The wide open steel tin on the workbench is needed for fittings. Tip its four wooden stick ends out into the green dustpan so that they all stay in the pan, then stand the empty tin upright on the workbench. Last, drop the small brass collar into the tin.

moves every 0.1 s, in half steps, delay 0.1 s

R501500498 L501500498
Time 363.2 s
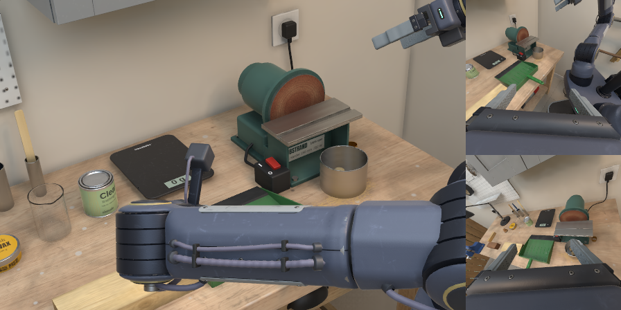C533 R558619525423554533556535575110e663638512 L495635424539553575588502453110e543587353

R501500498496502499500
R501502498491504499500
R501506496484508499500
R501512496475514498500
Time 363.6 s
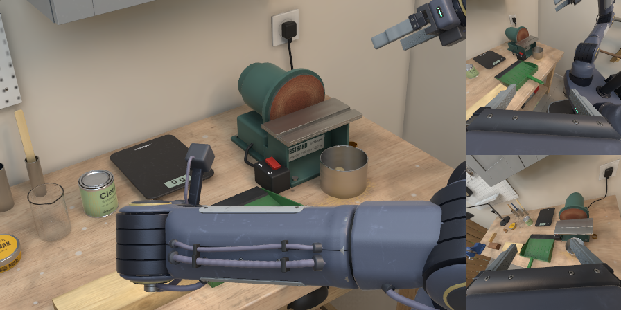C533 R558620525423555532557537573110e662637512 L495635424539553575588501453110e543587353

R500514493469516496500
R497516493466518494500
R497516493466520494500
R497516493466520494500
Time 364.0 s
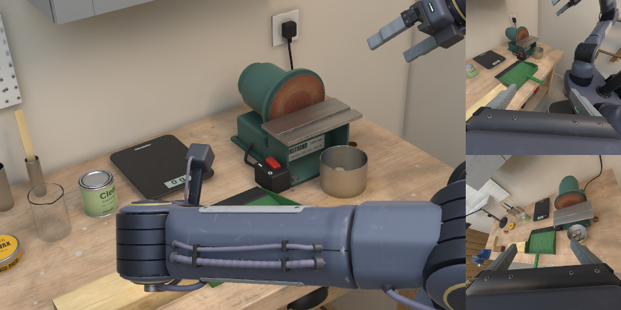C533 R558623524429565527567551554110e662632509 L495635424539553575588501453110e543587353

R498516492467520495500
R497518493467522495500
R497518493467522495500
R497518493467522495500
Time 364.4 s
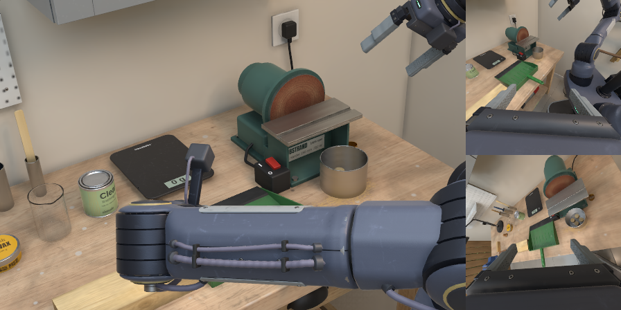C533 R557627523435574521576558530110e661626505 L495635424539553575588501453110e543587353

R497518493467522495500
R494518494468522493500
R494518494468522493500
R494520494468524493500
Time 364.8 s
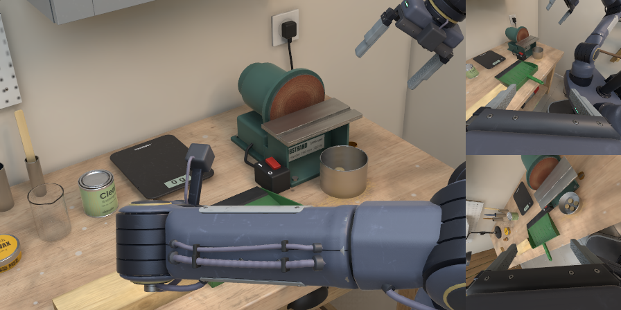C533 R556630522442580513581559504110e659620502 L495635424539553575588501453110e543587353

R496520492468524493500
R494520494470524494500
R494520494470524494500
R494518494471526493500
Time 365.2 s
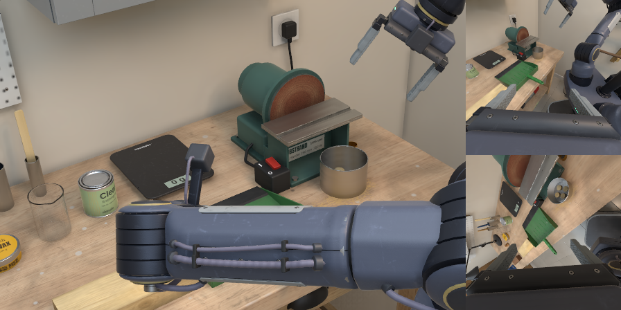C533 R555635521447584504582553476110e656615499 L495635424539553575588501453110e543587353

R494518494471526493500
R494518494470526492500
R496520495471524493500
R495520497471526493500
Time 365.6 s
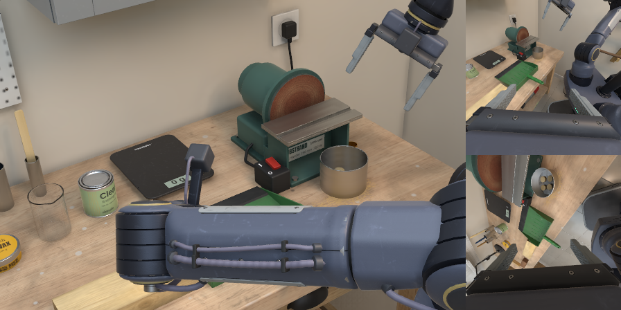C533 R553639520452587494578540451110e653610497 L495635424539553575588501453110e543587353

R493520496471526493500
R493518496471528493500
R494518494471528493500
R496518495471528493500
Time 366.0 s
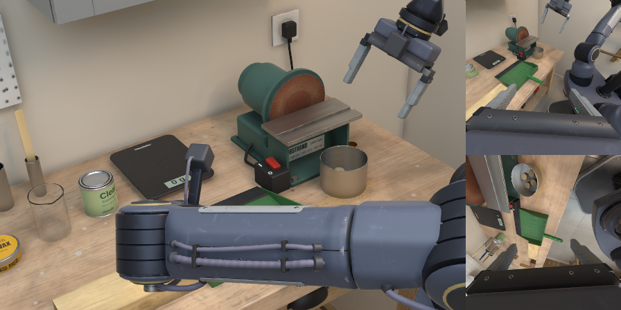C533 R552643519454588485568524430110e649605496 L495635424539553575588501453110e543587353

R495520497472526491500
R493518496474526492500
R493518496474528492500
R495518497473528494500
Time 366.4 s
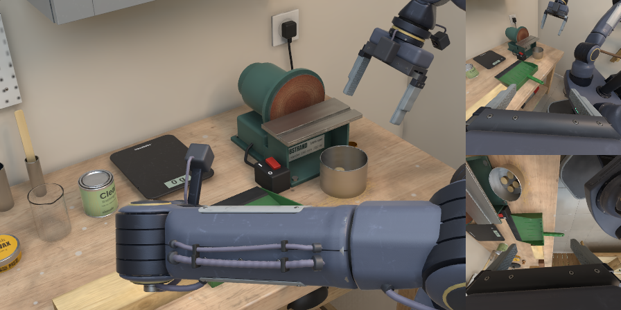C533 R550647518455586477553505416110e645601494 L495635424539553575588501453110e543587353

R495518497471528493500
R492518497472528491500
R494518498474528492500
R494518498474528492500
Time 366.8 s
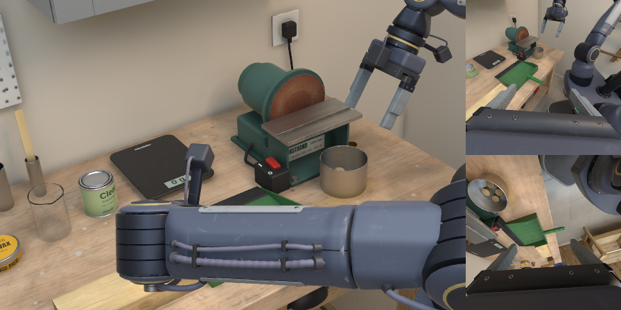C533 R549651518455584469535484408110e641598494 L495635424539553575588501453110e543587353

R494516498474530492500
R494516498476530493500
R494516498476528493500
R494516501474528492500
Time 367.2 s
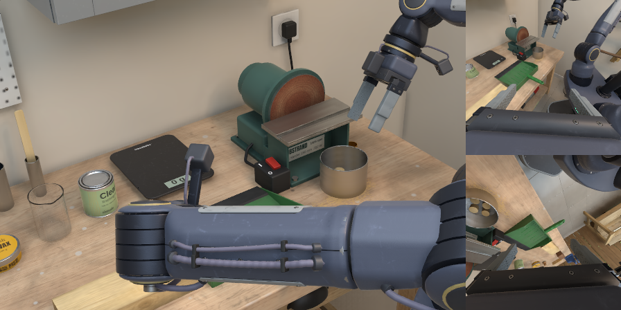C533 R547655518452580463513465407110e637595493 L495635424539553575588501453110e543587353

R493516503474530492500
R494514501476530493500
R494514501476530493500
R493514503474530492500
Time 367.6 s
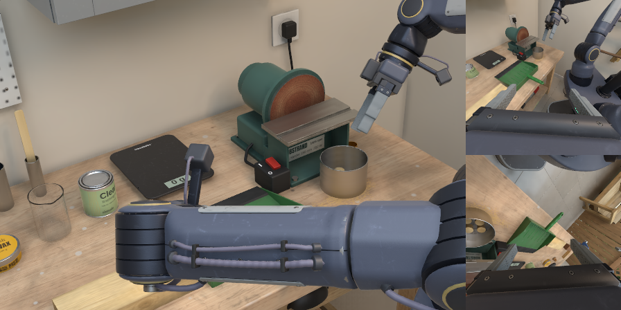C533 R546658518448575459492448415110e633593493 L495635424539553575588501453110e543587353

R494512501480522494500
hold
hold
hold
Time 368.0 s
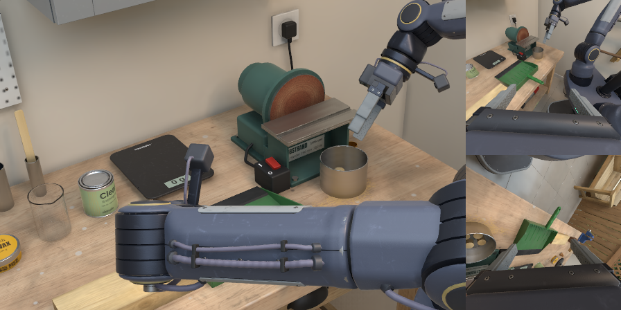C533 R545660519445572458480439423110e630591493 L495635424539553575588501453110e543587353

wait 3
R504498498
hold
hold
R501498498
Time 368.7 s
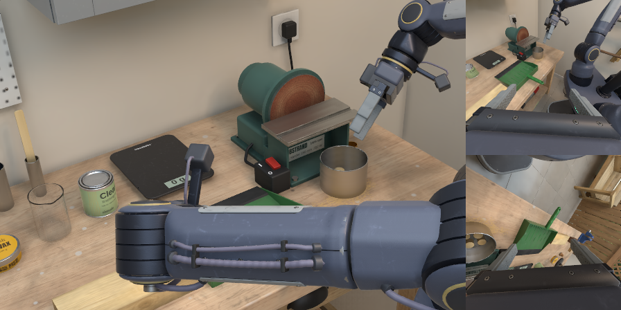C533 R545660519445572458480440423110e630591493 L495635424539553575588501453110e543587353

R500500500497502501500
R497506501489514498500
R495512504479524495500
R494514506475530495500
R494514506475530495500
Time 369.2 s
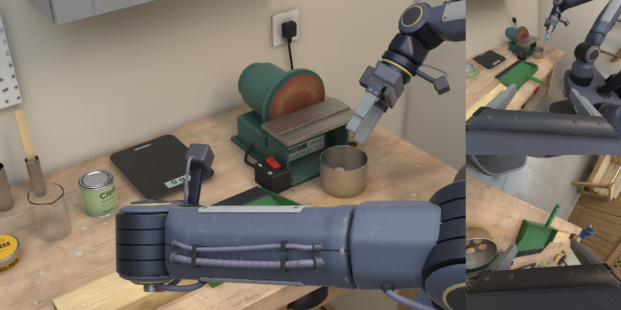C533 R544661519443570457472434430110e629590493 L495635424539553575588501453110e543587353

R494514506476530493500
R494514508476532493500
R494514508475532495500
R494512508475530495500
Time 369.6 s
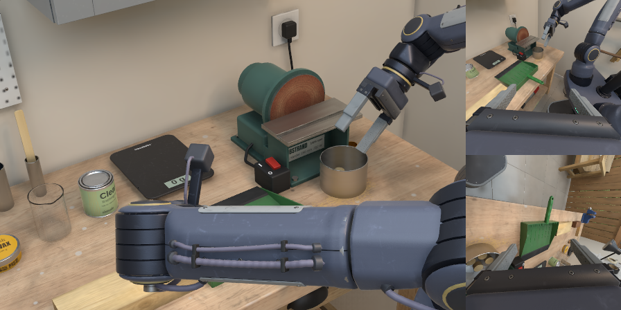C533 R542665521436565458456425451110e625589494 L495635424539553575588501453110e543587353

R494512508475530495500
R495514511476532496500
R497514512476532496500
R497512512476530496500
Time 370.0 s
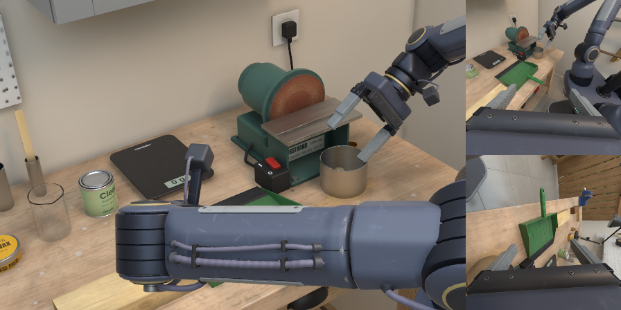C533 R541668523429560462445420477110e621587494 L495635424539553575588501453110e543587353

R497512512476530496500
R497512512476532496500
R498512513475532498500
R500512514477532499500
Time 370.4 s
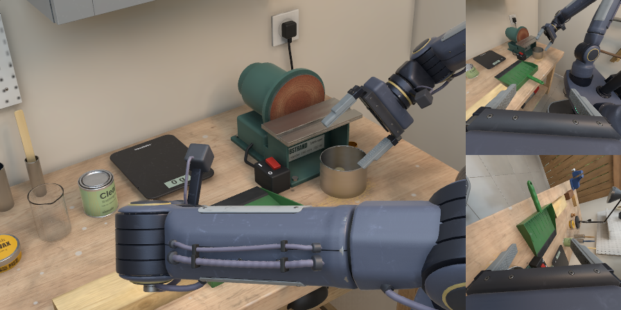C533 R540670526423556468440420504110e617586495 L495635424539553575588501453110e543587353

R500512514477532499500
R499512516477532499500
R499512516477532499500
R502512516477532499500
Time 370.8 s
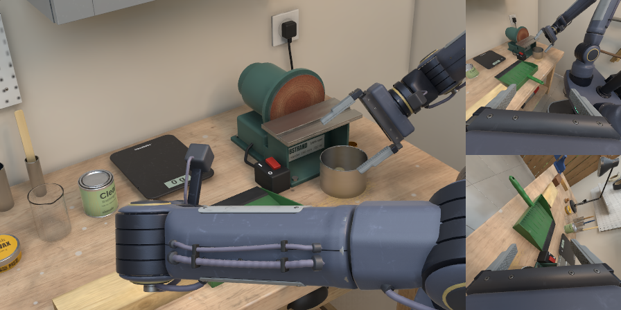C533 R539673529417552477444424531110e613585496 L495635424539553575588501453110e543587353

R503512517477532499500
R503512517478532500500
R503512517477532502500
R505514518477534502500
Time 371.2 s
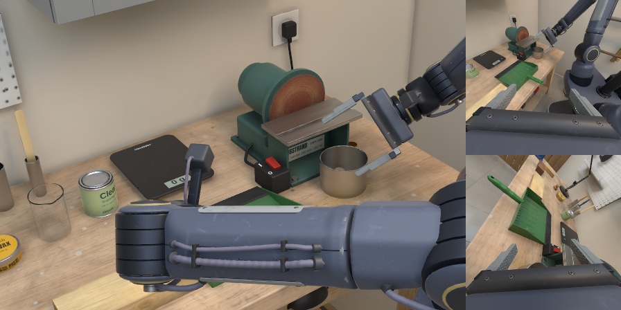C533 R539676533414549488453431556110e611585497 L495635424539553575588501453110e543587353

R507512519477534502500
R508512517479532503500
R508512517479532503500
R508512517479532503500
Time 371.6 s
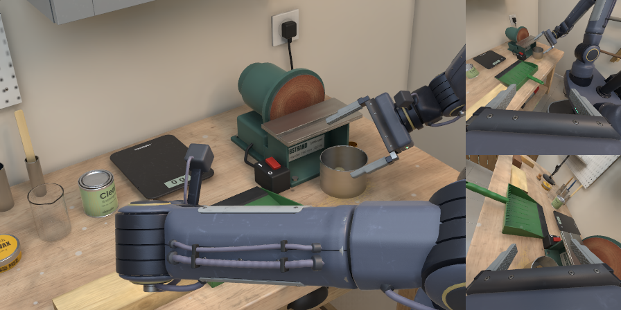C533 R540679537412547502470442576110e607585498 L495635424539553575588501453110e543587353

R510512517479534503500
R512512515478534504500
R512512515478534504500
R512512515479534505500
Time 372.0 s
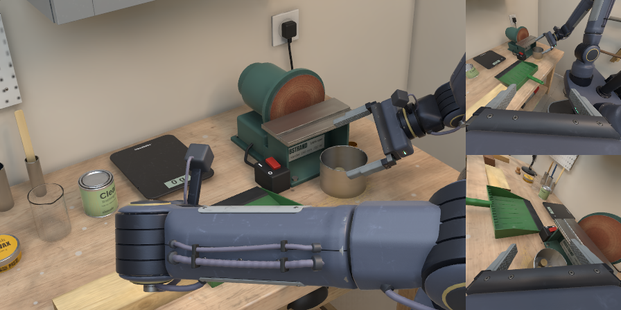C533 R542682540413546515491454589110e605584499 L495635424539553575588501453110e543587353

R514512515479534505500
R515512510479534505500
R517512511479532505500
R518512510481534507500
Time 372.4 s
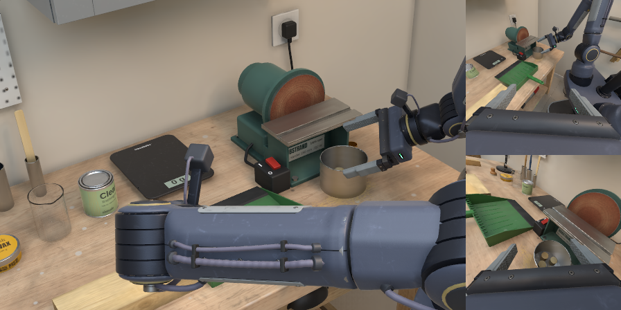C533 R545684543416546529515469594110e603584499 L495635424539553575588501453110e543587353

R518512510480534508500
R517512507480534508500
R518512505480534508500
R521512502481534507500
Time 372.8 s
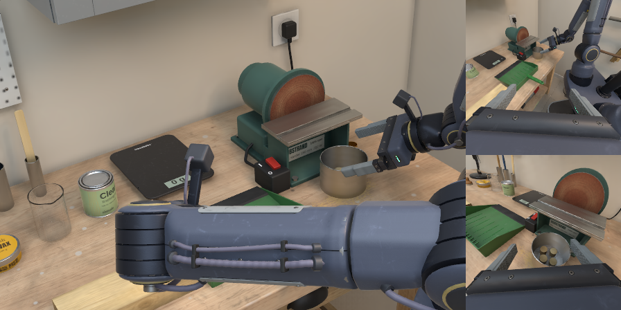C533 R548687545423547542539484591110e601584500 L495635424539553575588501453110e543587353

R520512499484530506500
R517510500487524505500
R513508499489518505500
R508504498492514504500
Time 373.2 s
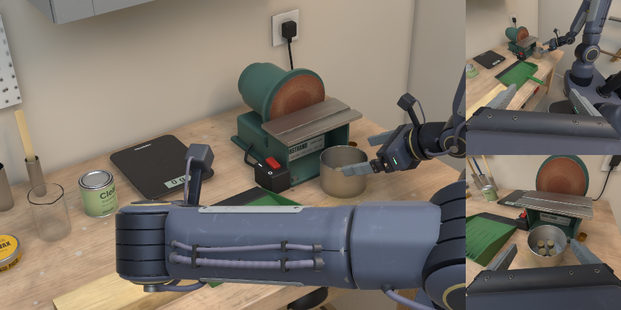C533 R552690546430550552558496581110e600584500 L495635424539553575588501453110e543587353

R506500499
hold
hold
R500502500
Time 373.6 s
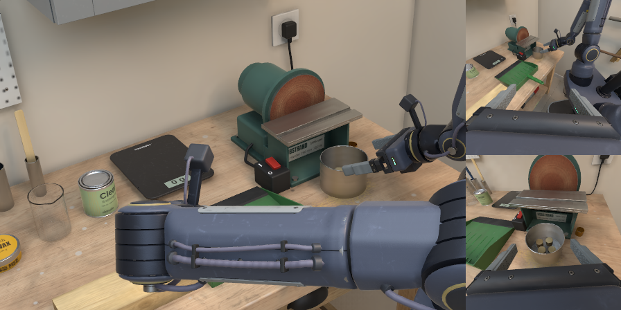C533 R553690546433550555563500577110e600584500 L495635424539553575588501453110e543587353

R496510507e431506521
R487520515e378518538
R476532525e342540555
R471544529e352558562
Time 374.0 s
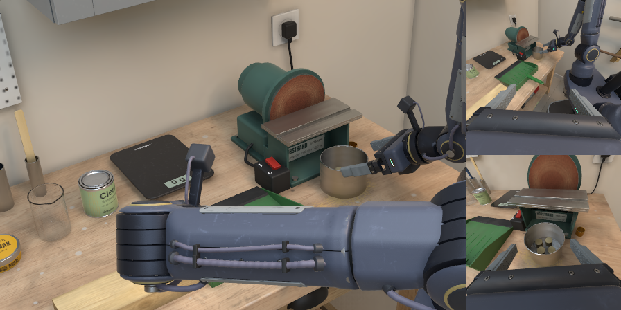C533 R551693547433550554563500578110e587586504 L495635424539553575589502453110e543587353

R472544527
R477536520
R482526517
R485520512
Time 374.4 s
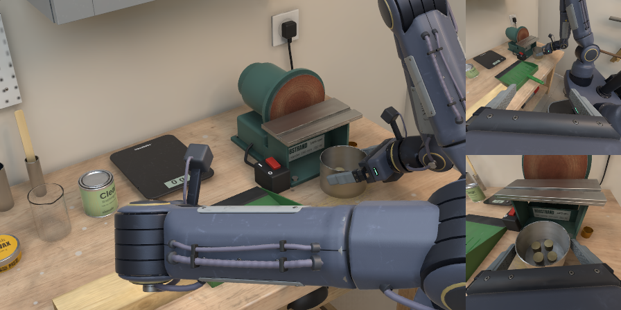C533 R545701553433550554563500578110e563597515 L494636424539553575589501453110e543587353

R490514508
R494508506
hold
hold
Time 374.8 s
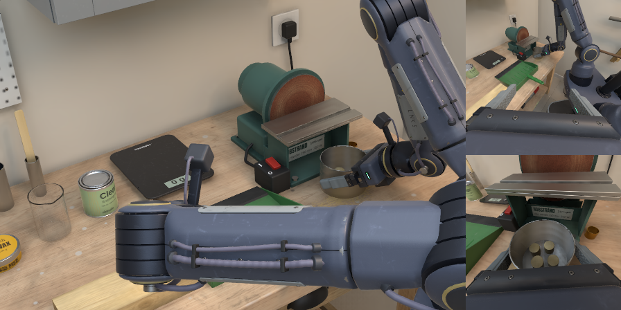C533 R543705555433550555563500578110e558601518 L495635424539553575588501453110e543587353

hold
R501498498500500500460
R501498498500500500460
R501498498500500500460
R501500498500500500460
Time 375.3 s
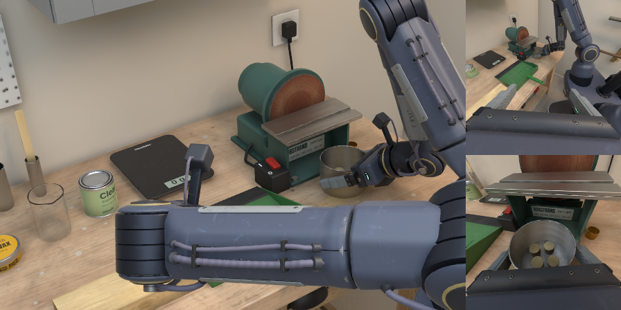C533 R542705555433550555563500578101e558601517 L495635424539553575588501453110e543587353

R501500498500500500490
R503500499500500500490
R506494494500500500490
R513488485
R514474468502496501500
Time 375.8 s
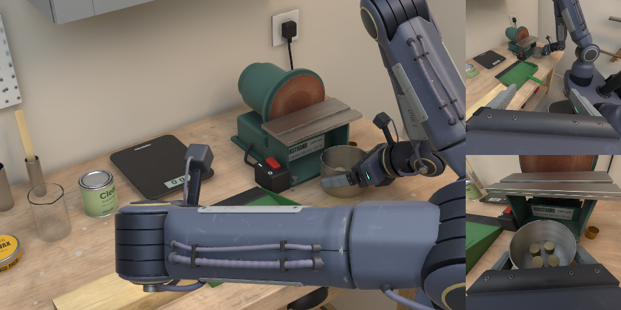C533 R543705555433550555563500578099e558601517 L494636424539553575588501453110e543587353

R510460453503488499500
R503454449502480497500
R496464456499470494500
R491472463500462493500
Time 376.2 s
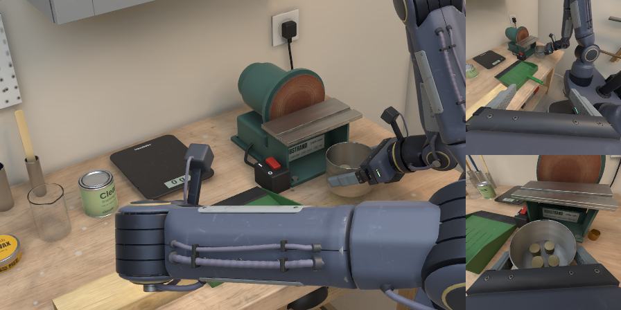C533 R544697546429551548555498583099e569592511 L495635424539553575588501453110e543587353

R490476469501460491500
R489478471501462491500
R489478471500464490500
R489478471502462489500
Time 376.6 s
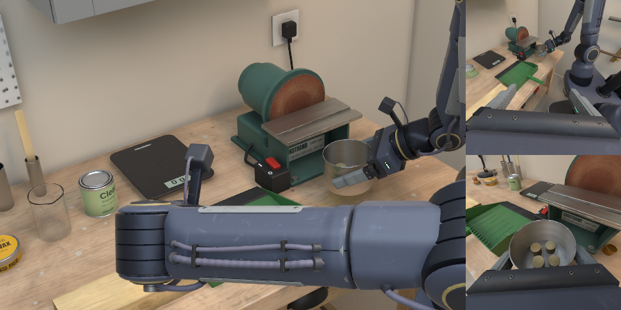C533 R541693539421555527530496595099e590585503 L495635424539553575588501453110e543587353

R487478472502462489500
R485480473503462488500
R482480473505464489500
R482480473505464489500
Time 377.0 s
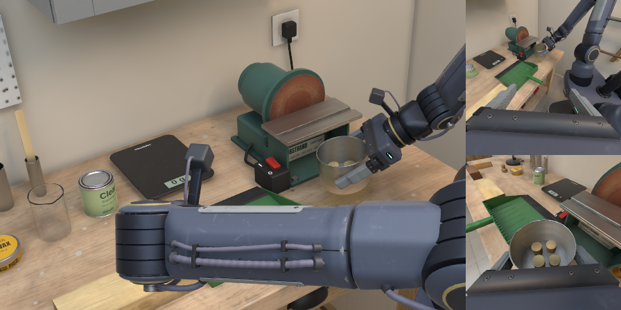C533 R538688534422562507503492600099e609585499 L495635424539553575588501453110e543587353

R482482473505464489500
R481482475506464487500
R481484475506464487500
R480484477508462488500
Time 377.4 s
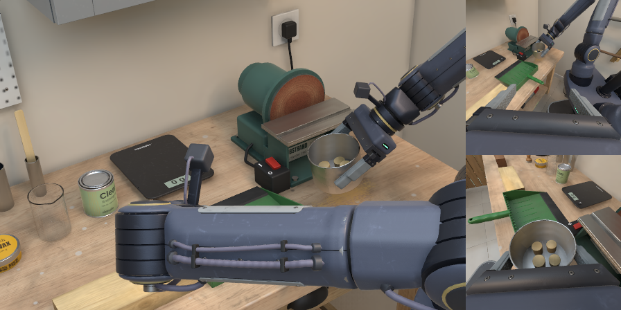C533 R534685529428568490477489597099e612585497 L495635424539553575588501453110e543587353

R478486478508462488500
R477486480509464490500
R477488480509464490500
R477490480511464491500
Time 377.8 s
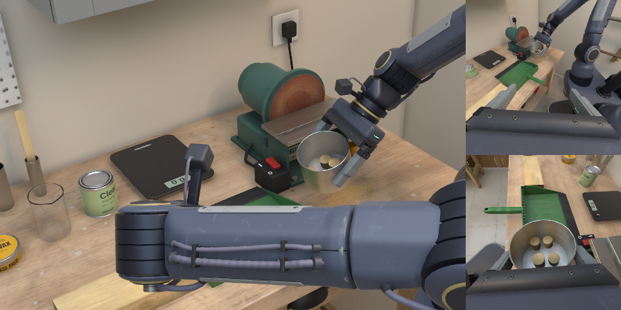C533 R529682525438575477451487586099e607585499 L495635424539553575588501453110e543587353

R477492484511466491500
R476492486513466492500
R476494486514466490500
R477496487516466491500
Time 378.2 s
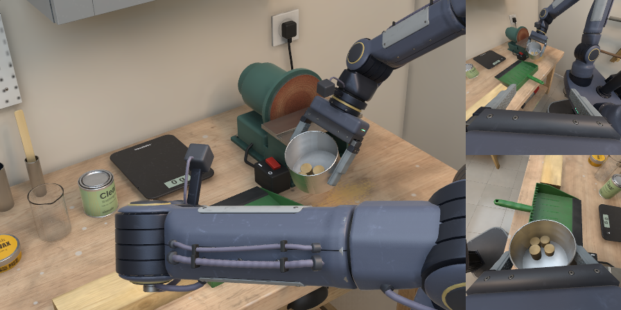C533 R523681522451581469430484570099e601585500 L494635424539553575589501453110e543587353

R477496487514466493500
R478498490516466494500
R477500492516466494500
R476502493518466495500
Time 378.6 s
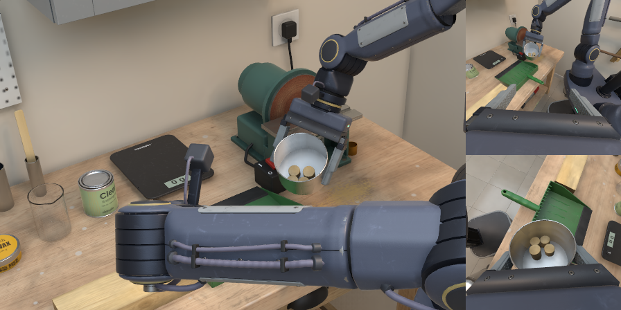C533 R518680519464588468414482548099e593584501 L495635424539553575588501453110e543587353

R476504493518466495500
R476504493519466496500
R477506494519466496500
R477508494520466499500
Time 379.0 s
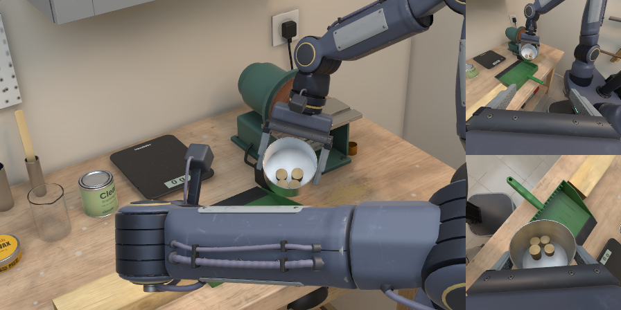C533 R513682518474593472405480523099e586585501 L495635424539553575588501453110e543587353

R478508497520468499500
R478508497522468500500
R479510495521468502500
R481512497521468502500
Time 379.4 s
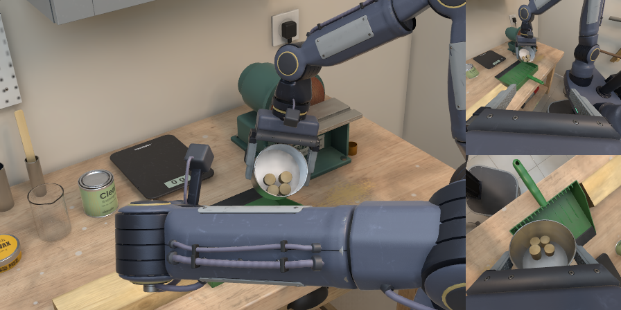C533 R508684518481596481402480497099e579585501 L495635424539553575588501453110e543587353

R481512497521468505500
R482510495519470503500
R486510495517474504500
R486508495512482503500
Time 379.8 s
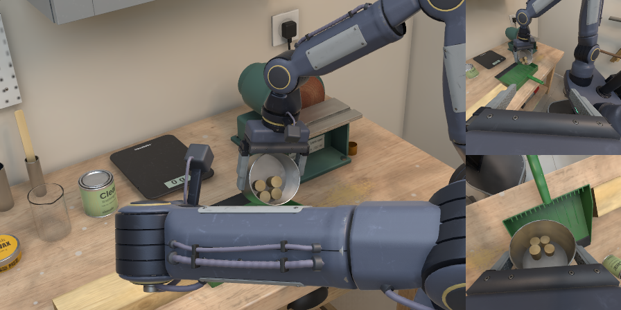C533 R503687517482598491406480472099e576586499 L495635424539553575588501453110e543587353

R488508492509488504500
R491504492505494503500
R498502496
hold
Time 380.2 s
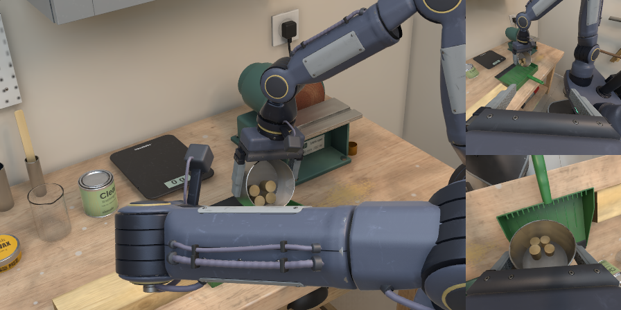C533 R501688516480598495409480464099e574586499 L495635424539553575588501453110e543587353

hold
hold
R501500498503496499500
R500502500506490502500
R500506500513482506500
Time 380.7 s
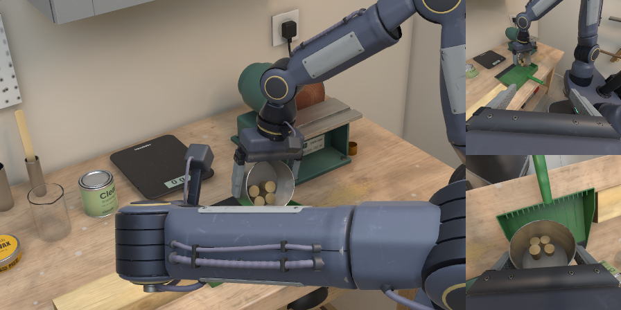C533 R501689516481598496410480462099e573586499 L495635424539553575588501453110e543587353

R502508501517476507500
R502512501520470509500 L503498499
R502514501519470511500
R501514503520470513500
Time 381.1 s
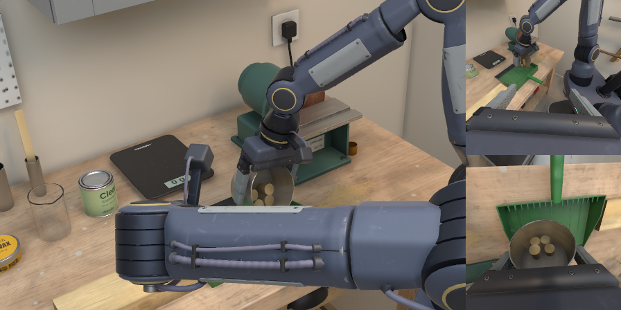C533 R501691516475597504419481444099e574585498 L495635424539553575588501453110e543587353

R501514503522470515500
R499512502522470515500
R499512502520470516500
R499510502519470518500
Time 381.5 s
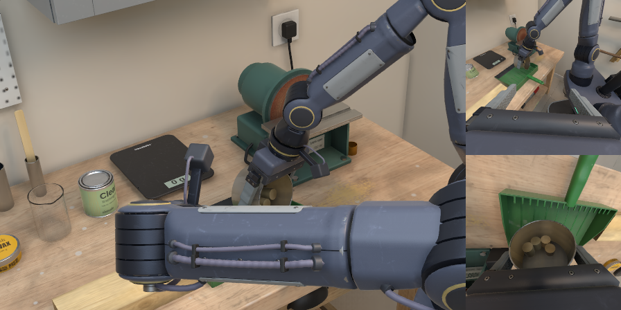C533 R500694517466593511433484427099e576585498 L495635424539553575588501453110e543587353

R500510500518470520500
R500508500517472521500
R500508500516474523500
R498504499518474524500
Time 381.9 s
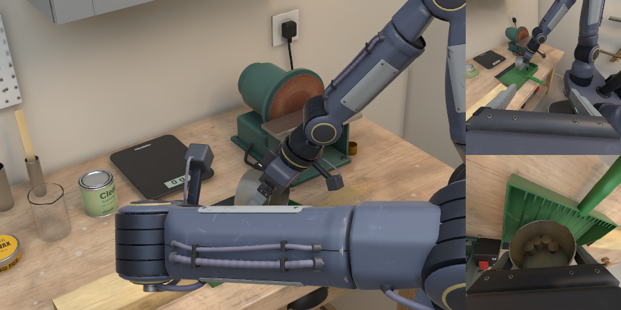C533 R500697517449585514455487412099e577585498 L495635424539553575588501453110e543587353

R498502499517474526500
R498498499513478523500
R499496502510482521500e493506514
R498494499508486520500
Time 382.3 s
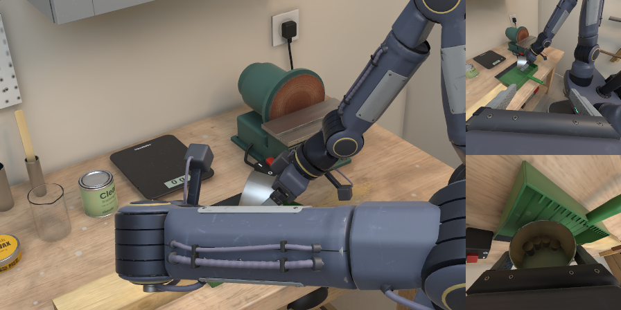C533 R499697517435575513471490405099e574585498 L495635424539553575588501453110e543587353

R500494500508488517500
R501492498508490517500
R500492500508490517500
R498492499508490517500
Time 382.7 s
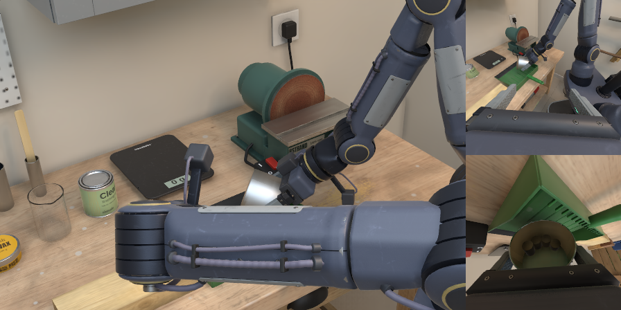C533 R499696517423563510482493402099e572587500 L495635424539553575588501453110e543587353

R498492499506492516500
R500490500505494518500
R501490498505494518500
R501492498506494516500
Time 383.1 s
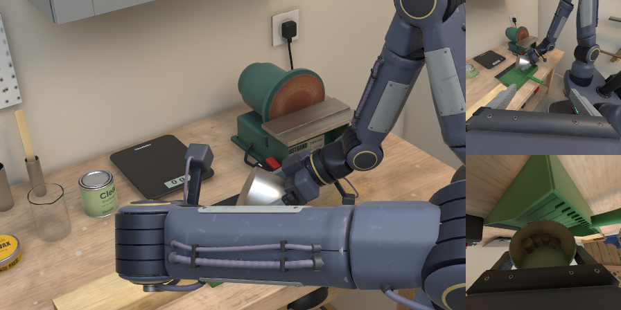C533 R498695517416553508488496401099e569588502 L495635424539553575588501453110e543587353

R501490498506494516500
R500490500505494518500
R500490500503496517500
R501494498504498512500
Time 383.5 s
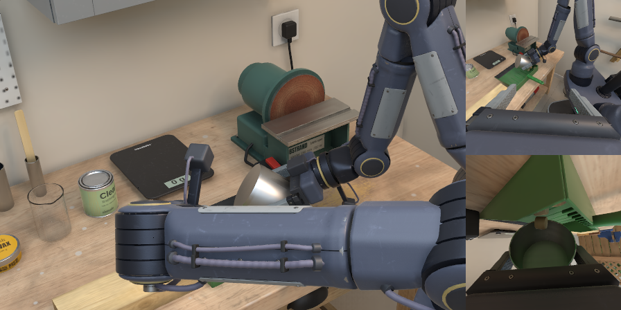C533 R498693517410542506493499400099e564591504 L495635424539553575588501453110e543587353

R501494498503498509500
hold
R503496499500500500500
R504488501501500496500
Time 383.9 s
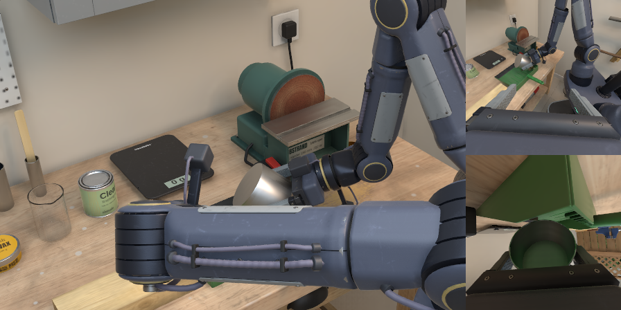C533 R498692517407537506494500400099e561593506 L495635424539553575588501453110e543587353

R506476499500500490500
R509470497500502483500
R515468496498502474500
R519472493498504467500
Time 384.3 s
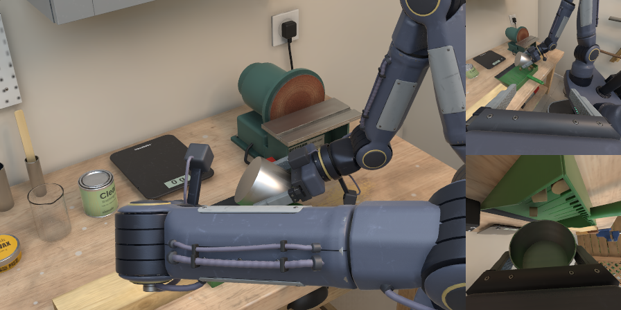C533 R498689517410544506493500400099e571588503 L495635424539553575588501453110e543587353

R522474496498506467500
R519482496497506472500
R519486496498504477500
R517490492498502482500
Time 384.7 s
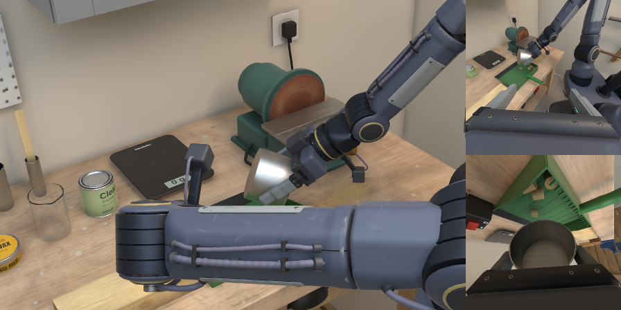C533 R503683516424564508490500401099e593584501 L495635424539553575588501453110e543587353

R516486501501506484500
R517484507501510484500e541512521
R519488501498508482500e540516530
R522492493495506479500
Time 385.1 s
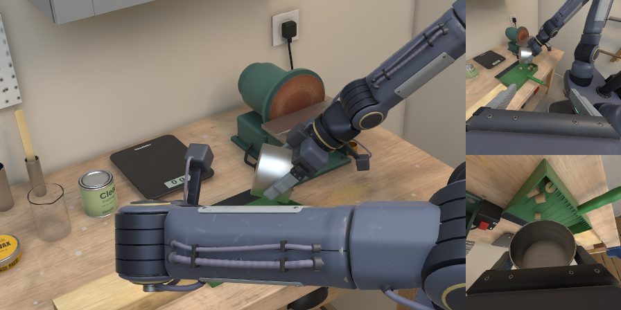C533 R505681516431571511485502401099e602585501 L495635424539553575588501453110e543587353

R524494490493506478500
R517494492496504485500
R509496497500504493500
hold
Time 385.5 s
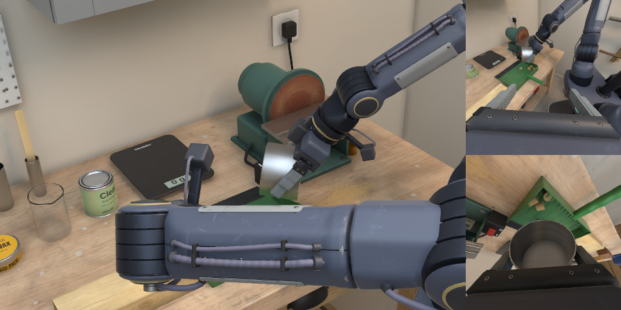C533 R509680515441580511482500402099e608588507 L495635424539553575588501453110e543587353

hold
hold
R511494498498502492500
R521492497497508483500
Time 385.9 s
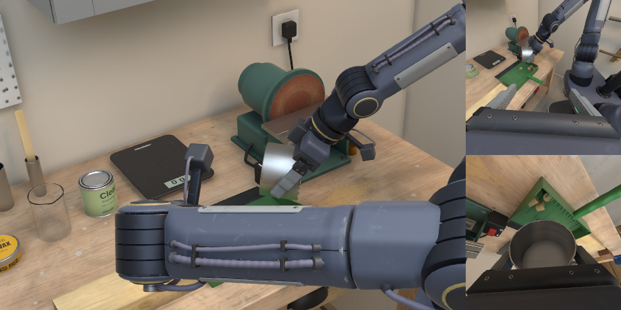C533 R509680515442581512481501402099e608588506 L495635424539553575588501453110e543587353

R531490494494514477500
R539488495491518470500
R544488496491522467500
R544490496490524469500
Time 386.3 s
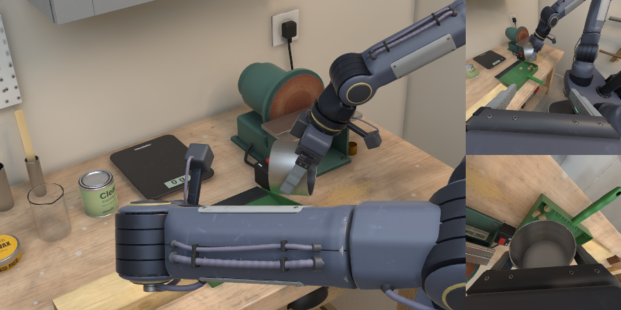C533 R515678514456589513472500404099e610589508 L495635424539553575588501453110e543587353

R544494496489524471500
R546496497487526472500
R543496500487526472500
R542498502486528474500
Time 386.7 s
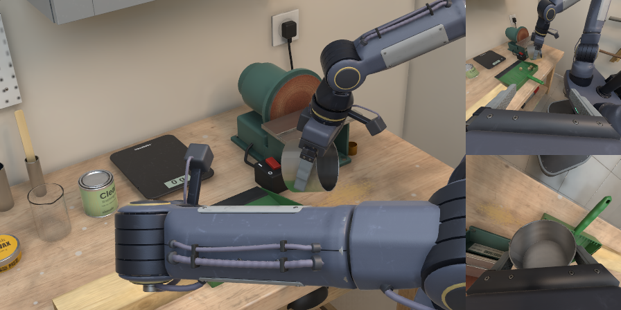C533 R525677514481598510454500411099e608588507 L495635424539553575588501453110e543587353

R540500501483528474500
R540500501482530476500
R538500504483530479500
R538502504485530480500
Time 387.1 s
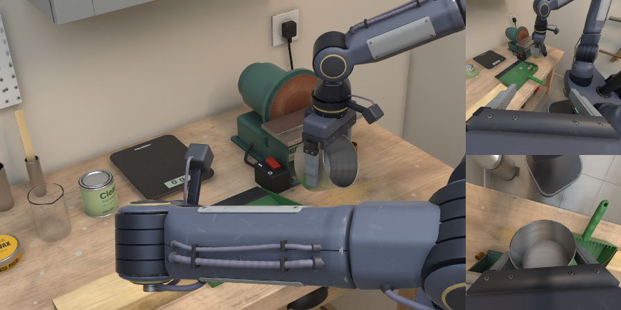C533 R532677514498600501439500421099e604586504 L495635424539553575588501453110e543587353

R537504506483530482500
R534506506481532482500
R532506507481532485500
R530506508480532487500
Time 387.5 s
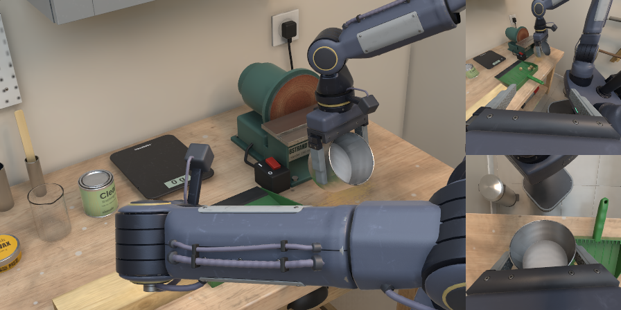C533 R540678515512598485421500439099e599585501 L495635424539553575588501453110e543587353

R529506510482532488500
R527508511481534489500
R525508510480534491500
R524508511480534491500
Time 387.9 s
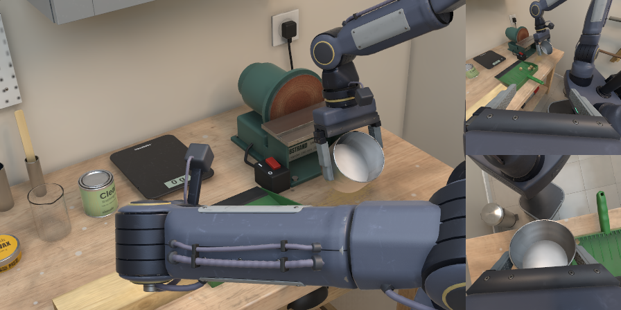C533 R545680518514594468408500460099e593583499 L495635424539553575588501453110e543587353

R523510513480534494500
R522512515482534495500
R519512515481534497500e445508504
R518510517481534497500
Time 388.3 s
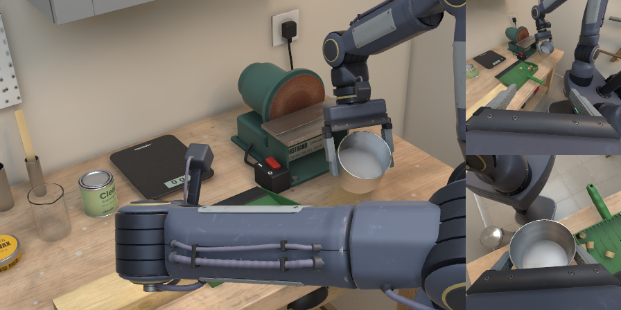C533 R550682520508587452401500483099e583584498 L495635424539553575589501453110e543587353

R515512517481536499500
R515512517483538500500
R515512517482536502500
R514514519482536502500
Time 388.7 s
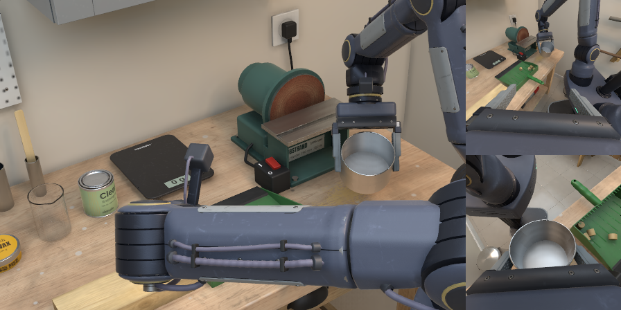C533 R552685524494580440400500510099e574587501 L495635424539553575589501453110e543587353

R511514519483536503500
R508514520485536504500
R508514520484538506500
R508514520486538507500
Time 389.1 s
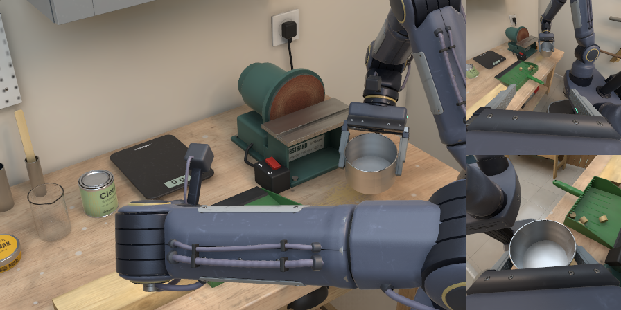C533 R554688529476572435406500535099e568592509 L495635424539553575589501453110e543587353

R507516522486538507500
R505516521487536508500
R504516522489538509500
R503514521490538508500
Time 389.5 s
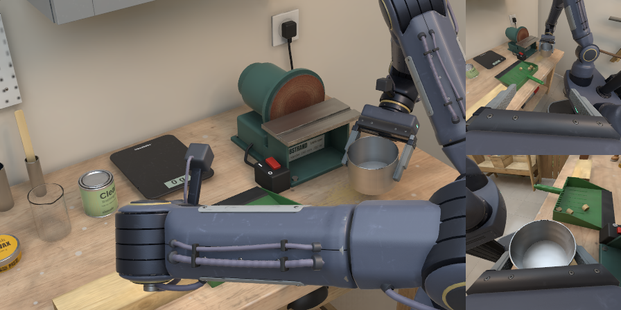C533 R555692534454563437419500559099e565598517 L495635424539553575588501453110e543587353

R503516521490538508500e496528534
R503516521492538509500e498528532
R503516521493540510500
R501516520493538510500
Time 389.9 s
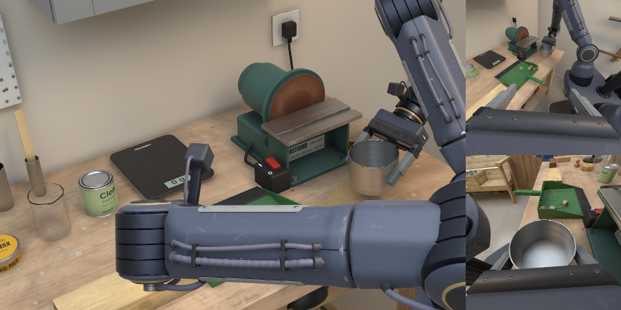C533 R555695538435556449438500579099e565603525 L495635424539553575588501453110e543587353

R502522523494540508500
R502526523497536508500
R502528518499524504500
R502528516499512502500
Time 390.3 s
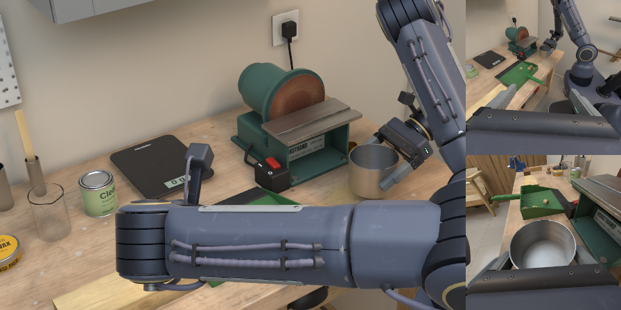C533 R556700543420550466461500592099e567608531 L495635424539553575588501453110e543587353

R502524508
R502516504
R503508499
hold
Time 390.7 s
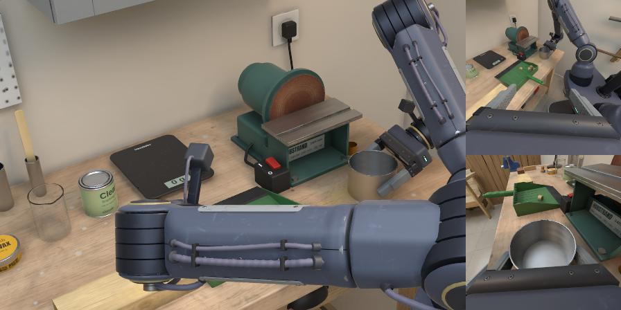C533 R556705545419549468464500593099e566613535 L495635424539553575588501453110e543587353

hold
hold
R501500498500500500511
hold
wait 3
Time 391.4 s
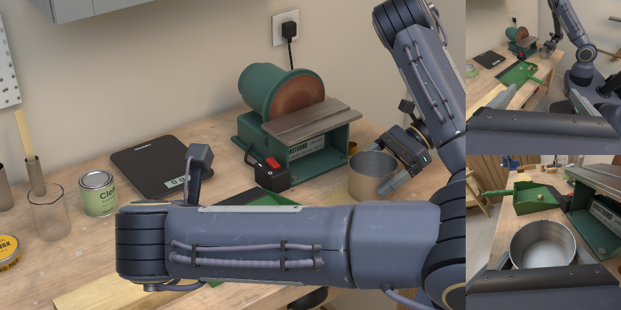C533 R556705545419550469464500593103e566613535 L495635424539553575588501453110e543587353

hold
R507494500
R515486503
R529474510
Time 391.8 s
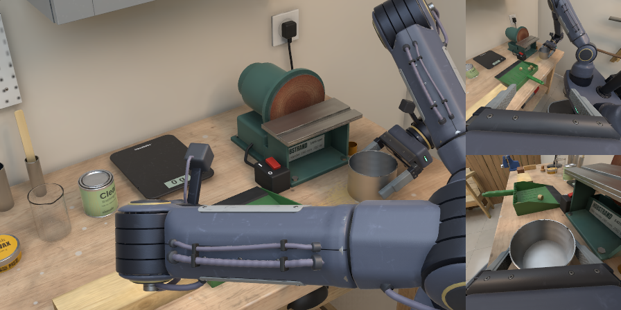C533 R556705545419550469464500593110e567613535 L495635424539553575588501453110e543587353

R545462519
R554456534502498497500e537480496
R556456550506494487500e536476490
R543466565511490481500
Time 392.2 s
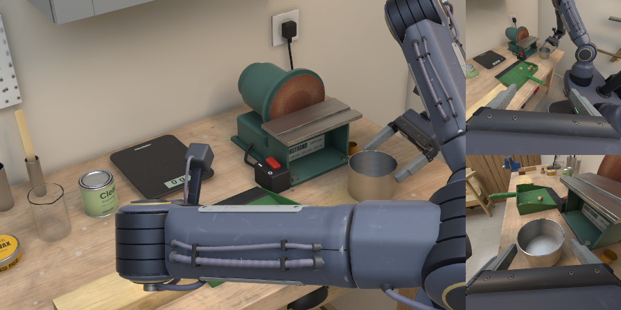C533 R565697551421552468463500593110e572610534 L495635424539553575588501453110e543587353

R522482575512488475500
R499494584515486471460
R483504590517486471460
R472510592516488472460
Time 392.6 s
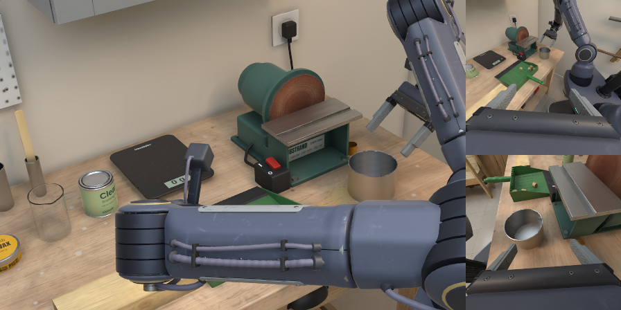C533 R569694567435568467454499589110e572609533 L495635424539553575588501453110e543587353

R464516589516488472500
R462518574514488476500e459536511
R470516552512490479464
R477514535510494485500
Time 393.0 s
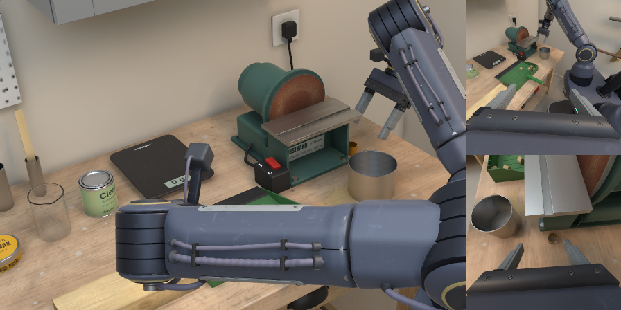C533 R562697584452582469446500584075e565615536 L495635425539553575589501453110e543587353

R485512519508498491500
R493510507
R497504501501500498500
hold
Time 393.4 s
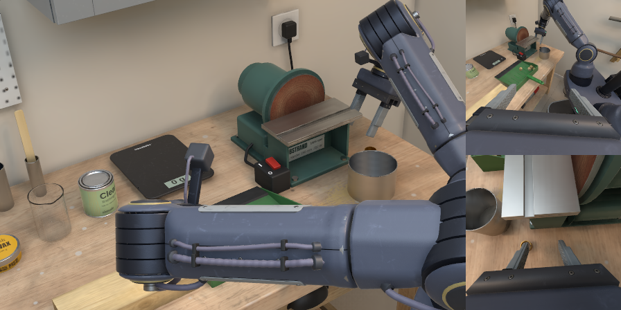C533 R559699588458586472445500583060e561618536 L495635424539553575588501453110e543587353

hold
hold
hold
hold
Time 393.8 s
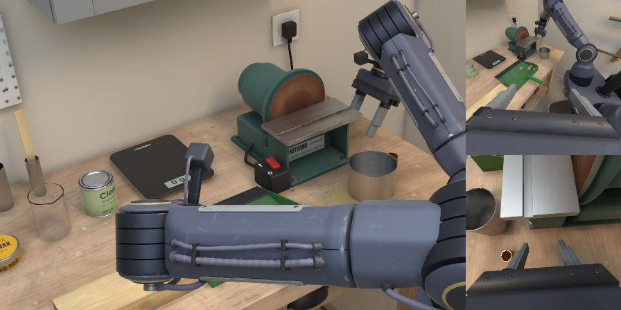C533 R558700588458586472445500583060e561618536 L495635424539553575588501453110e543587353

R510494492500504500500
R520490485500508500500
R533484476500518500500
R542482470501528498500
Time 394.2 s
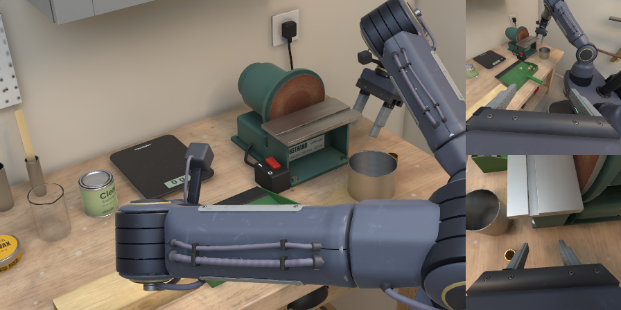C533 R561699587457586473448500586060e562617535 L495635425539553575588501453110e543587353

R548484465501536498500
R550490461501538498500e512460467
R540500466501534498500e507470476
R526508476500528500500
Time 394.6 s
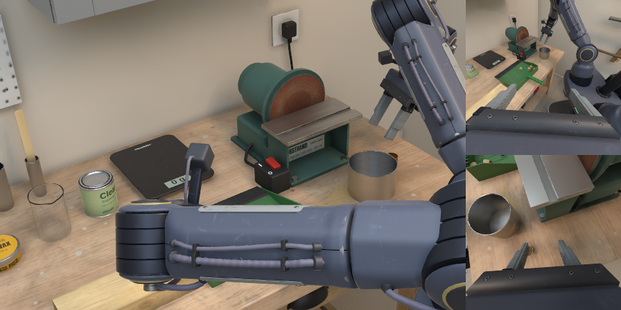C533 R571696580452587486471500596060e565608529 L495635424539553575588501453110e543587353

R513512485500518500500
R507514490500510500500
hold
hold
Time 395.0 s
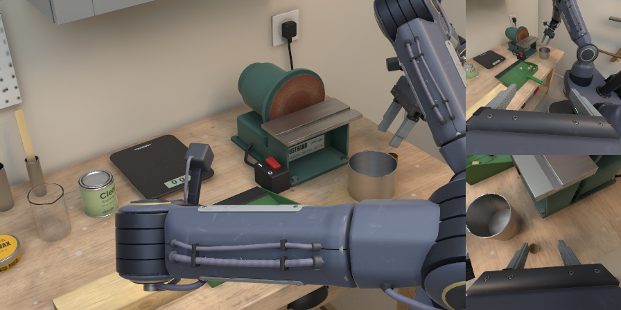C533 R573699577451587492483500599060e566605527 L495635424539553575588501453110e543587353

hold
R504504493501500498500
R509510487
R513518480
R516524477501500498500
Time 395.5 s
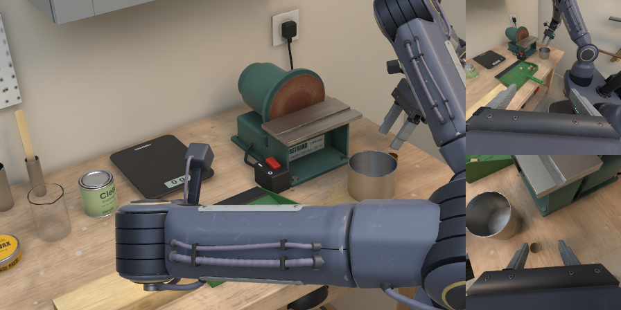C533 R573700576452587492483500599060e565605527 L495635424539553575588501453110e543587353

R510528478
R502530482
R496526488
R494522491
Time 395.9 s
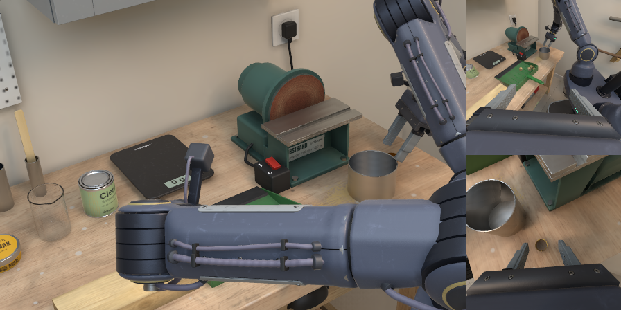C533 R575706572452588492483499599060e565606528 L495635424539553575588501453110e543587353

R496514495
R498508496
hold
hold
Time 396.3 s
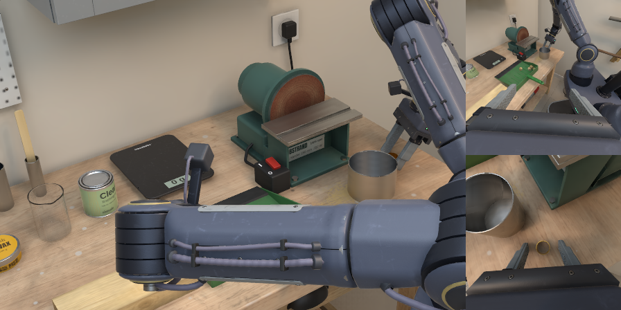C533 R574710571452588492483500599060e564608529 L495635424539553575588501453110e543587353

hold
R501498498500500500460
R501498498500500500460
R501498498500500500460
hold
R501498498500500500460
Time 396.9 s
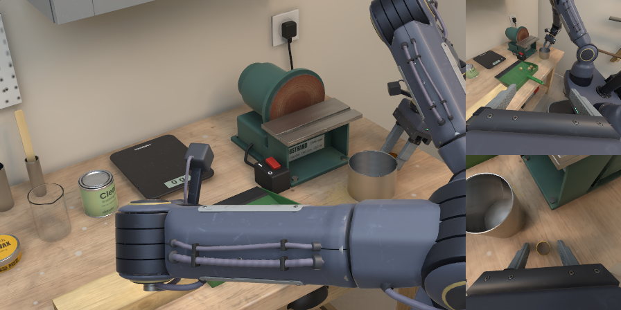C533 R574710571452588492483500599057e564608529 L495635424539553575588501453110e543587353

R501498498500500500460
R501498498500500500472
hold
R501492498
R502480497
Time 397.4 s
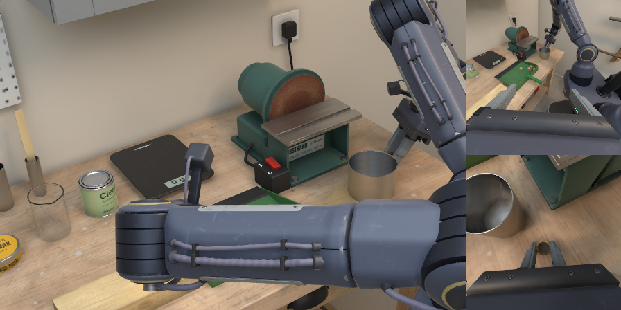C533 R574710571453588492483500599026e564608529 L495635424539553575588501453110e543587353

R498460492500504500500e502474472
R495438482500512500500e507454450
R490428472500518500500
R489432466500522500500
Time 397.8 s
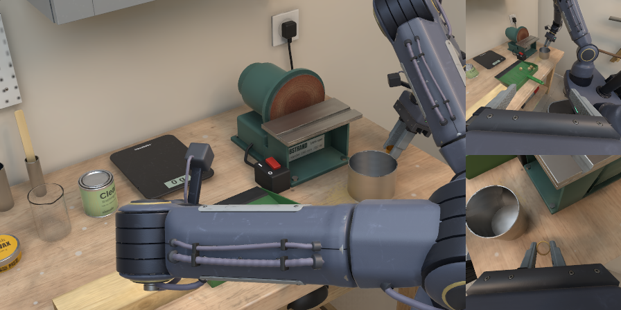C533 R573702570452588494487500599026e565602523 L495635425539553575588501453110e543587353

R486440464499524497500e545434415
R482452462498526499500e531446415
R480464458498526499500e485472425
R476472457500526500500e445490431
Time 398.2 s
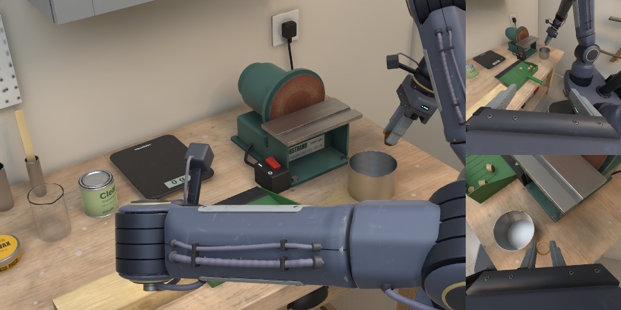C533 R570690563453588502504500600026e572589506 L495635424539553575588501453110e543587353

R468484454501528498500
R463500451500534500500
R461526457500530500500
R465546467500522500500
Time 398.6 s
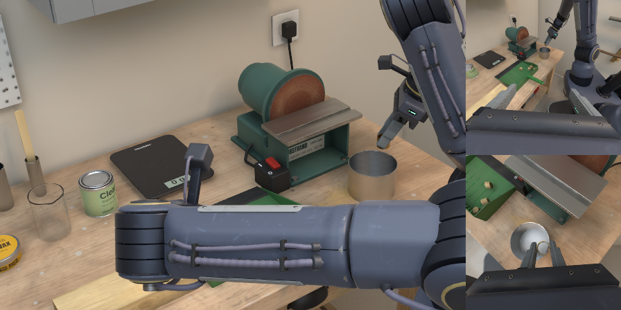C533 R563687553455588512526500597026e559589492 L494635424539553575588501453110e543587353

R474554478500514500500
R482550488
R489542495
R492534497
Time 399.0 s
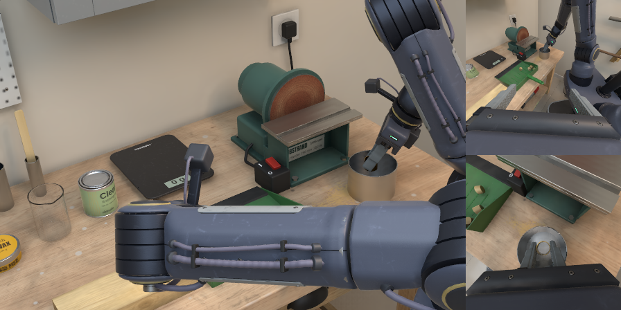C533 R557697548457588517537500593026e555590490 L495635424539553575588501453110e543587353

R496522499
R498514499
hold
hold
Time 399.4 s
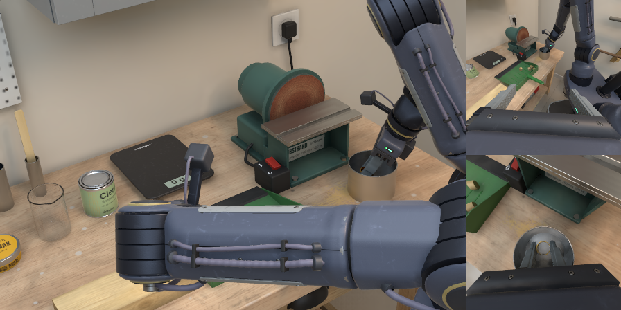C533 R556703548457588517536500593026e556591495 L495635424539553575589501453110e543587353

hold
R500498500500500500516
hold
hold
hold
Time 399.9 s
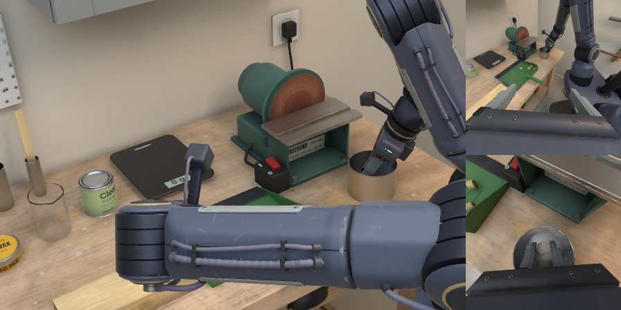C533 R555703548457589517537500593031e556591495 L495635424539553575588501453110e543587353

hold
hold
R504494498
R507484497
R512466496
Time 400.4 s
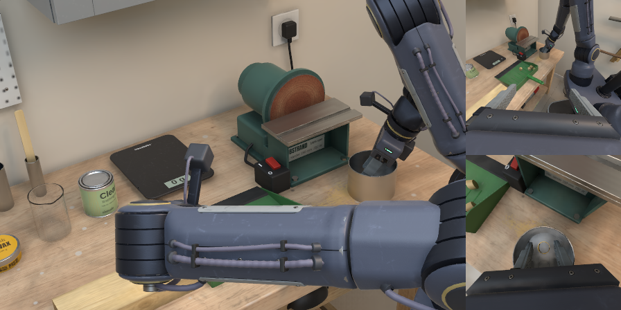C533 R556703548457589517536500593042e556591495 L495635424539553575588501453110e543587353

R521446495
R528428490500500500540
R532414488500500500540
R528412487500500500540
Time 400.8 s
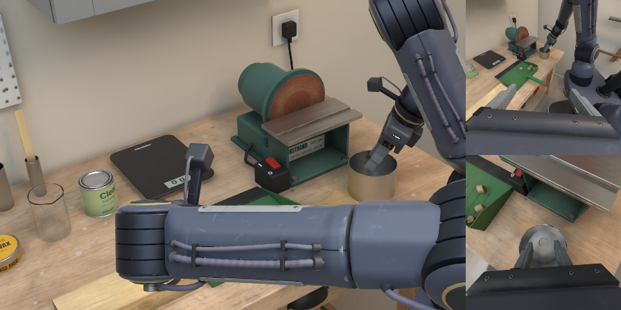C533 R559693547457589517536500593042e555589486 L495635424539553575588501453110e543587353

R521426490500500500540
R517442492500500500539
R513462495
R511478495
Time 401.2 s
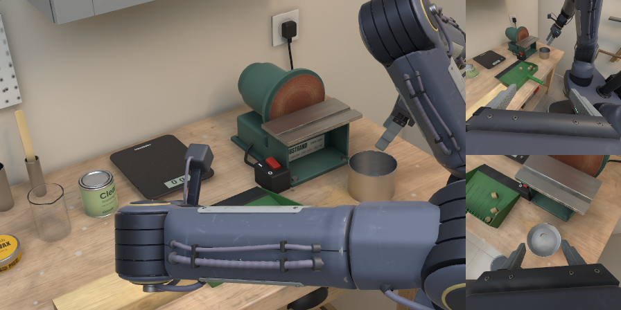C533 R563678545457588517537500593073e551591476 L495635424539553575588501453110e543587353

hold
R503498499
hold
hold
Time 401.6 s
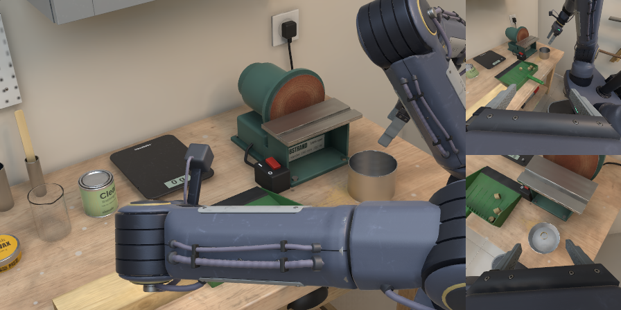C533 R565675544457589517536500593090e550591475 L495635424539553575588501453110e543587353

R503498499
hold
hold
hold
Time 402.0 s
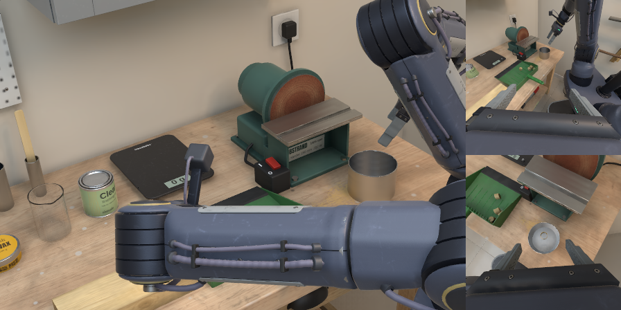C533 R565674544457589517536500593090e550591475 L495635424539553575588501453110e543587353

hold
hold
hold
hold
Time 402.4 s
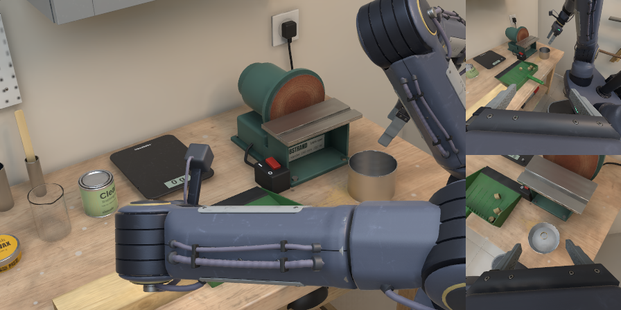C533 R565674544457589517536500593090e550591475 L495635424539553575588501453110e543587353

done
